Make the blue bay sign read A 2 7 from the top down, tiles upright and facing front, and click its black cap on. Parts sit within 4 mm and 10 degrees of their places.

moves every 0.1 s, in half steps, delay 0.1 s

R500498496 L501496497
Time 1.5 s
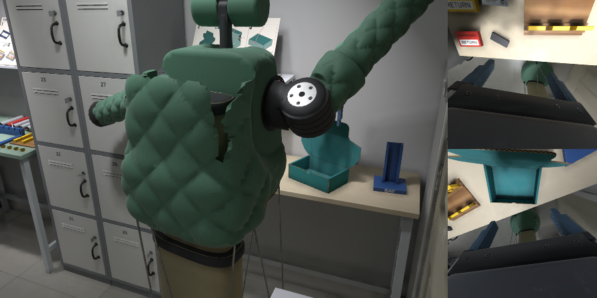C522 R601639652500600500583500445110e650502568 L488659693500600500584500445110e366627673

L499506492
L495520483
L490540472
L489558459
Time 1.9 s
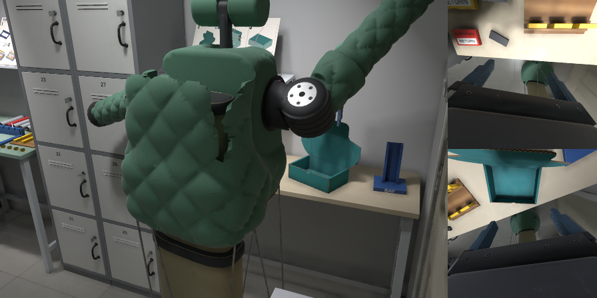C522 R601639652500600500583500445110e650502568 L487664690500600500584500445110e364627671

L493572449
L500576445
L513574444
R502498499 L524574441
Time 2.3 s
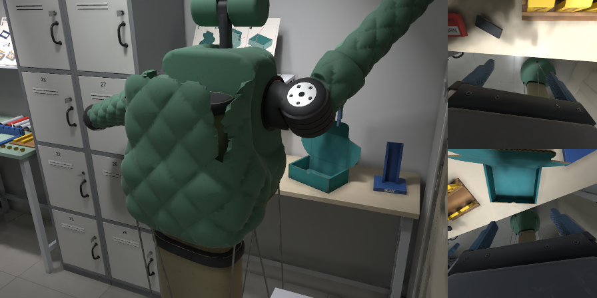C522 R601639652500600500583500445110e650502568 L487679680500600500584500445110e362630667

L535566445
L542556446
L543544453
L534526468
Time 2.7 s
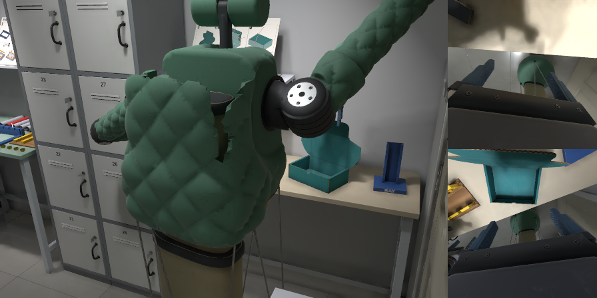C522 R601639652500600500583500445110e650502568 L495694668500600500584500445110e370648664

L522514481
L509504492
hold
hold
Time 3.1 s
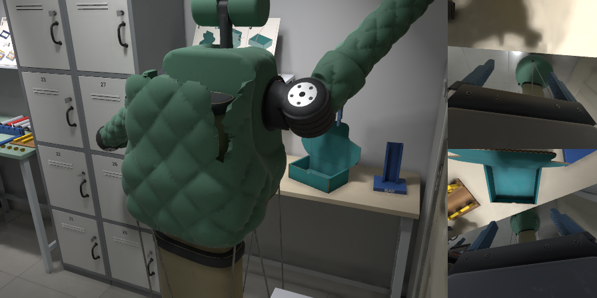C522 R601639652500600500583500445110e650502569 L498696665500600500584500445110e373652663

hold
hold
L500494496
hold
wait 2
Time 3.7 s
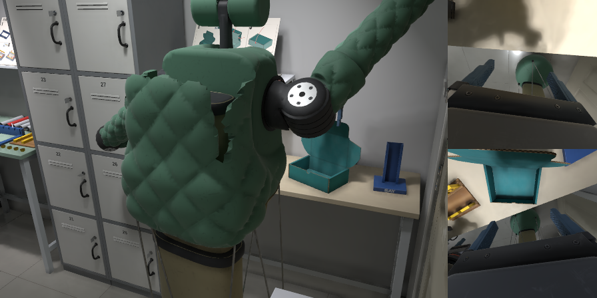C522 R601639652500600500583500445110e650502568 L498696665500600500584500445110e373652663

B499502500
B496507501
B492515503
B488522504
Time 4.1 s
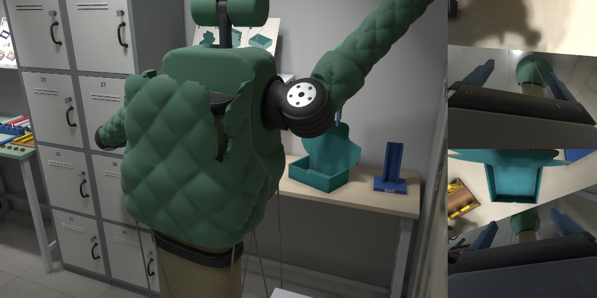C522 R600640652500600500584500445110e648502569 L496696665500600500584500445110e371652663

B484528505
B480535507
B478541508
B475546508
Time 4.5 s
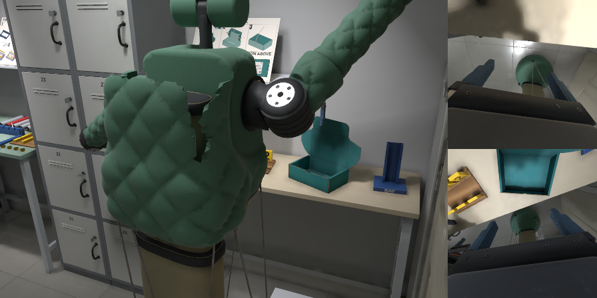C522 R581639655500600500585500447110e634501572 L478696666500600500585500447110e355651662

B473549509
B472550510
B470553510
B471553510
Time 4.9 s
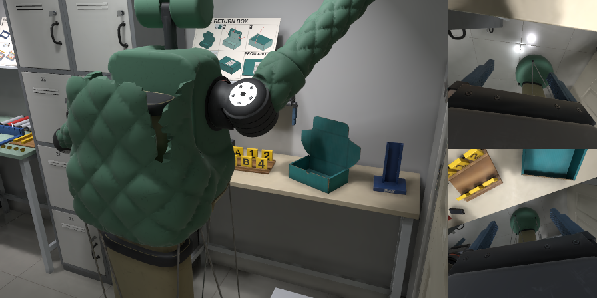C522 R553639660500600500586500449110e609502578 L449696668500600500586500449110e328652660

B471552510
B472551510
B473548509
B475545509
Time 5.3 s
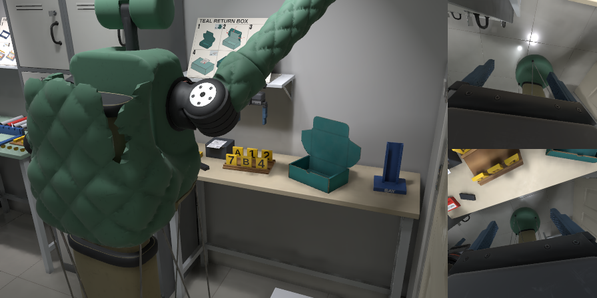C522 R520639663500600500588500452110e575502584 L416696668500600500588500452110e292652656

B478540508
B481535507
B484529505
B488522504
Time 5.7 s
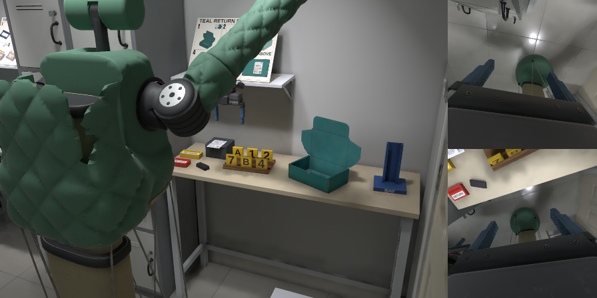C522 R501639665500600500589500454110e561502586 L398696668500600500589500454110e276652654

B492514503
B496507501
hold
hold
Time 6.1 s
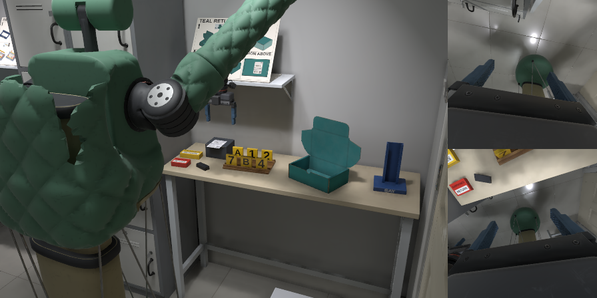C522 R495639665500600500589500454110e553502587 L391696668500600500589500454110e267653653

hold
hold
hold
hold
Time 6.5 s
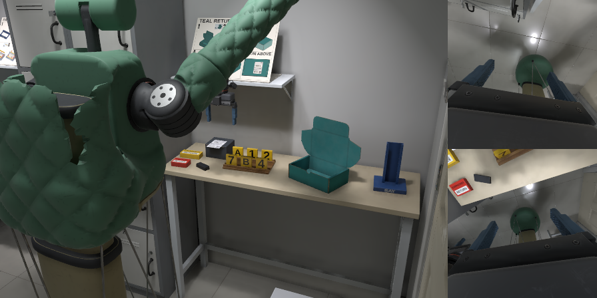C522 R495639665500600500589500454110e552502588 L391696668500600500589500454110e266652652

hold
hold
R506512511504500499500e514532519
R508530525508498498500e528558529
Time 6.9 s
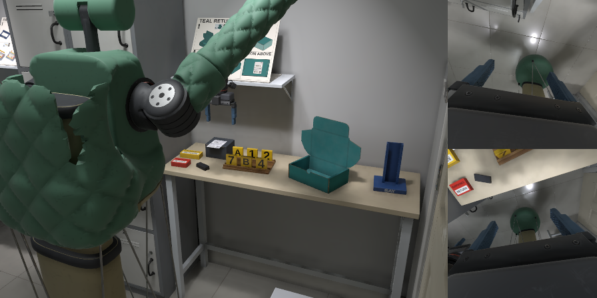C522 R495639666500600500589500454110e552502587 L391696668500600500589500454110e267652652

R513552542515496493500e541588537
R518564557522494491500e548610539
R519568565528492489500e551626536
R518566563532492488460e553632527
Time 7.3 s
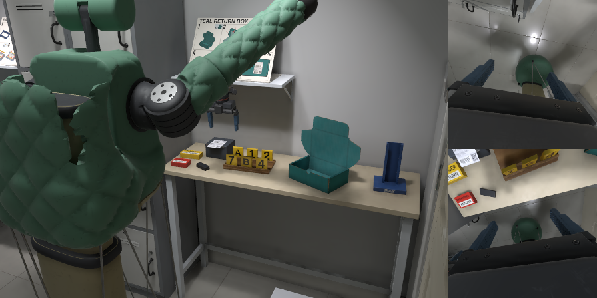C522 R498653679506599515591500458110e563524594 L391696668500600500589500454110e267652653

R517564560534492487460e552640519
R517560560534492487462e545642515
R518566563534494487500e522620524
R517572566530494488500
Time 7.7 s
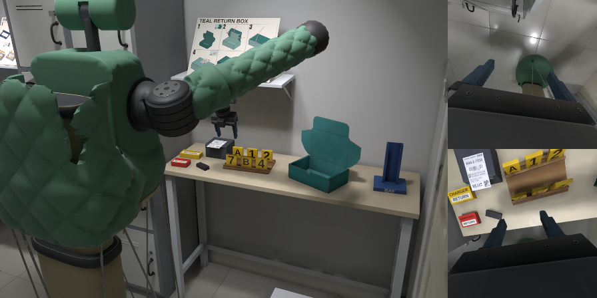C522 R503668693514591538593501463066e572551597 L391696667500600500589500454110e266652652

R514572565522494491500e496598535
R514570558515496493500e498608528
R512562536
R507546515
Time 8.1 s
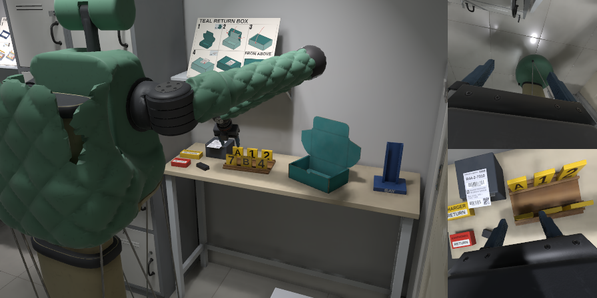C522 R505682704518586548594500465066e572566602 L391696668500600500589500454110e266652652

R501524504
R499504498502500499500
hold
hold
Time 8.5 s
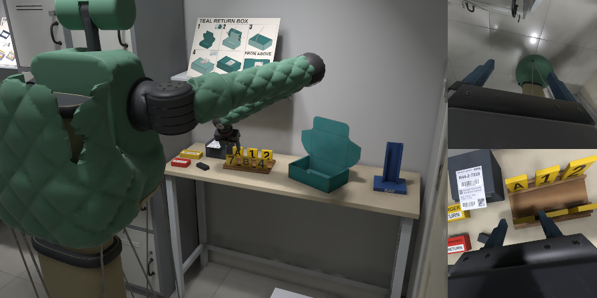C522 R506687706518585549594500466066e572573603 L391696667500600500589500454110e266651652

hold
hold
hold
R503496495
hold
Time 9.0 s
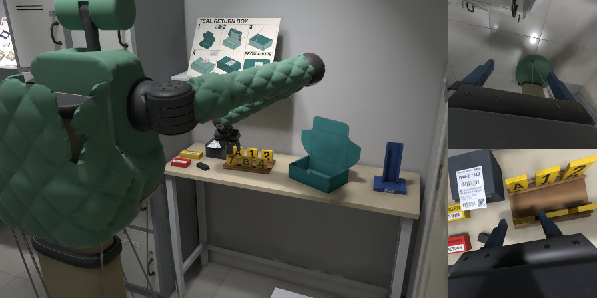C522 R506687706518585549594500466066e572573603 L391696668500600500589500454110e267652652

hold
hold
R499512496
R497528497
R499534496e492530513
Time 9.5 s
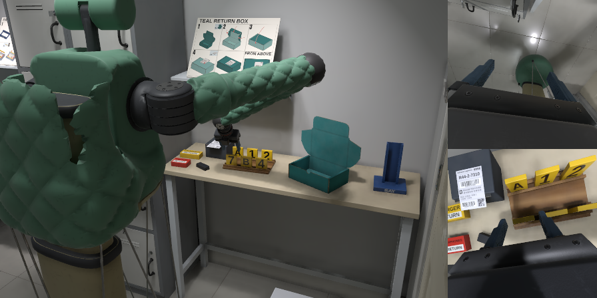C522 R506688705518585549594500466066e572573603 L391696668500600500589500454110e267652652

R501530496e493524511
R501522497e491520511 Le505502503
R499514498e493516511
R499504498e494512508
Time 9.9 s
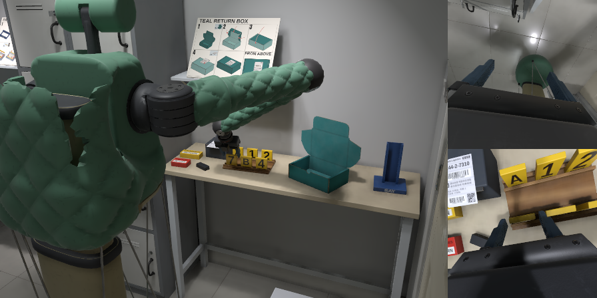C522 R506695705518586549594500466066e571578604 L391696668500600500589500454110e267652653

Re494510508
hold
R501496497501500502460
R501500496501500502460
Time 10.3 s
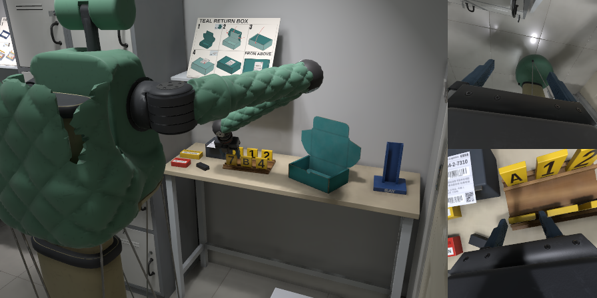C522 R505696705518585549594500466066e571579605 L391696668500600500589500454110e266651652

R501496497502500499460
R499496498500500500490
R499496498500500500490
R501496497500500500490
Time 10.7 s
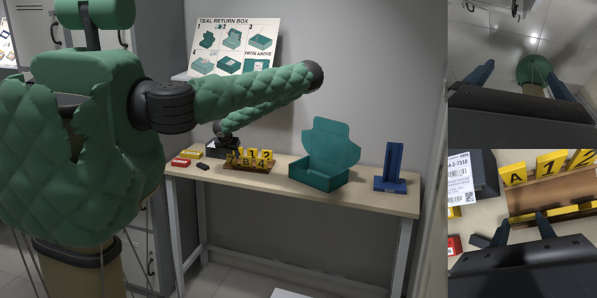C522 R505696705517585549594500466053e571579605 L391696668500600500589500454110e266651652

hold
hold
hold
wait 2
R499476498
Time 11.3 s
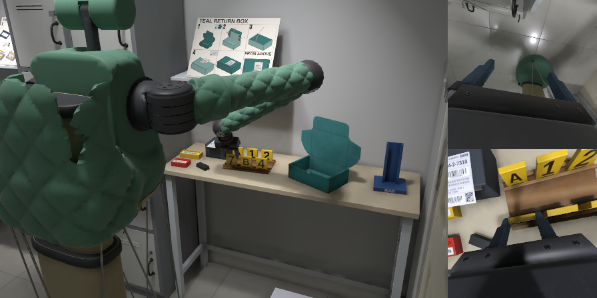C522 R506696705518585549594500466053e571579604 L391696668500600500589500454110e266651652

R499452496e498474501
R501426491e502452493
R508410487e510442480
R524404478e518438465
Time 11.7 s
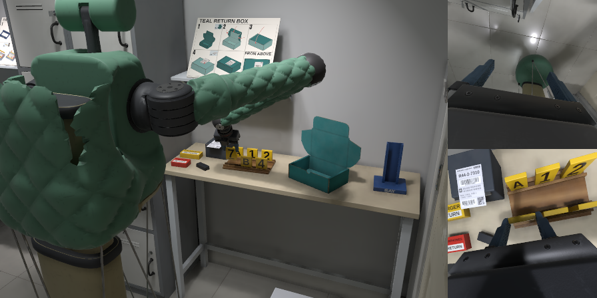C522 R506684705518585549594500466053e572573603 L391696668500600500589500454110e266652653

R542420468e525448452
R565438460e534464437
R582452455e542480421
R591464450e550514406
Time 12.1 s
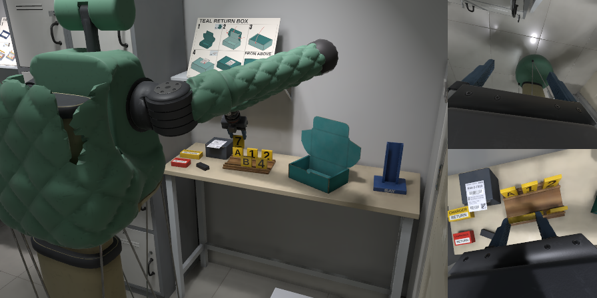C522 R516668698518585549594500466053e579560590 L391696668500600500589500454110e267652653

R594470451e550522400
R595474451e537508411
R596474452e530496415
R594474453e528512411
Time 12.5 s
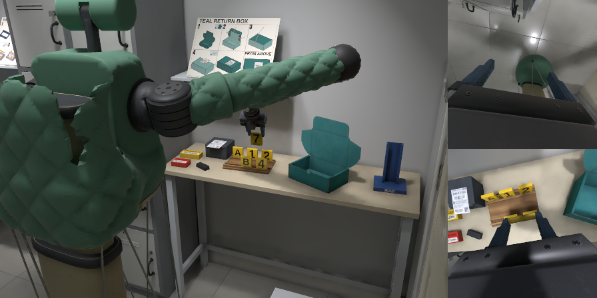C522 R537662687517585549594501466053e590561567 L391696667500600500589500454110e266652652

R594474453e528530405
R597474450e523522407 L499498498
R594470451e515504415
R592470452501502497500e510500421
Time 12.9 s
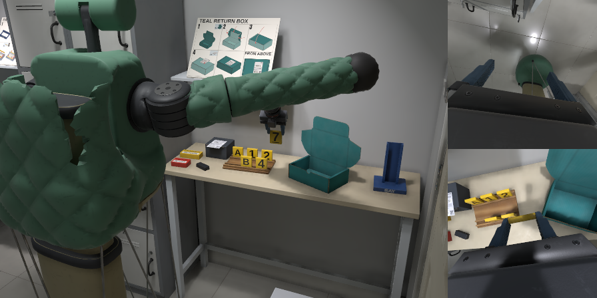C522 R560656676517585549594501466053e597564539 L391696667500600500589500454110e266651652

R592470452e507502424
R590468454e505504429
R590468452e501504432
R592470452e501516430
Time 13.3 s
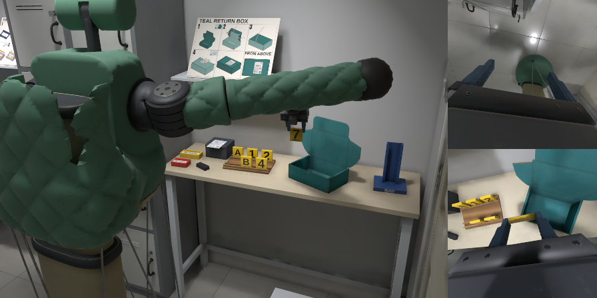C522 R581650665518585549594500465053e598565520 L391696667500600500589500454110e266652652

R594470451e500530433
R594470451
R592472454
R591472456
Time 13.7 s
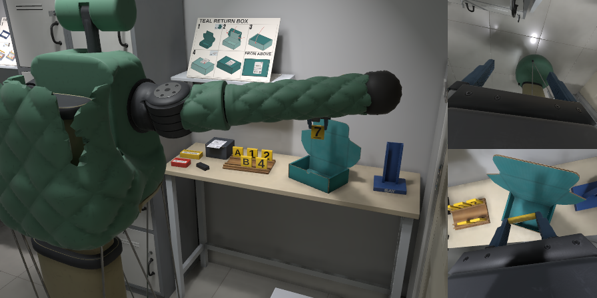C522 R599645656518585549594500465053e597570507 L391696667500600500589500454110e266652653

R592472458e495504466
R594474459e496502474
R597476463e497502484
R601480468e499500498
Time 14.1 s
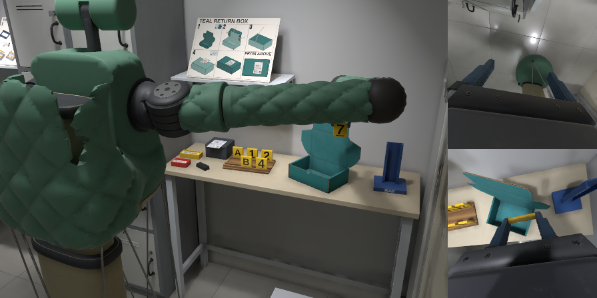C522 R623640646518585549594500465053e595572495 L391696667500600500589500454110e266652652

R603480475
R602484484
R604490490
R604494496
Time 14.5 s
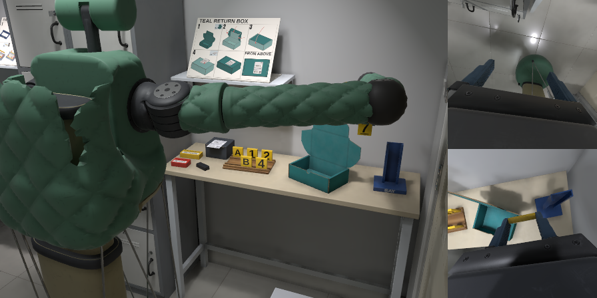C522 R644638642518585549594500465053e595572495 L391696667500600500589500454110e266652653

R604498503e510492558
R599506508e509490568
R590512511e509496575
R568520508
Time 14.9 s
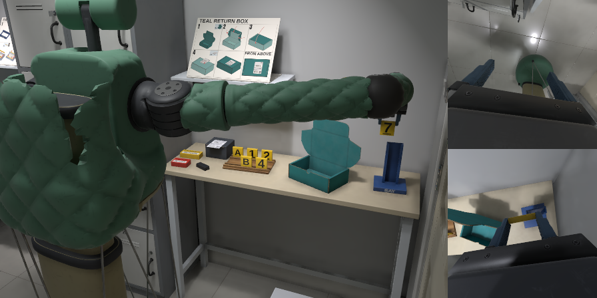C522 R667639643518585549594501465053e597571504 L391696667500600500589500454110e266651652

R540522506
R515514501
hold
hold
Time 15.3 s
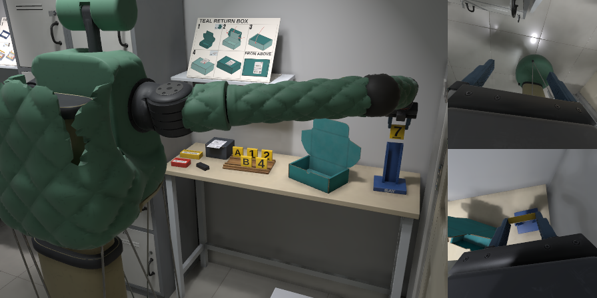C522 R675643645518585549594500465053e598572511 L391696667500600500589500454110e266651652

hold
hold
hold
R496496499
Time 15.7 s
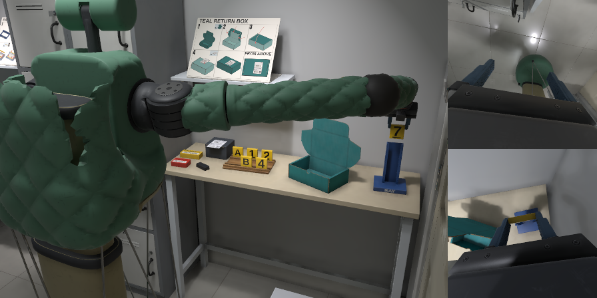C522 R675643645518585549594500465053e598572512 L391696667500600500589500454110e266651652

R492494501
hold
hold
hold
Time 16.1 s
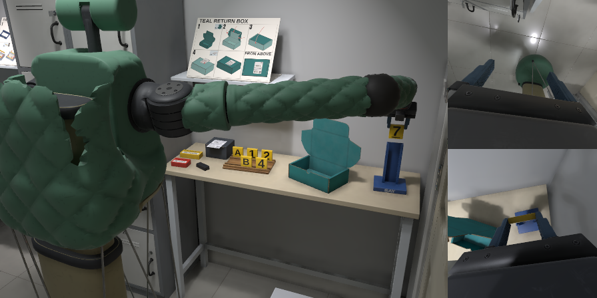C522 R674643645518585549594500465053e598572512 L391696667500600500589500454110e266651652

R497498499
R497506497
R496514493
R496516493
R497512497
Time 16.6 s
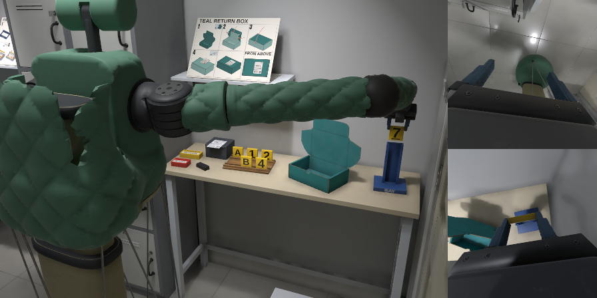C522 R674645644518585549594500465053e598573511 L391696667500600500589500454110e266651652

R497512499
R496512499
R496506499
hold
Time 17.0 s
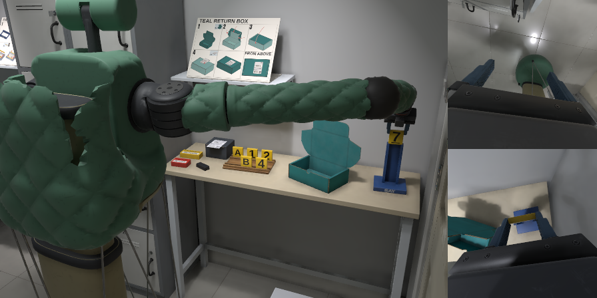C522 R674649644518585549594500465053e598574512 L391696667500600500589500454110e266651652

hold
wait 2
R497494497
R497492497
hold
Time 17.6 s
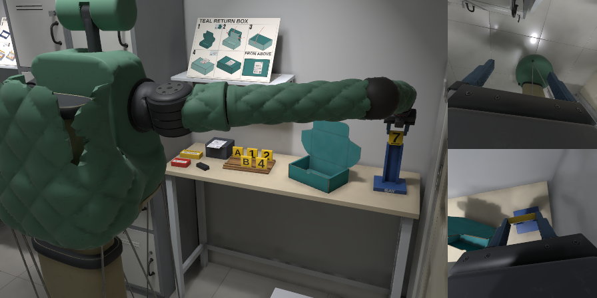C522 R674650644518585549594500465053e598574512 L391696667500600500589500454110e266651652

hold
hold
R496508499
R496522499
R497530499e503504528
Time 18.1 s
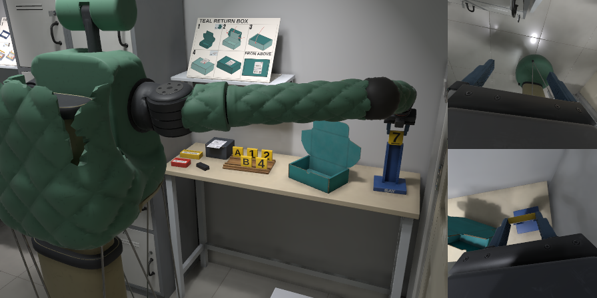C522 R674651644518585549594500465053e598575512 L391696667500600500589500454110e266651652

R497528499
R496520499
R495510497498500501513
R495502497
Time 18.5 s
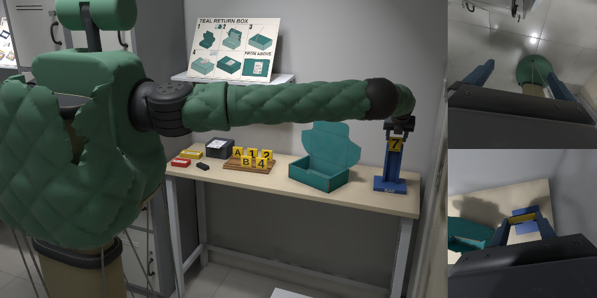C522 R674657644518585549594500465053e598576513 L391696667500600500589500454110e266651652

hold
R497494499
hold
hold
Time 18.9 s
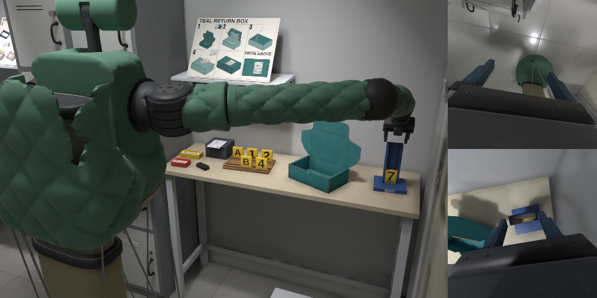C522 R674658644518585549594500465066e598576514 L391696667500600500589500454110e266651652

hold
R491478499
R480460498
R455454496
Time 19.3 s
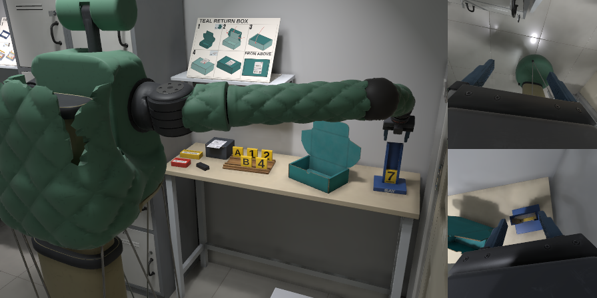C522 R673656644518586549594500465066e598575513 L391696667500600500589500454110e266651652

R427460494
R403474493
R394486496e495492470
R389494500e496496476
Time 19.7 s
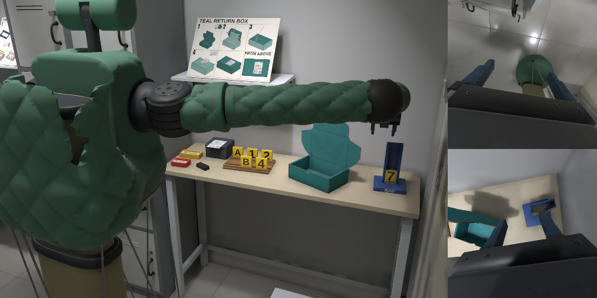C522 R657649643519585549594500465066e597574504 L391696667500600500589500454110e266651652

R386498505e498498486
R386506511500498500500e499496498
R388510519e502498512
R394512530
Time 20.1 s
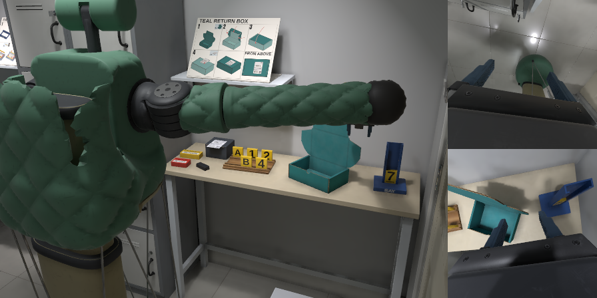C522 R633650645519585549594499465066e596573498 L391696667500600500589500454110e266652652

R401518538
R402524548
R406528555e509492575
R411530562e508486590
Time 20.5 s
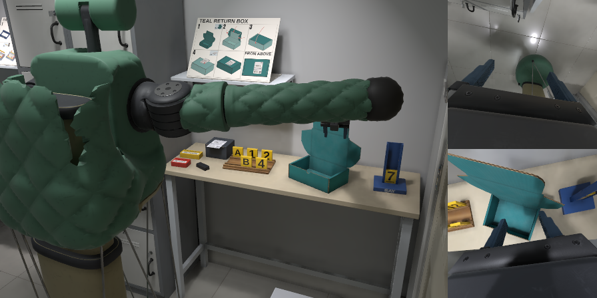C522 R612655654519585549594499465066e597573504 L391696667500600500589500454110e266652653

R416530565e506492597
R421528569e503496600
R422528571e499498603
R424528572e496506606
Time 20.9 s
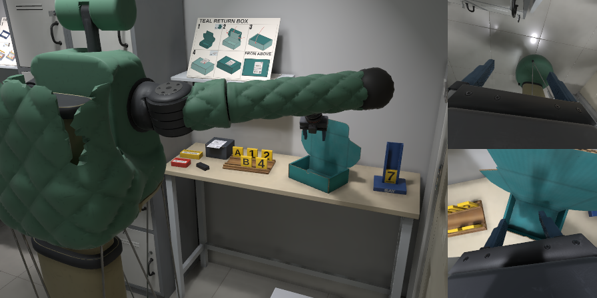C522 R594663669518585549594500465066e598571522 L391696667500600500589500454110e266652653

R423526573e492506607
R424528572e486508614
R426532572e484514606
R424530572e478518610
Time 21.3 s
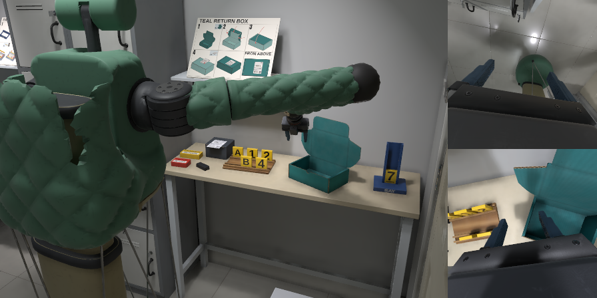C522 R578670686518585549594500465066e597572544 L391696667500600500589500454110e266652652

R424530571e474518609
R426528570502500499500e470522604
R428530569e466528603
R428530569e461528603
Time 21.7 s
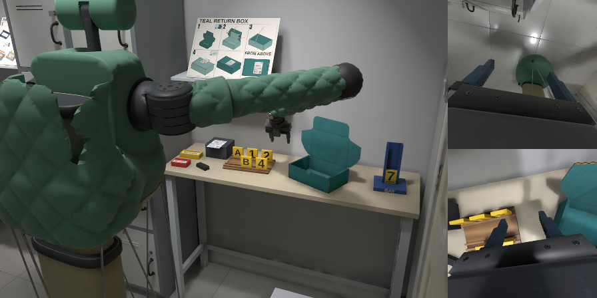C522 R562677702519585549594500465066e592575565 L391696667500600500589500454110e266651652

R434534563e460530597
R453536544e466532572
R476532522e477526547
R490518507e487520525 Le508514504
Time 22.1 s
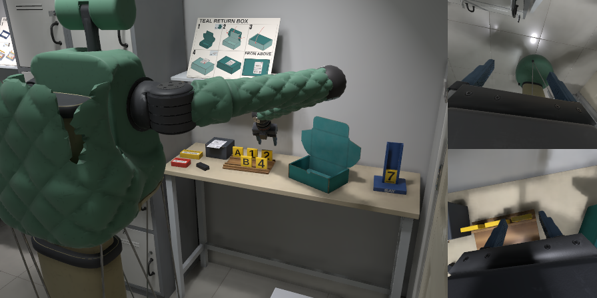C522 R550686715519585549594499465066e585580583 L391696668500600500589500454110e266651652

R498502501
hold
R501498496
hold
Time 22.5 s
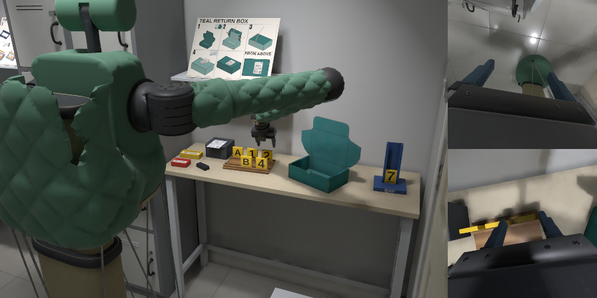C522 R549687715519585549594500465066e584582585 L391696667500600500589500454110e266652652

hold
R501500497
R504500494
hold
hold
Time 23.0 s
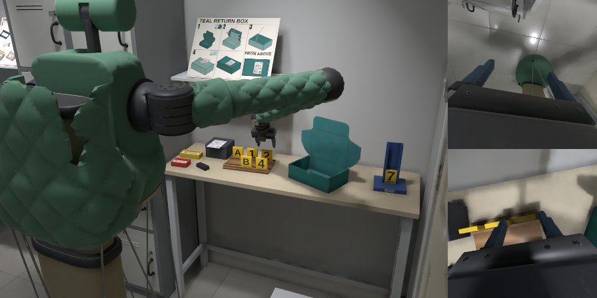C522 R549688715519585549594499465066e584582584 L391696668500600500589500454110e266652652

R499498498
hold
R499502498
R499512498
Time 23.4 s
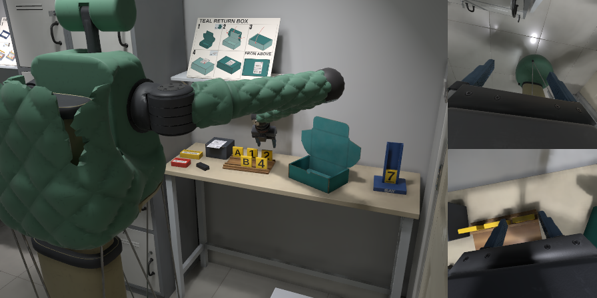C522 R549688715519585549594500465066e584583585 L391696668500600500589500454110e266652652

R500524500501500502500
R502528499
R501526497
R501522496e490514516
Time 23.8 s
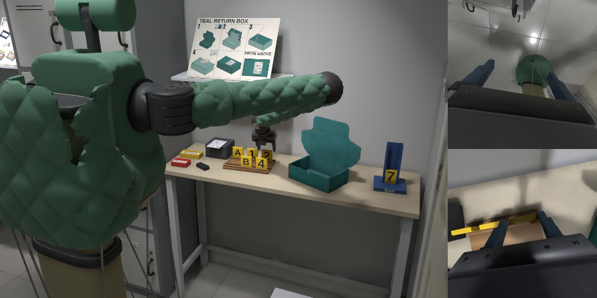C522 R549693716518585549594500465066e583586585 L391696668500600500589500454110e266652652

R501514496
hold
R499502496
R499498498500500500460
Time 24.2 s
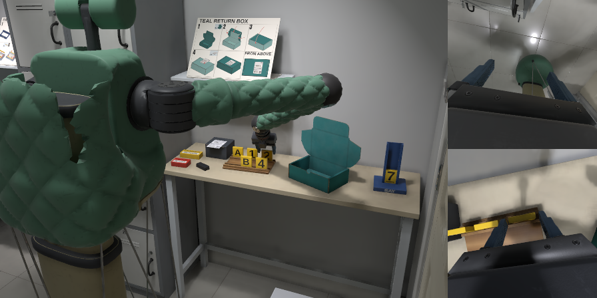C522 R549696715518585549594500465066e583587586 L391696667500600500589500454110e266651652

R501498497500500500460
R501496497500500500460
R501496497500500500490
R501496497500500500490
R501498496500500500490
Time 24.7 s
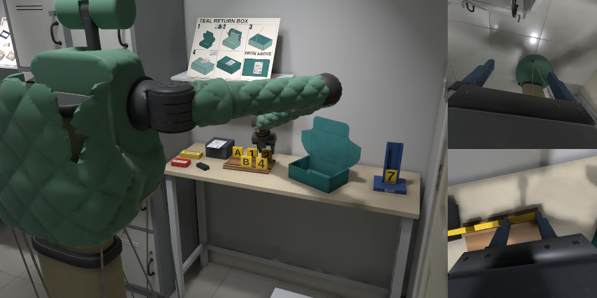C522 R549696716518585549594500465053e583587586 L391696668500600500589500454110e266651652

hold
hold
R499496498
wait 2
R501478497
R506458492
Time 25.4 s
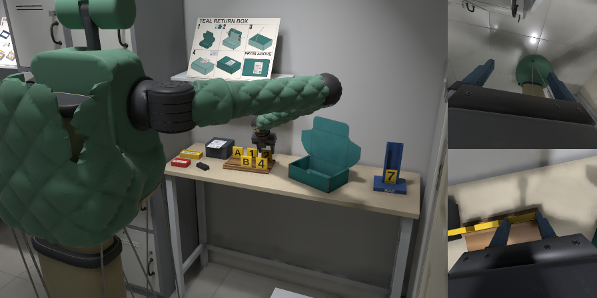C522 R549695716518585549594500465053e583587586 L391696668500600500589500454110e266651652

R520442477e511470482
R536436461e521464462
R552440446e526468443 Le510506505
R565446435e529470428
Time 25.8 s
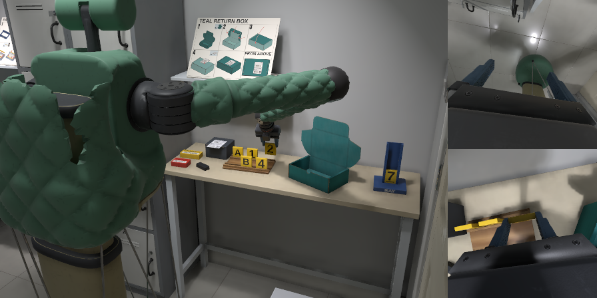C522 R555684710518585549594500465053e586581579 L391696668500600500589500454110e266652652

R570452429e527478426
R570452429e526480418
R570452429e522480419
R568454430e517482423
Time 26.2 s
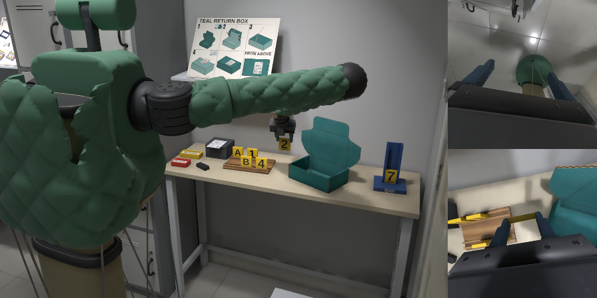C522 R572672693518585549594500466053e595573555 L391696667500600500589500454110e266651652

R568452430e515486422
R569450427e513488416
R568452430e509490422
R570456429e506492420
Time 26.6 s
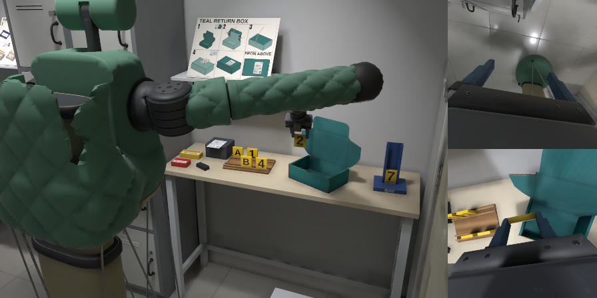C522 R585663680518585549594500466053e597570539 L391696667500600500589500454110e266651652

R568454430e503500425
R570450429e501500424
R568454432e498502429
R569454434e496502434
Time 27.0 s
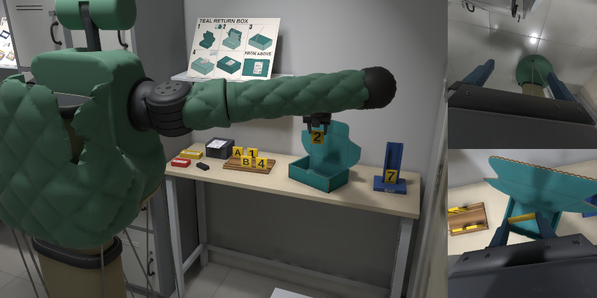C522 R601654664518585549594501466053e598569518 L391696667500600500589500454110e266651652

R572452435
R575450438
R580454447
R584458454
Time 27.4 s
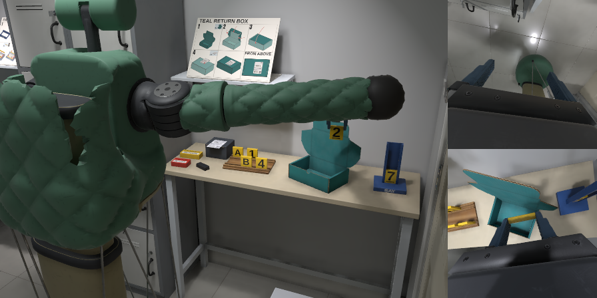C522 R617644651517585549594501466053e597571501 L391696667500600500589500454110e266652652

R593466464e498498486
R599474475e501490508
R603480486
R601488495
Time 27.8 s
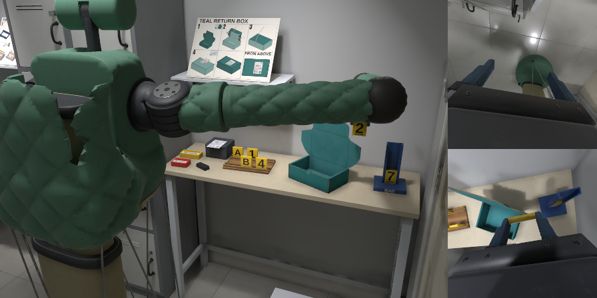C522 R642638643517585549594501466053e596571496 L391696667500600500589500454110e266652652

R603494501
R606500502
R602506503e509494567
R591512502e507494567
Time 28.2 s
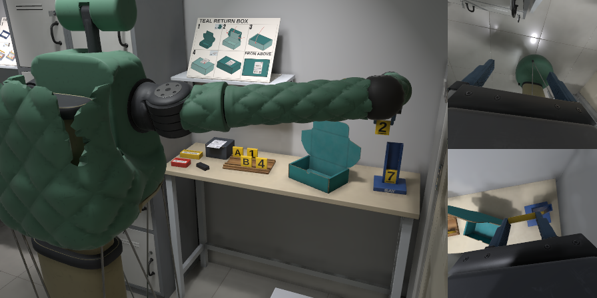C522 R662638644517585549594501466053e597571503 L391696667500600500589500454110e266652653

R561520501
R534524500
R513514500
hold
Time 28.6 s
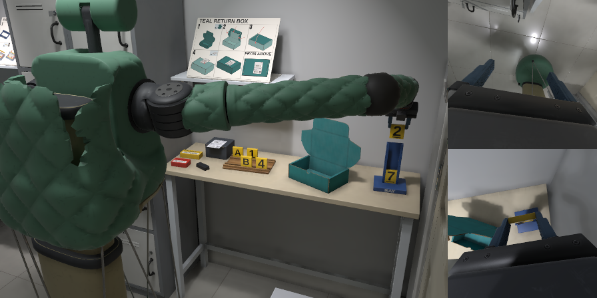C522 R675644644517585549594501466053e598572512 L391696667500600500589500454110e266652653

hold
hold
hold
R496496499
R492494502
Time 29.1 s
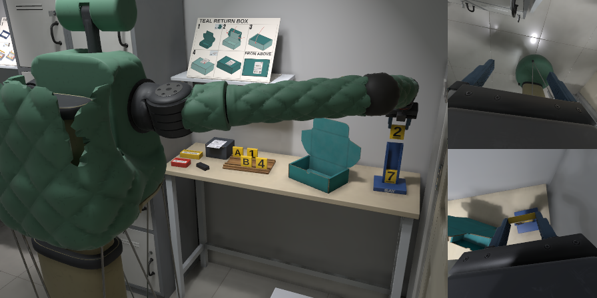C522 R675644644518585549594500465053e598572512 L391696667500600500589500454110e266652653

hold
hold
hold
R494504494
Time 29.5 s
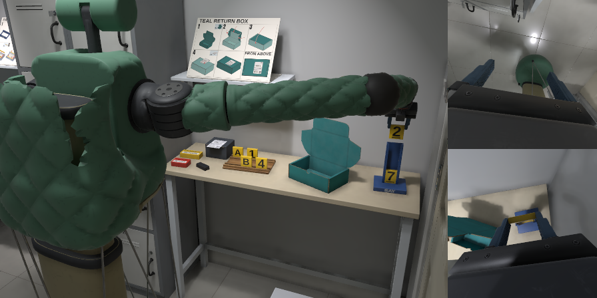C522 R675644645518585549594500465053e598572512 L391696667500600500589500454110e266652653

R493514492499500498500
R494516494
R497514497
R497512497
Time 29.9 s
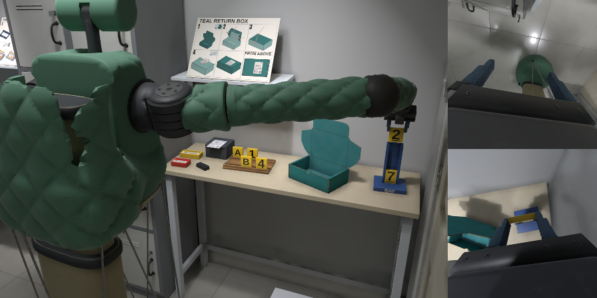C522 R674647644518585549594500466053e598573511 L391696667500600500589500454110e266652653

R496512499
R496504499
hold
R497494497
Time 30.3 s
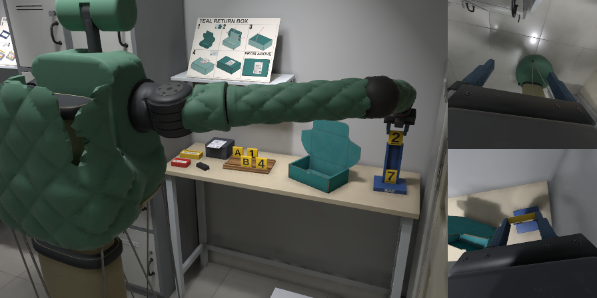C522 R674650644518585549594500465053e598574512 L391696667500600500589500454110e266652653

hold
hold
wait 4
R497508497
R497520497
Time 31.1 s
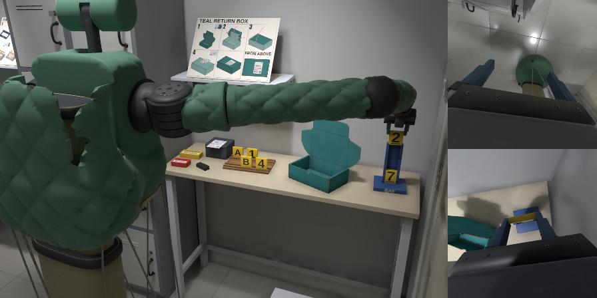C522 R674650644518585549594500466053e598574512 L391696667500600500589500454110e266652653

R497530497
R497528497
R497520497
R495510497498500501513e502500525
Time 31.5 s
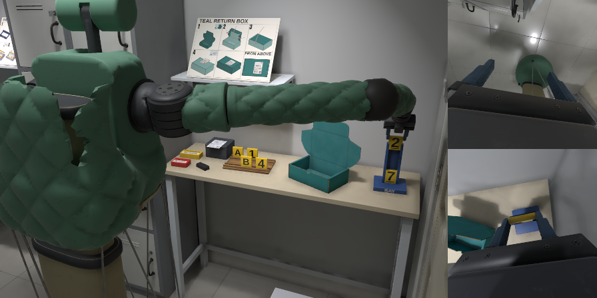C522 R674656644518585549594500466053e598576513 L391696667500600500589500454110e266652653

R495502497
hold
hold
hold
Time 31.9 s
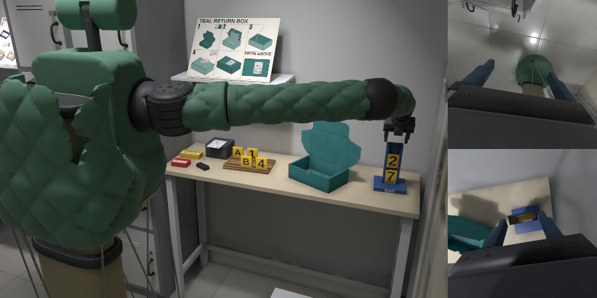C522 R674658643518585549594500466066e598576513 L391696667500600500589500454110e266651652

hold
hold
hold
R491478499
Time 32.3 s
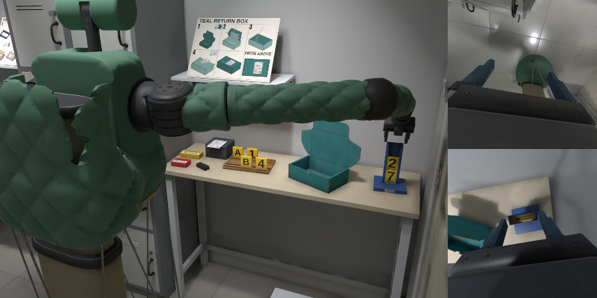C522 R674658644518586549594500466066e598576514 L391696667500600500589500454110e266651652

R480462498
R452456494
R426460492
R405472493e496492468
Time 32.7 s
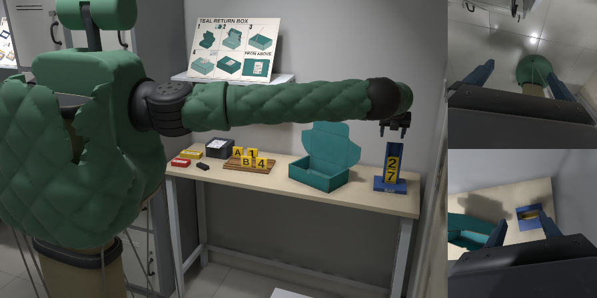C522 R665650643518585549594500466066e597574506 L391696667500600500589500454110e266651652

R394484496e495490472
R390494504
R390500510
R390504516
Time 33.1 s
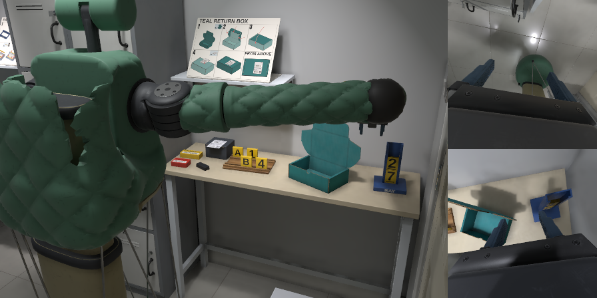C522 R645649643518585549594499465066e596573499 L391696667500600500589500454110e266652652

R395506521e502494512
R394510530e505492528
R396510537e506488546
R401514544500500500500
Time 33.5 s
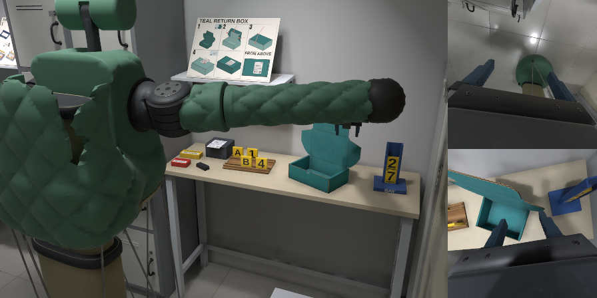C522 R622651649518585549594500465066e596573499 L391696667500600500589500454110e266651652

R403516552
R409520556
R411522558e506490584
R412520560e503486589
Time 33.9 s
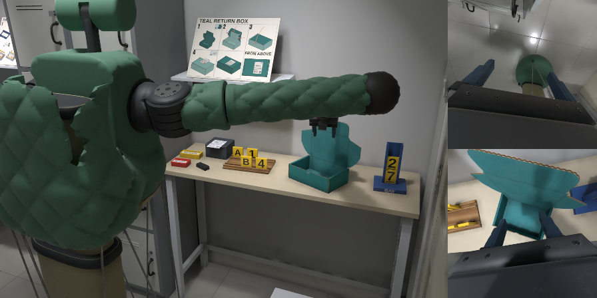C522 R602656661519585549594499465066e598571511 L391696667500600500589500454110e266652653

R411520562e500490599
R413522563e498500599
R415520563e494502600
R415522563e491502602
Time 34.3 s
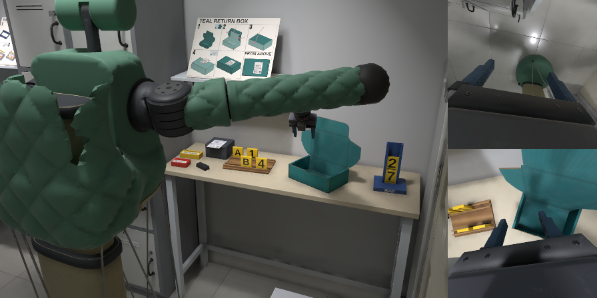C522 R581662677519585549594499465066e598569534 L391696668500600500589500454110e266651652

R413522563e487506603
R413520563502500499500e482508607
R413520563e478508608
R418522560e475516600
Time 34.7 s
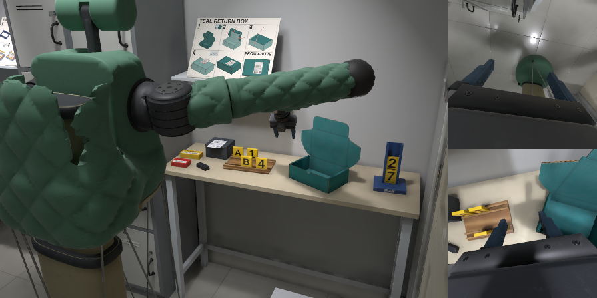C522 R565667689519585549594499465066e595570550 L391696668500600500589500454110e266652652

R417522562e469518607
R416524560e466520603
R413520563e460520605
R415526561e458526599
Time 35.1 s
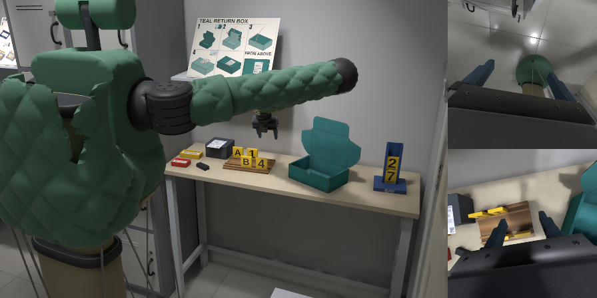C522 R545673705519585549594499465066e588573576 L391696668500600500589500454110e266651652

R415522563e452526599
R419520562e449524596 Le508508504
R419524562e444530595
R421520561e441528592
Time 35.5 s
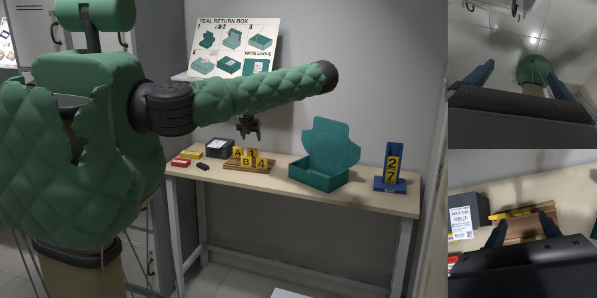C522 R529678718519585549594499465066e580577591 L391696668500600500589500454110e266652653

R426532551e442540582
R449530537e454534561
R469530522
R489518506
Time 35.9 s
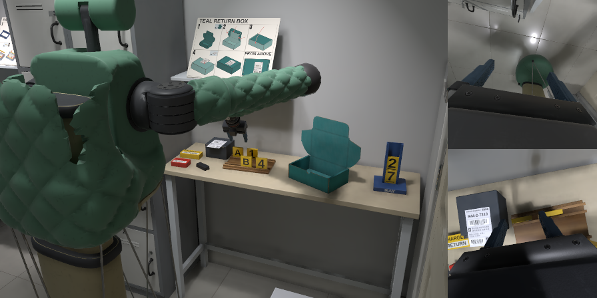C522 R515685729519585549594499465066e570582606 L391696668500600500589500454110e266652652

R499504498
hold
hold
hold
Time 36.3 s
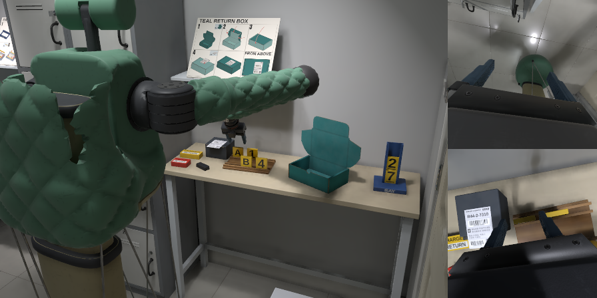C522 R514687729519585549594499465066e568584608 L391696667500600500589500454110e266652652

hold
hold
R505498496
hold
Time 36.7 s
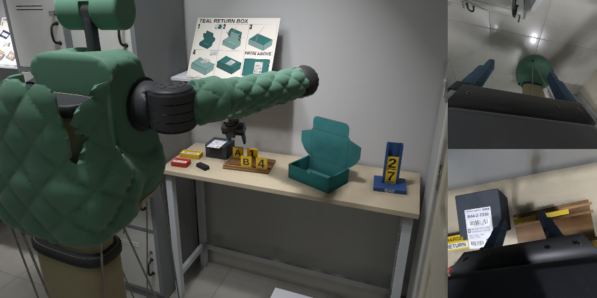C522 R514687729519585549594499465066e568584608 L391696668500600500589500454110e266651652

hold
hold
R498512494501500502500
R498526492
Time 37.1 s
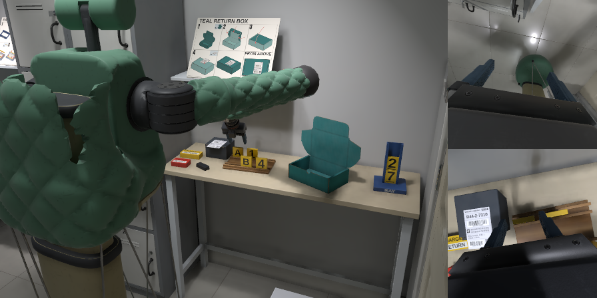C522 R514688729518585549594500465066e569585608 L391696668500600500589500454110e266651652

R498532492
R499528496e489522512
R501522496e489516512
R501514497
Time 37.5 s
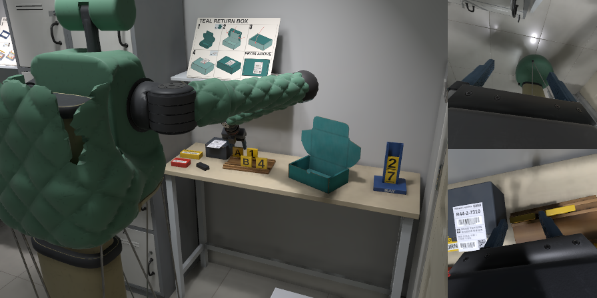C522 R514695728518585549594500465066e568589608 L391696668500600500589500454110e266652652

R499504498
hold
hold
R501496497500500500460
R501496497500500500460
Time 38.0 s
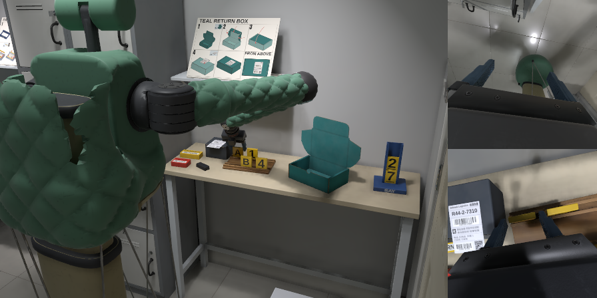C522 R514696728518585549594500465066e568590609 L391696668500600500589500454110e266652652

R501496497500500500460
R501498497500500500460
R501498497500500500490
R499498496501500502490
R499498496501500502490
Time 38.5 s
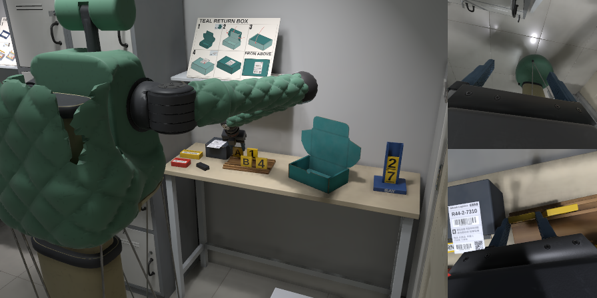C522 R514696728518585549594500465053e568590609 L391696668500600500589500454110e266652652

R501498497500500500500
hold
hold
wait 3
R501478496
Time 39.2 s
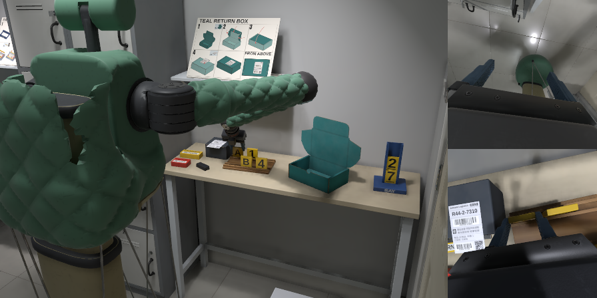C522 R514696728518585549594500465053e568590609 L391696668500600500589500454110e266652652

R499456492
R499436471e514464485
R500428448e524454471
R513430429e537460450
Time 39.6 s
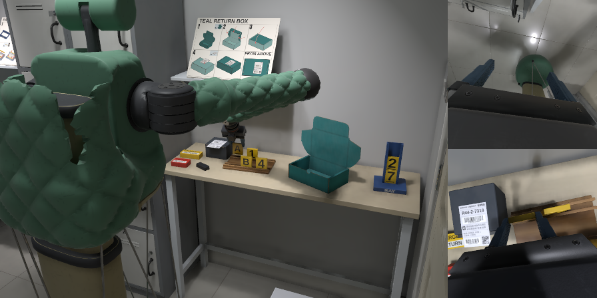C522 R514686724518585549594500465053e572582603 L391696668500600500589500454110e266652653

R528438417e543466438 Le507498502
R550450419e546472427
R571456427e543476423
R581462438e541478420
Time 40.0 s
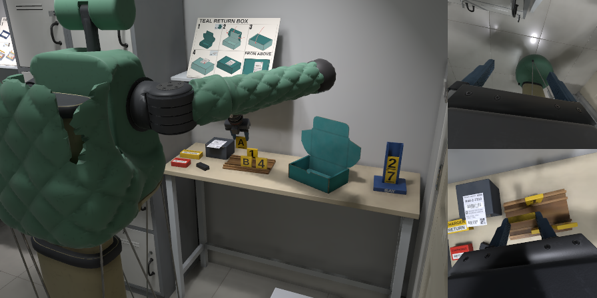C522 R521674708518585549594501466053e583574586 L391696667500600500589500454110e266652652

R589462442e538480416
R594464445e533480418
R592468447e528484422
R595466449e526486418
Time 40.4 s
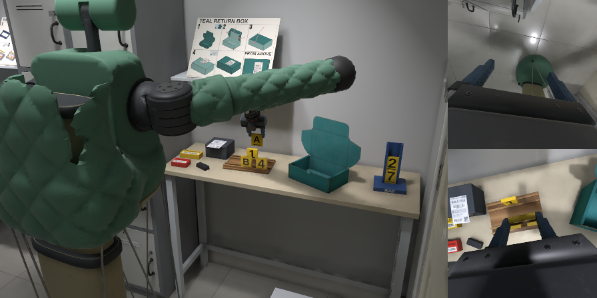C522 R538668697517585549594501466053e589570571 L391696668500600500589500454110e266652652

R592468445e524492417
R589468444e520492418
R589468442e516494419
R588466440e512496420
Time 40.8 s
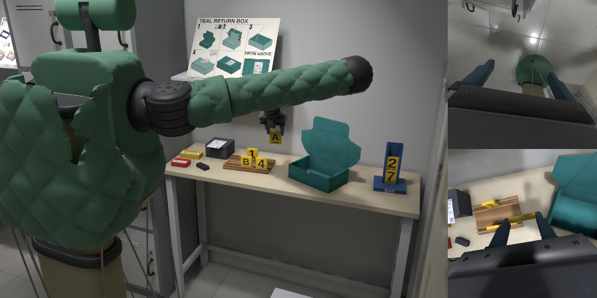C522 R561660684518585549594501466053e596567545 L391696667500600500589500454110e266651652

R585468439e510496419
R585466439
R585466439
R586466441e502502426
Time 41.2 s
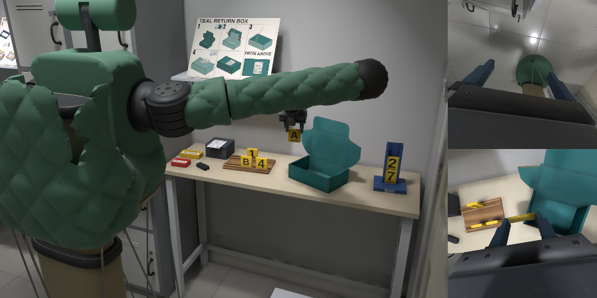C522 R578654673517585549594501466053e598567529 L391696667500600500589500454110e266652653

R584468442e498500435
R587466443
R585468445
R588468447
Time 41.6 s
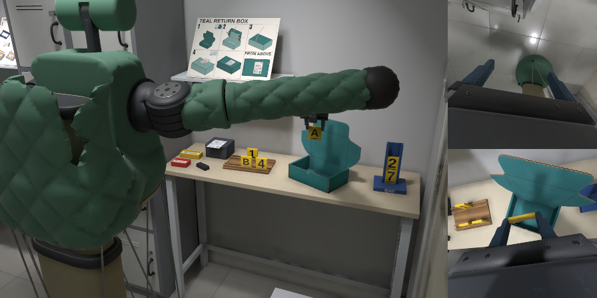C522 R597647660517585549594501466053e597568511 L391696667500600500589500454110e266652653

R591468450e495508458
R590472454e495500472
R595472457
R598476465
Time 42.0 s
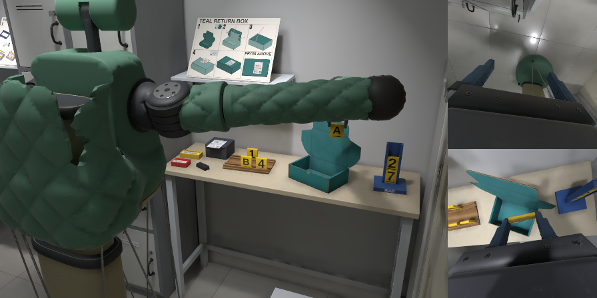C522 R620641648517585549594501466053e596571496 L391696667500600500589500454110e266652653

R600480470
R603486480e503496516
R605490487e506492532
R605494494e508490546
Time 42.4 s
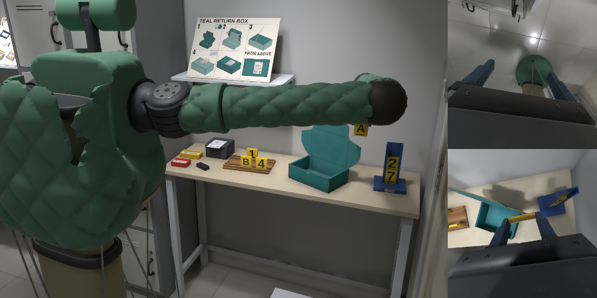C522 R640638643517585549594501466053e595572495 L391696667500600500589500454110e266652653

R603498501e509494556
R600504506e511498568
R593514508e508498571
R565520506
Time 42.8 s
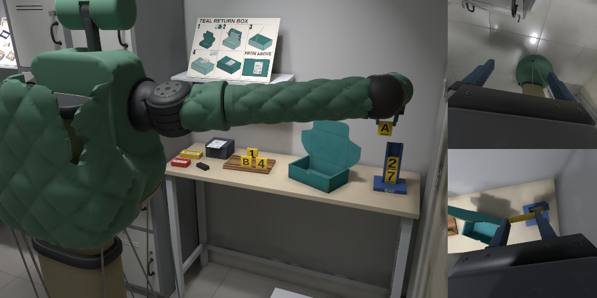C522 R666639643517585549594501466053e597570507 L391696667500600500589500454110e266651652

R539522504
R513512502
hold
hold
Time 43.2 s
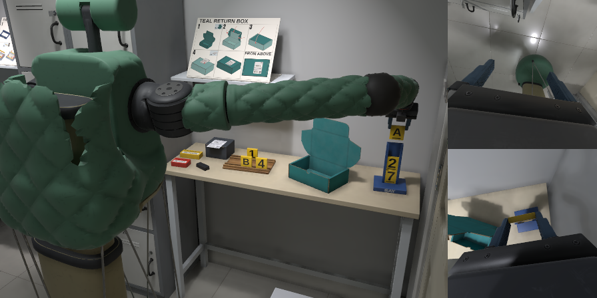C522 R675644644517585549594501465053e598572511 L391696667500600500589500454110e266651653

hold
R497496499
hold
R496496501
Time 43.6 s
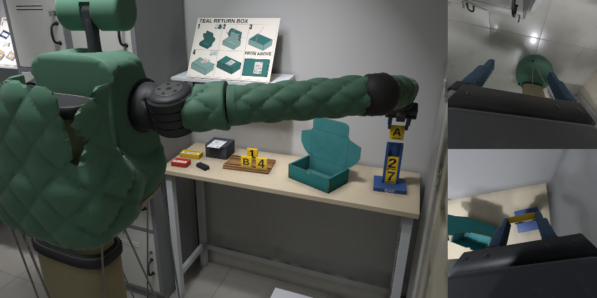C522 R675644644518585549594501465053e598572511 L391696667500600500589500454110e266651652

R494494502
hold
hold
hold
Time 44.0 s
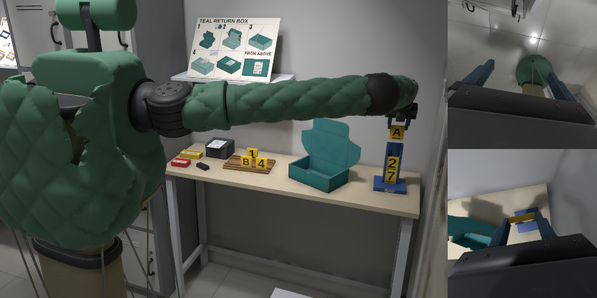C522 R674644644518585549594501465053e598572511 L391696667500600500589500454110e266651652

hold
R495504497499500498500
R493512498
R495514497
R497512497
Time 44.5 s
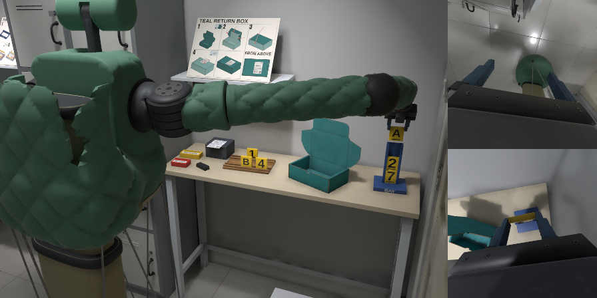C522 R674646644518585549594500465053e598572511 L391696667500600500589500454110e266651653

R497512497
R496510499
R496504499
hold
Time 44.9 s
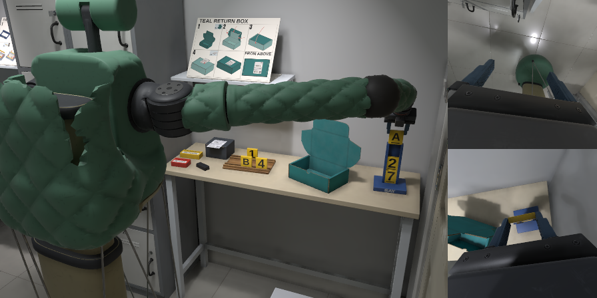C522 R674649644518585549594500465053e598573512 L391696667500600500589500454110e266651653

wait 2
R497496499
R497502499
R497514499
R496524499
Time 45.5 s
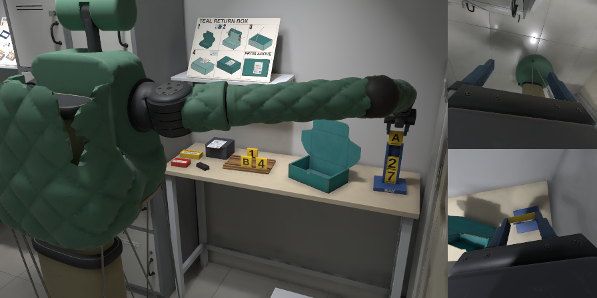C522 R674650644518585549594500465053e598574512 L391696667500600500589500454110e266651652

R496530499
R497526499e502506527
R497514499
R496504499500500500513
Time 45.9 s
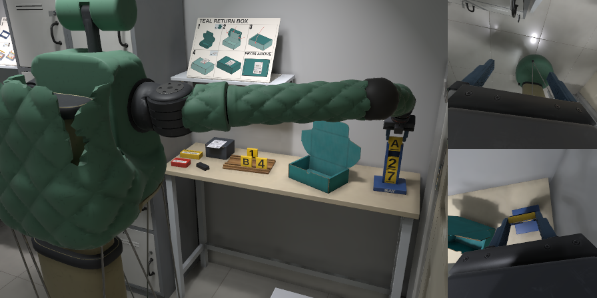C522 R674657644518585549594500465053e598575513 L391696667500600500589500454110e266651652

hold
hold
hold
hold
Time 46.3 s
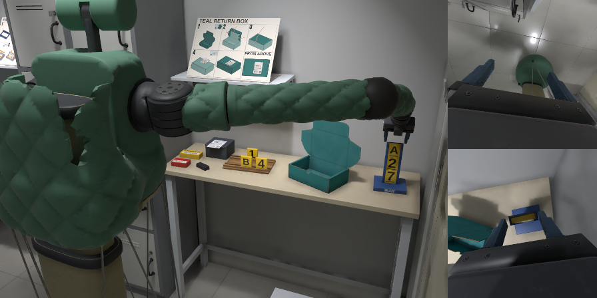C522 R674658644518585549594500465066e598575514 L391696667500600500589500454110e266651652

hold
hold
hold
R495494497
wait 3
R491478497
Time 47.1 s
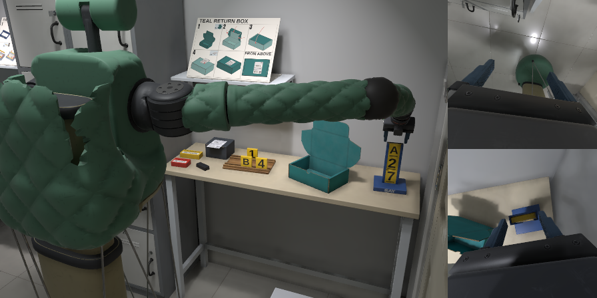C522 R674658644518585549594500465066e598575514 L391696667500600500589500454110e266651652

R480462496
R454458494
R428462492
R407472492e495492466
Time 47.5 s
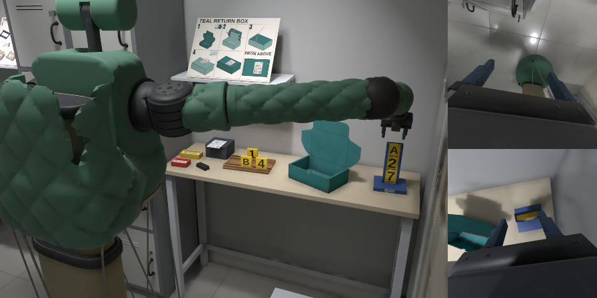C522 R667652643518585549594500465066e597573506 L391696667500600500589500454110e266651652

R395484494498502501522e495490470
R389492500e496492482
R391500506497502503500
R394506511497504503500
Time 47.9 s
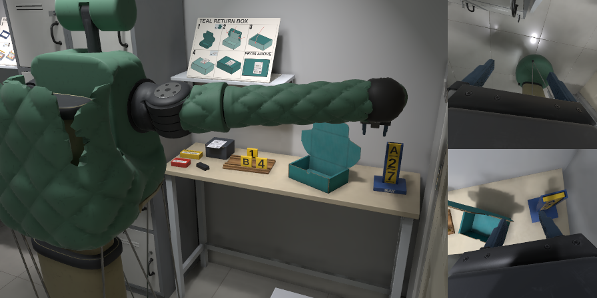C522 R645649642519586548593500464085e596572498 L391696667500600500589500454110e266652653

R394510517495504504500
R396512523495506504500
R397512527493506504500e507486548
R398516530494506506500e508482556
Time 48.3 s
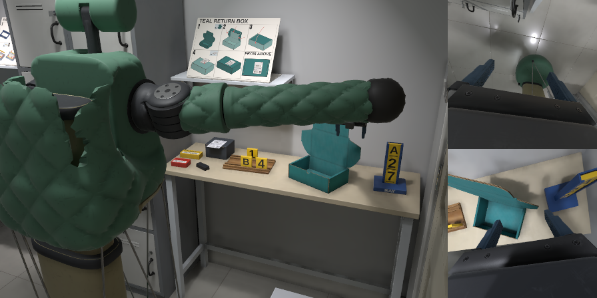C522 R625652646519588545592500461088e596572500 L391696667500600500589500454110e266652653

R399520532492508507500e507484569
R400524534492510507500e506484578
R402522535491510505500
R400524536492508507500
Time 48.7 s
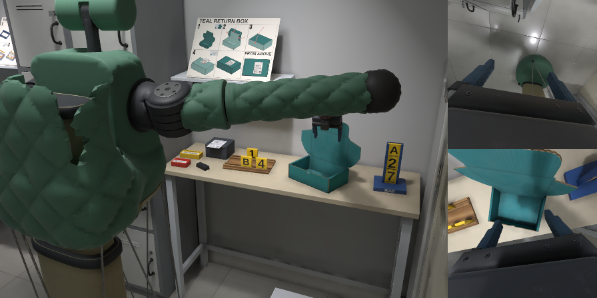C522 R601657654517591537589502454088e598568515 L391696667500600500589500454110e266652653

R404524535492508507500e500488590
R403526533490510507500
R402524536490512507500
R404526535490510507500e491496602
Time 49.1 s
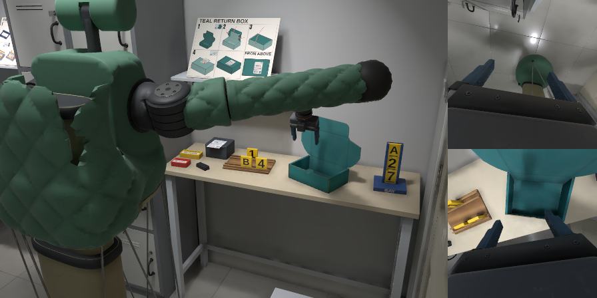C522 R582663662515594531586503448088e598566529 L391696667500600500589500454110e266652653

R400526536490510507500e486496607
R401526538490510507500e482500609
R400526536490510507500e479506605
R402526535490510507500e475506605
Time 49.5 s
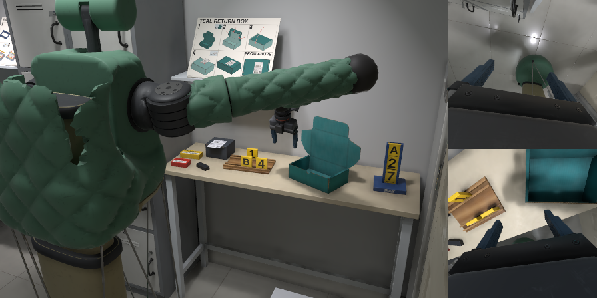C522 R559670671512597521580503440088e594566554 L391696667500600500589500454110e266652652

R406524534492510507500e470514604
R404526535492510507500e468518603
R406526534492510507500e465518600
R404526535492510507500e460522599
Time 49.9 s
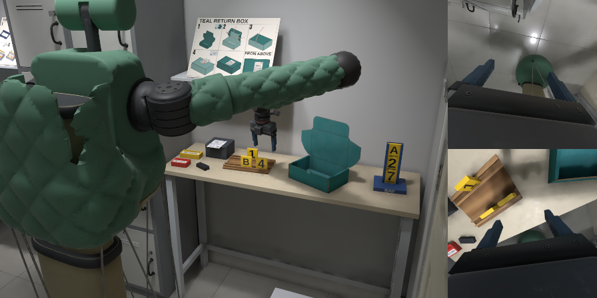C522 R540676678509599514576502435088e590567570 L391696668500600500589500454110e266651652

R405526537491510505500e457524596
R407526536491508505500e454528592
R408526536494508506500e452528587
R407526536496508506500e448528586
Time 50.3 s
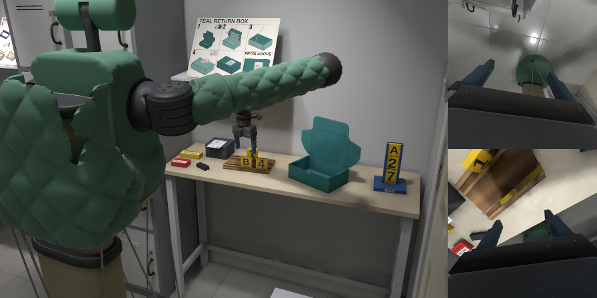C522 R517683688505600505570500429088e578572594 L391696668500600500589500454110e266652653

R406526534495506504500e443532585
R408524536495504504500e443536579
R405526537497504503500e439540578
R407526536499504503500e436538575
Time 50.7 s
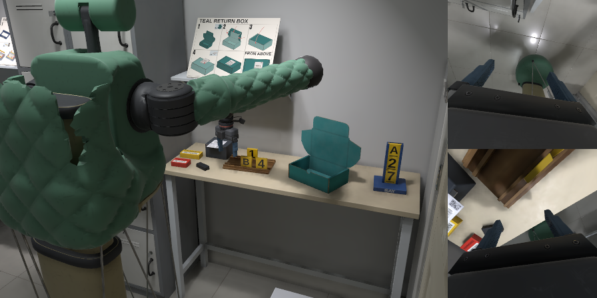C522 R496689697502600501567499425088e566578611 L391696668500600500589500454110e266651652

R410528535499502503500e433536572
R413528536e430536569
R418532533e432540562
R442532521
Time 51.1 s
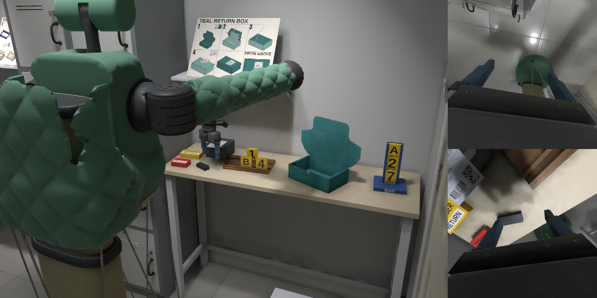C522 R478695704501600500566499425088e555583622 L391696668500600500589500454110e267652653

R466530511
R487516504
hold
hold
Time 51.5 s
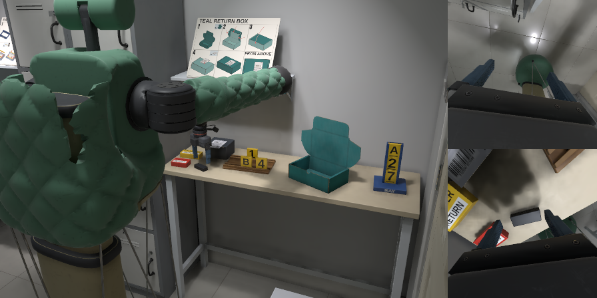C522 R469702708501600500566499425088e548588628 L391696668500600500589500454110e267652653

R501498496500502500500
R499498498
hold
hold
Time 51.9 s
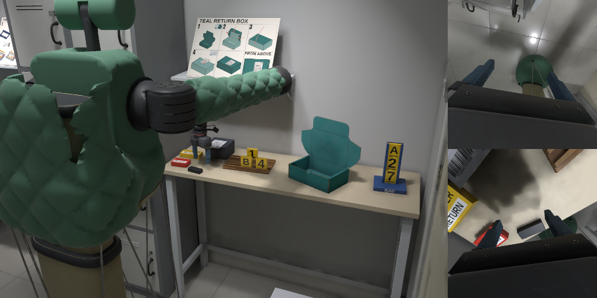C522 R469702708501600500565499424088e548588628 L391696668500600500589500454110e267651652

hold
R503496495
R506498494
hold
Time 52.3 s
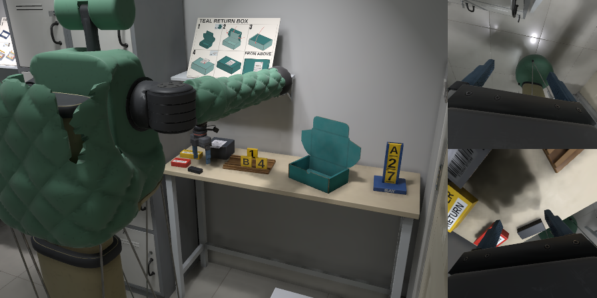C522 R470702708501600500565499424088e548588628 L391696668500600500589500454110e267652652

hold
hold
R494496489500494500500
R488494481500488500500
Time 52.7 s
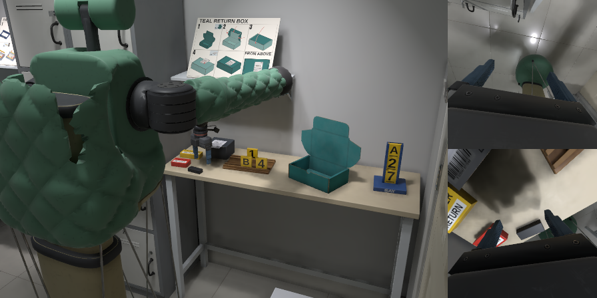C522 R469702707501600500566499425088e549588628 L391696668500600500589500454110e267651652

R481492474501482502500
R481490473501476502500e497502503
R480490471500474500500e492496507
R478492471500474500500e492498507
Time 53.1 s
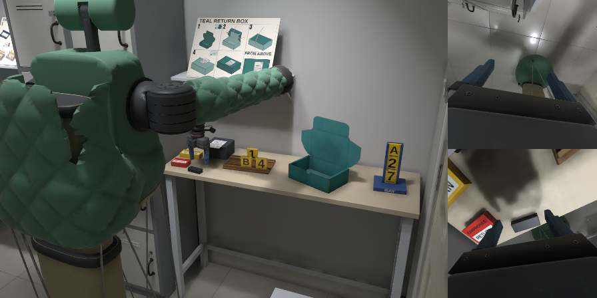C522 R466701703500600500576500435088e549587627 L391696668500600500589500454110e267652653

R479494473500482500500e495504504
R483500474498490501500e495510504
R491496484
hold
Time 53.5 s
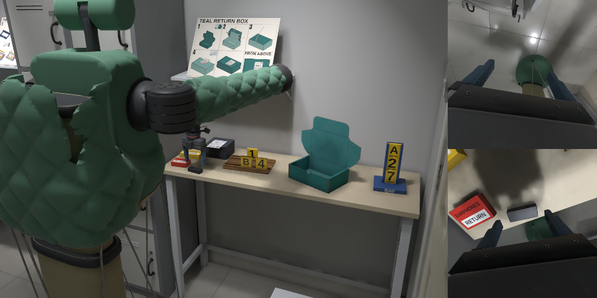C522 R461701697500600500583500445088e549586628 L391696668500600500589500454110e267652653

hold
hold
R499512496502500499500
R499528496
R501534497
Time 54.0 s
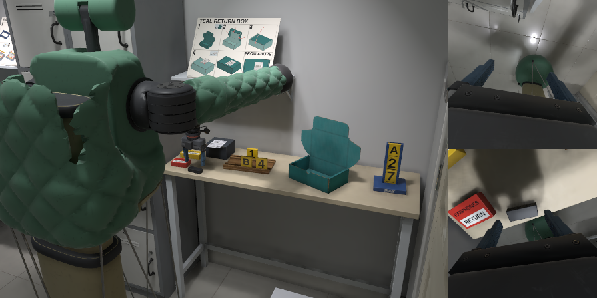C522 R461702697500600500583500444088e549586628 L391696668500600500589500454110e267652653

R502528499
R501522497
R499514496e488516508
R499506498e490506507
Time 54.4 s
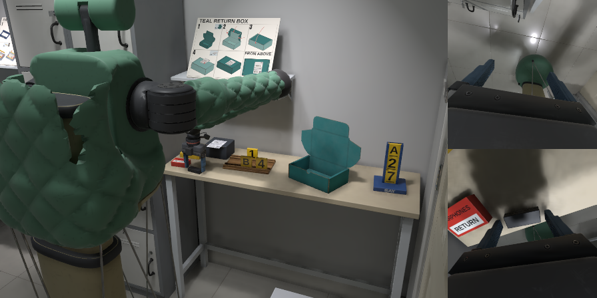C522 R461709697500600500583500444088e547592629 L391696668500600500589500454110e267652653

hold
hold
R501496496500498500460
R501496497500500500460
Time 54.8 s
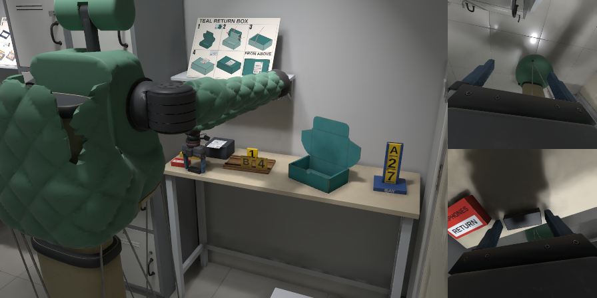C522 R461710697500600500583500445088e547591629 L391696668500600500589500454110e267652653

R501496497500500500460
R501498497500500500460
R501498497500500500490
R501498497500500500490
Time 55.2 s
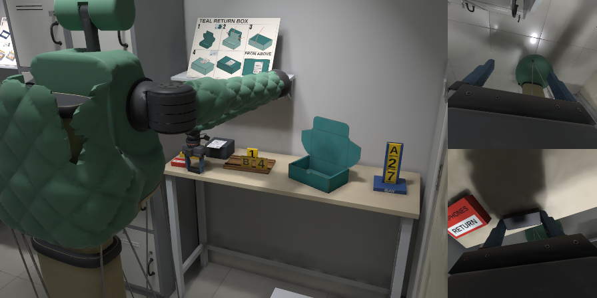C522 R461710697500600500583500445070e547591629 L391696668500600500589500454110e267652653

R501498497500500500490
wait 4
R506480494
R516460491
R541448483
R569448474e548468459
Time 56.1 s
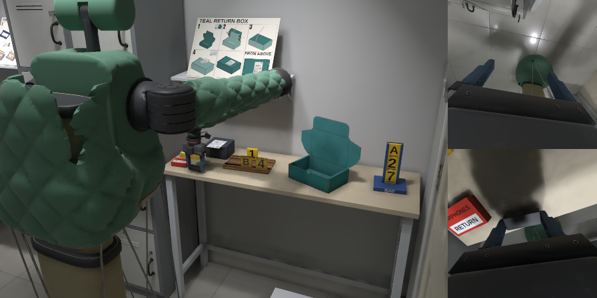C522 R463706697500600500583500445070e549589627 L391696668500600500589500454110e267652653

R588450468e560466445 Le504504501
R596458465e564472437
R599468462502498499500e561480434
R600464466e558476431 Le505496503
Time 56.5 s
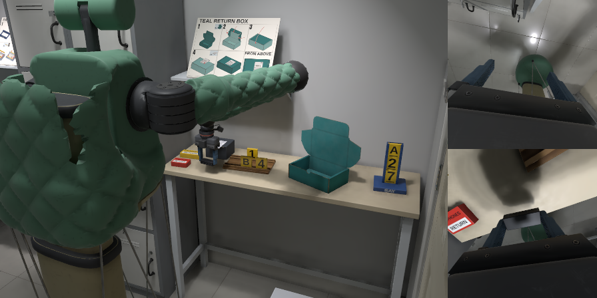C522 R483695689500600501583501445070e566579611 L391696667500600500589500454110e267652652

R600466464e552478433
R600466464502498499500e552480427
R598464466e548482426
R602462465504498499500e548482420
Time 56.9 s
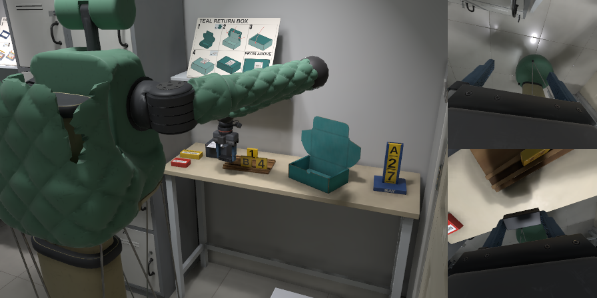C522 R502689683500600502584501446070e576574598 L391696668500600500589500454110e266651652

R598464465504496499500e541486424
R600464466504496499500e540484420
R598468465502496499500e531490427
R600464466504496499500e531490421
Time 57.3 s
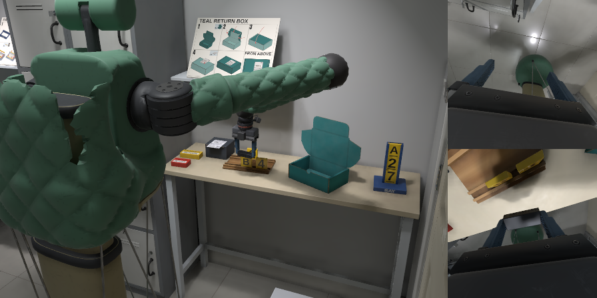C522 R524682676500600505586502448070e586570579 L391696667500600500589500454110e266651652

R598468466504494499500e528498424
R601464468506494500500e525494421
R600468466506496500500e521496422
R600466464504496499500e518500425
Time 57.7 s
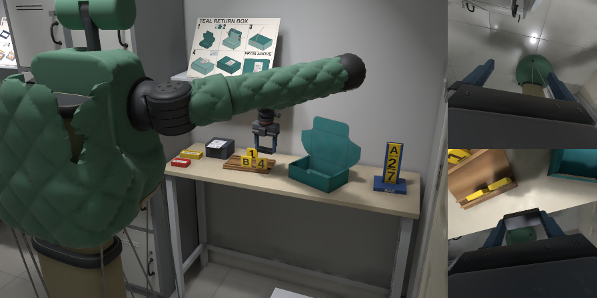C522 R548674668500600509588504452070e594567554 L391696667500600500589500454110e266652652

R600464466504496499500e514502432
R598466466506494498500e511500436
R600466466506494498500e509504436
R598464466506496498500e506506441
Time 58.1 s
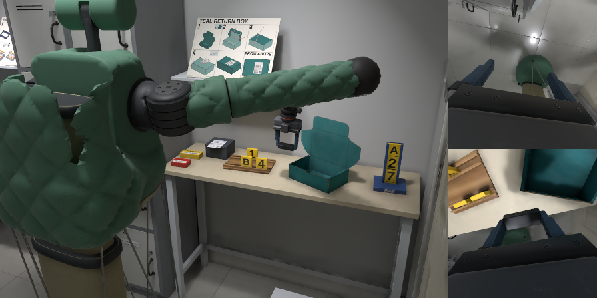C522 R570667661500599513590505456070e597567536 L391696667500600500589500454110e266651652

R598464466504496499500e504506448
R599464468504494499500e502504455
R599466468506494498500e501504458
R599466468506496498500e500506462
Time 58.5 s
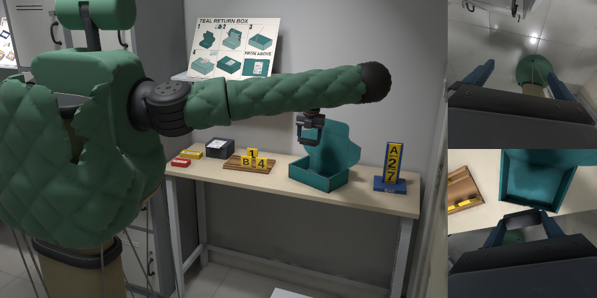C522 R590661655500599516591507459070e598567525 L391696667500600500589500454110e266651652

R597466467504496499500e500506466
R597468469504496499500e499502477
R598472471504496499500e500504485
R601472474504496499500e500504494
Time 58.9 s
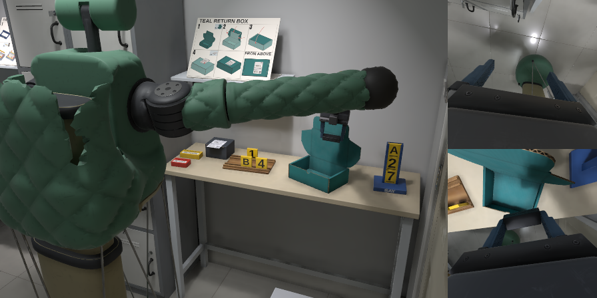C522 R612654648500598519592508463070e598569515 L391696667500600500589500454110e266652652

R602476478504498499500e501506504
R602480484504498499500e502502518
R603484488503498497500e503504530
R604486496503498497500e503504543
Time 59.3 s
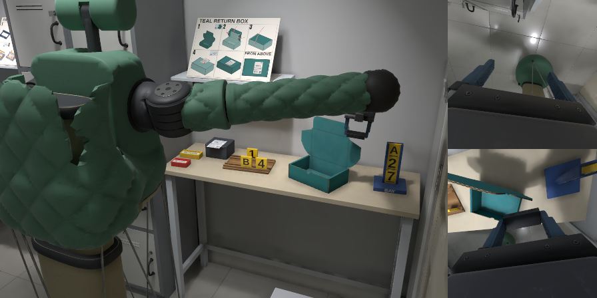C522 R638649643499597522593509466070e598570513 L391696667500600500589500454110e266651652

R606492502e503502562
R604496509e501504575
R601502514e501514588
R591510515e498520593
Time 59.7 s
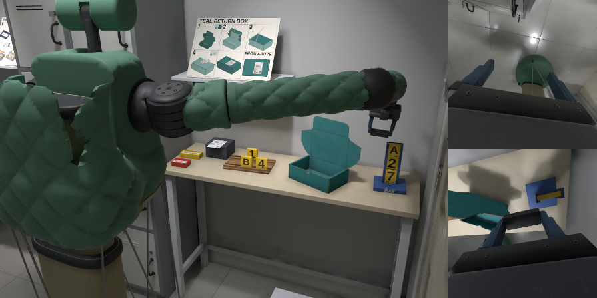C522 R659649643499597524594509467070e598570521 L391696667500600500589500454110e266652652

R567518512501500497500e496520579
R538520507
R515514501
hold
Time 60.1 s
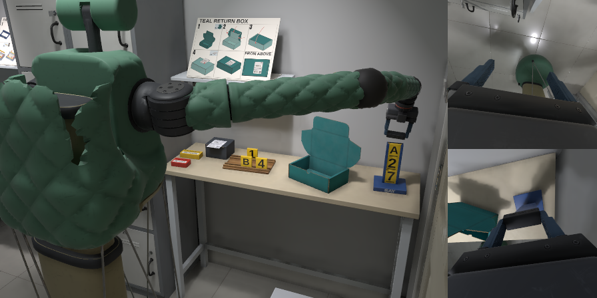C522 R676654646500597524594509467070e598574535 L391696667500600500589500454110e266651652

hold
hold
hold
hold
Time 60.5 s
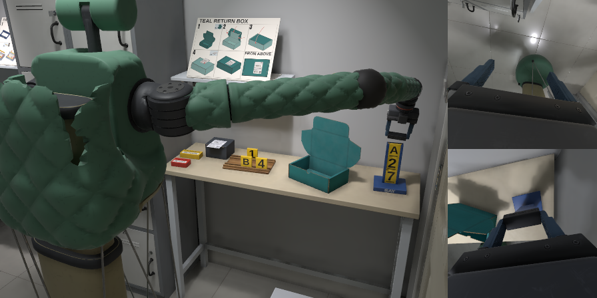C522 R676654646500597524594508467070e598574535 L391696667500600500589500454110e266651652

R496496501
R494494502
R492494501
hold
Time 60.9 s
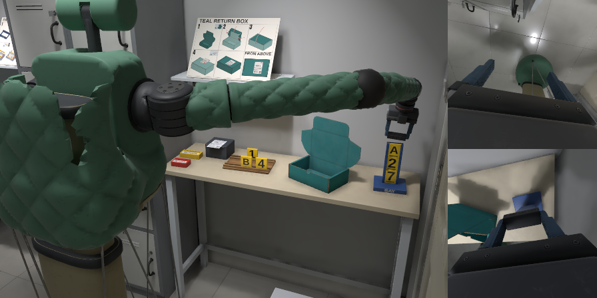C522 R675654647500597524594508467070e598574535 L391696667500600500589500454110e266651652

hold
R497494499
R497496497
R496502482498498501500
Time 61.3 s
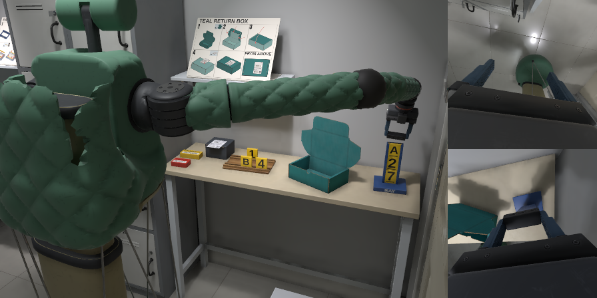C522 R675654646500597524594508467070e598574535 L391696667500600500589500454110e266651652

R497508470
R496510476
R497512490
R496510499
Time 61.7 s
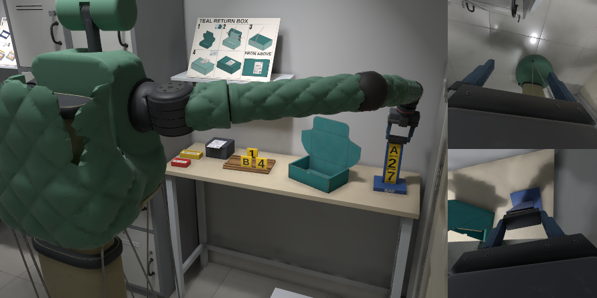C522 R675657642499597523594508467070e598575532 L391696667500600500589500454110e266652652

R495506504
R490502509
R488500514497500499500
R491500511487500498500
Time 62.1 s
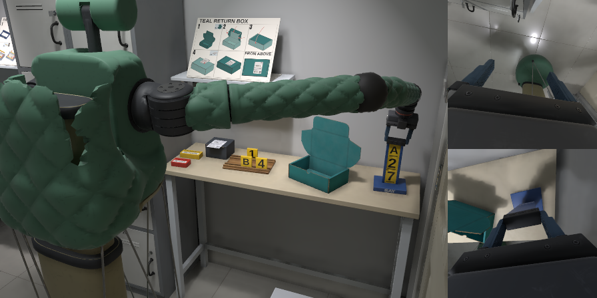C522 R674659644500598522594508467070e598576534 L391696667500600500589500454110e266651652

R494500508477500499500
R496502506471500501500e486500593
R497502503473500500500
R497498499484500501500
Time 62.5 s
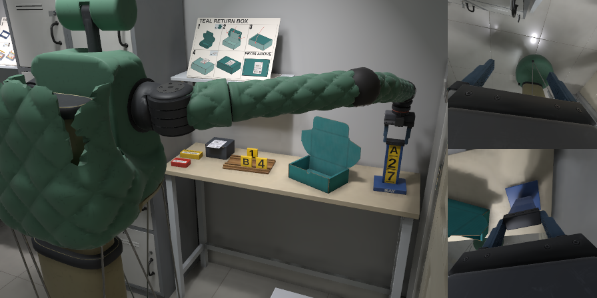C522 R674660644500600504594501466070e597574544 L391696667500600500589500454110e266651652

R499498496
hold
hold
hold
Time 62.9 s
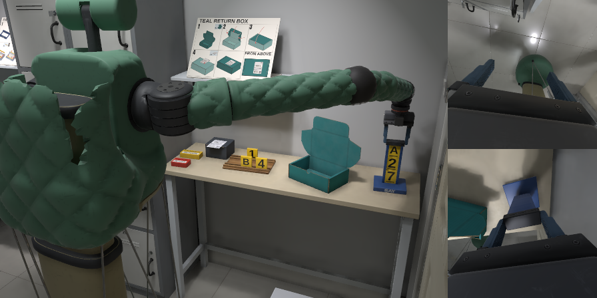C522 R674661644499600500594500466070e596574548 L391696667500600500589500454110e266651652

hold
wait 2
R497500499
R497504497
R497508497
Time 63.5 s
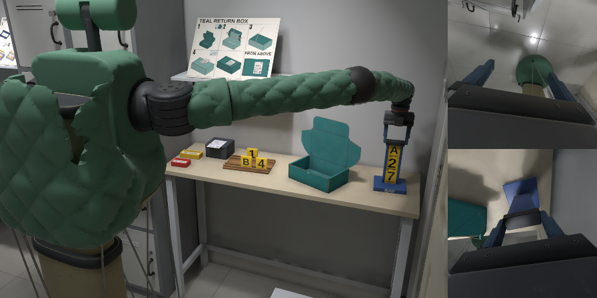C522 R674661644500600500594500466070e596575549 L391696667500600500589500454110e266651652

R497514497
R497518497
R497522497
hold
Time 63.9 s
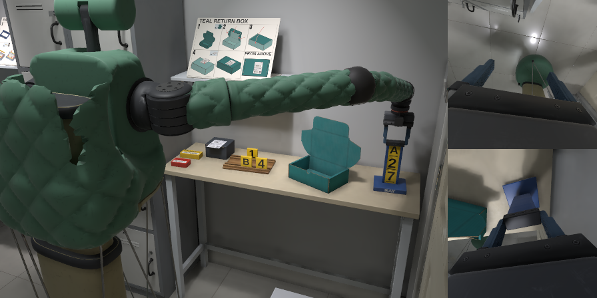C522 R674661644500600500594500466070e596575549 L391696667500600500589500454110e266651652

hold
R497510497
R497500497
R497496497
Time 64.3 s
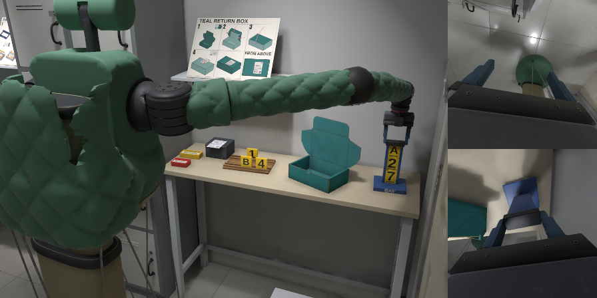C522 R674661644500600500594500466070e596576549 L391696668500600500589500454110e267652652

R497490497e495500518
Re496500527
hold
hold
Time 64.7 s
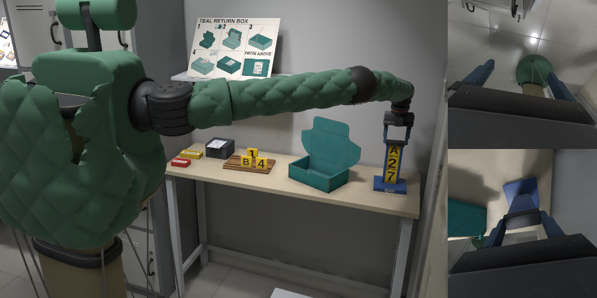C522 R674661644500600500594500466070e596574548 L391696667500600500589500454110e266652652

hold
R495494497500500500500
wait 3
R495494497500500500518
hold
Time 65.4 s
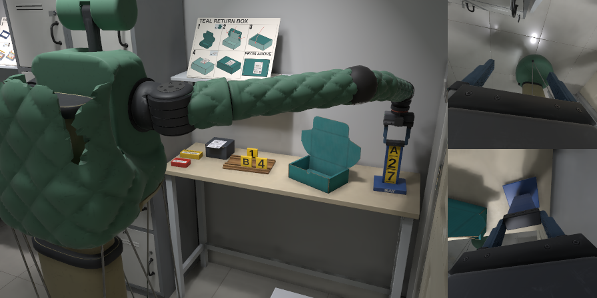C522 R674661644500600500594500466070e596574548 L391696667500600500589500454110e266651652

hold
hold
hold
hold
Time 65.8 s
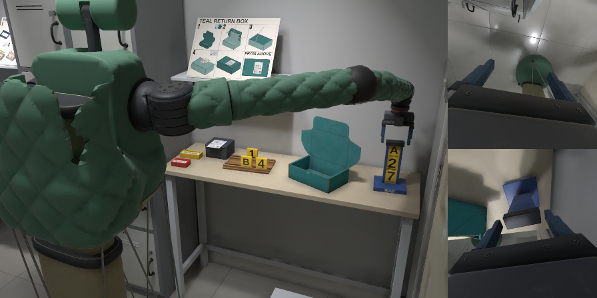C522 R674661644500600500594500466088e596574547 L391696667500600500589500454110e266651652

R498488501
R497468499
R492454494
R480456483
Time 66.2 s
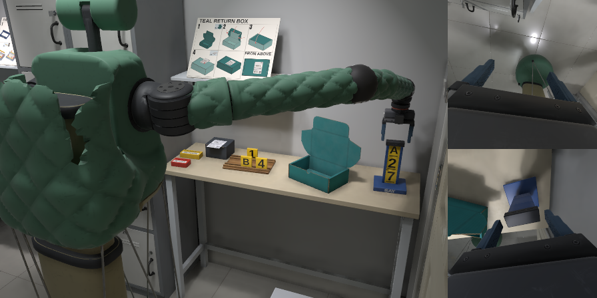C522 R674657644500600500594500466088e596573547 L391696667500600500589500454110e266651652

R465466469
R446472450e507482437
R429476437e507484416
R424478432e503492411
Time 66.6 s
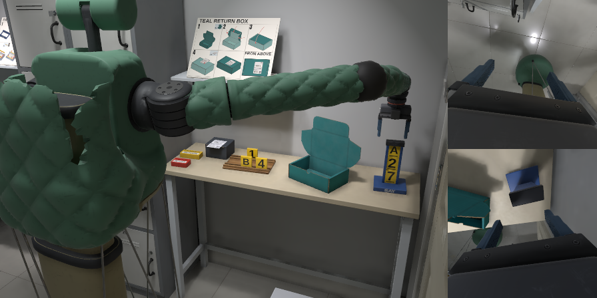C522 R663650634500600500594500466088e598567528 L391696667500600500589500454110e266651652

R427482437e500498422
R441486452e499504446
R461492470e498500475
R481496487
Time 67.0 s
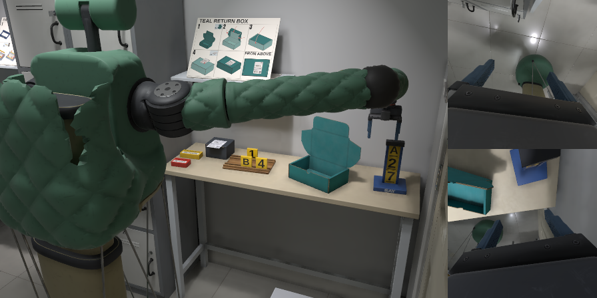C522 R651648624501600500594500466088e597567512 L391696667500600500589500454110e266651652

R492496496
hold
hold
hold
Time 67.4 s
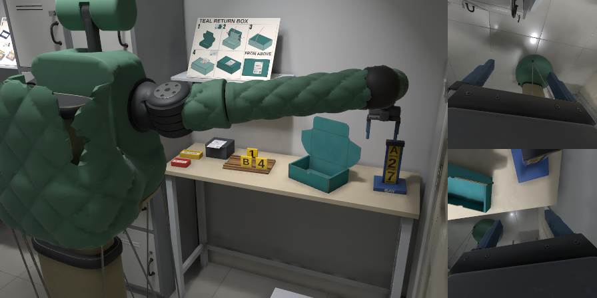C522 R651648624500600500594500466088e597567511 L391696668500600500589500454110e266652653

hold
R497494497
R497494497
hold
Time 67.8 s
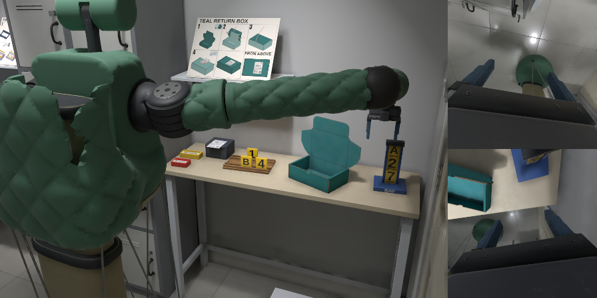C522 R651648623500600500594500466088e597567510 L391696667500600500589500454110e266652652

hold
hold
hold
hold
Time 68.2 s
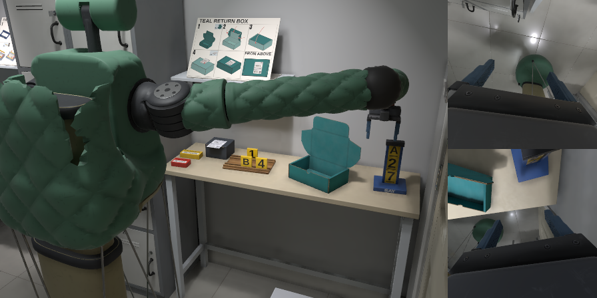C522 R651648623500600500594500466088e597567510 L391696667500600500589500454110e266652652

hold
hold
hold
hold
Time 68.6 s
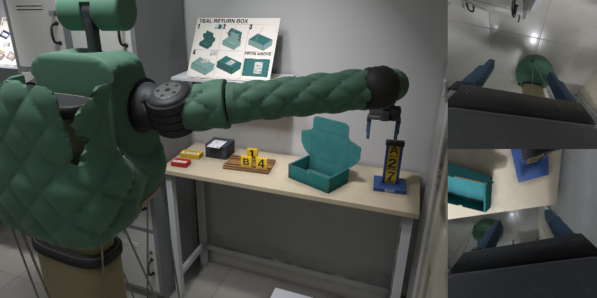C522 R651648623500600500594500466088e597567510 L391696667500600500589500454110e266652652

done
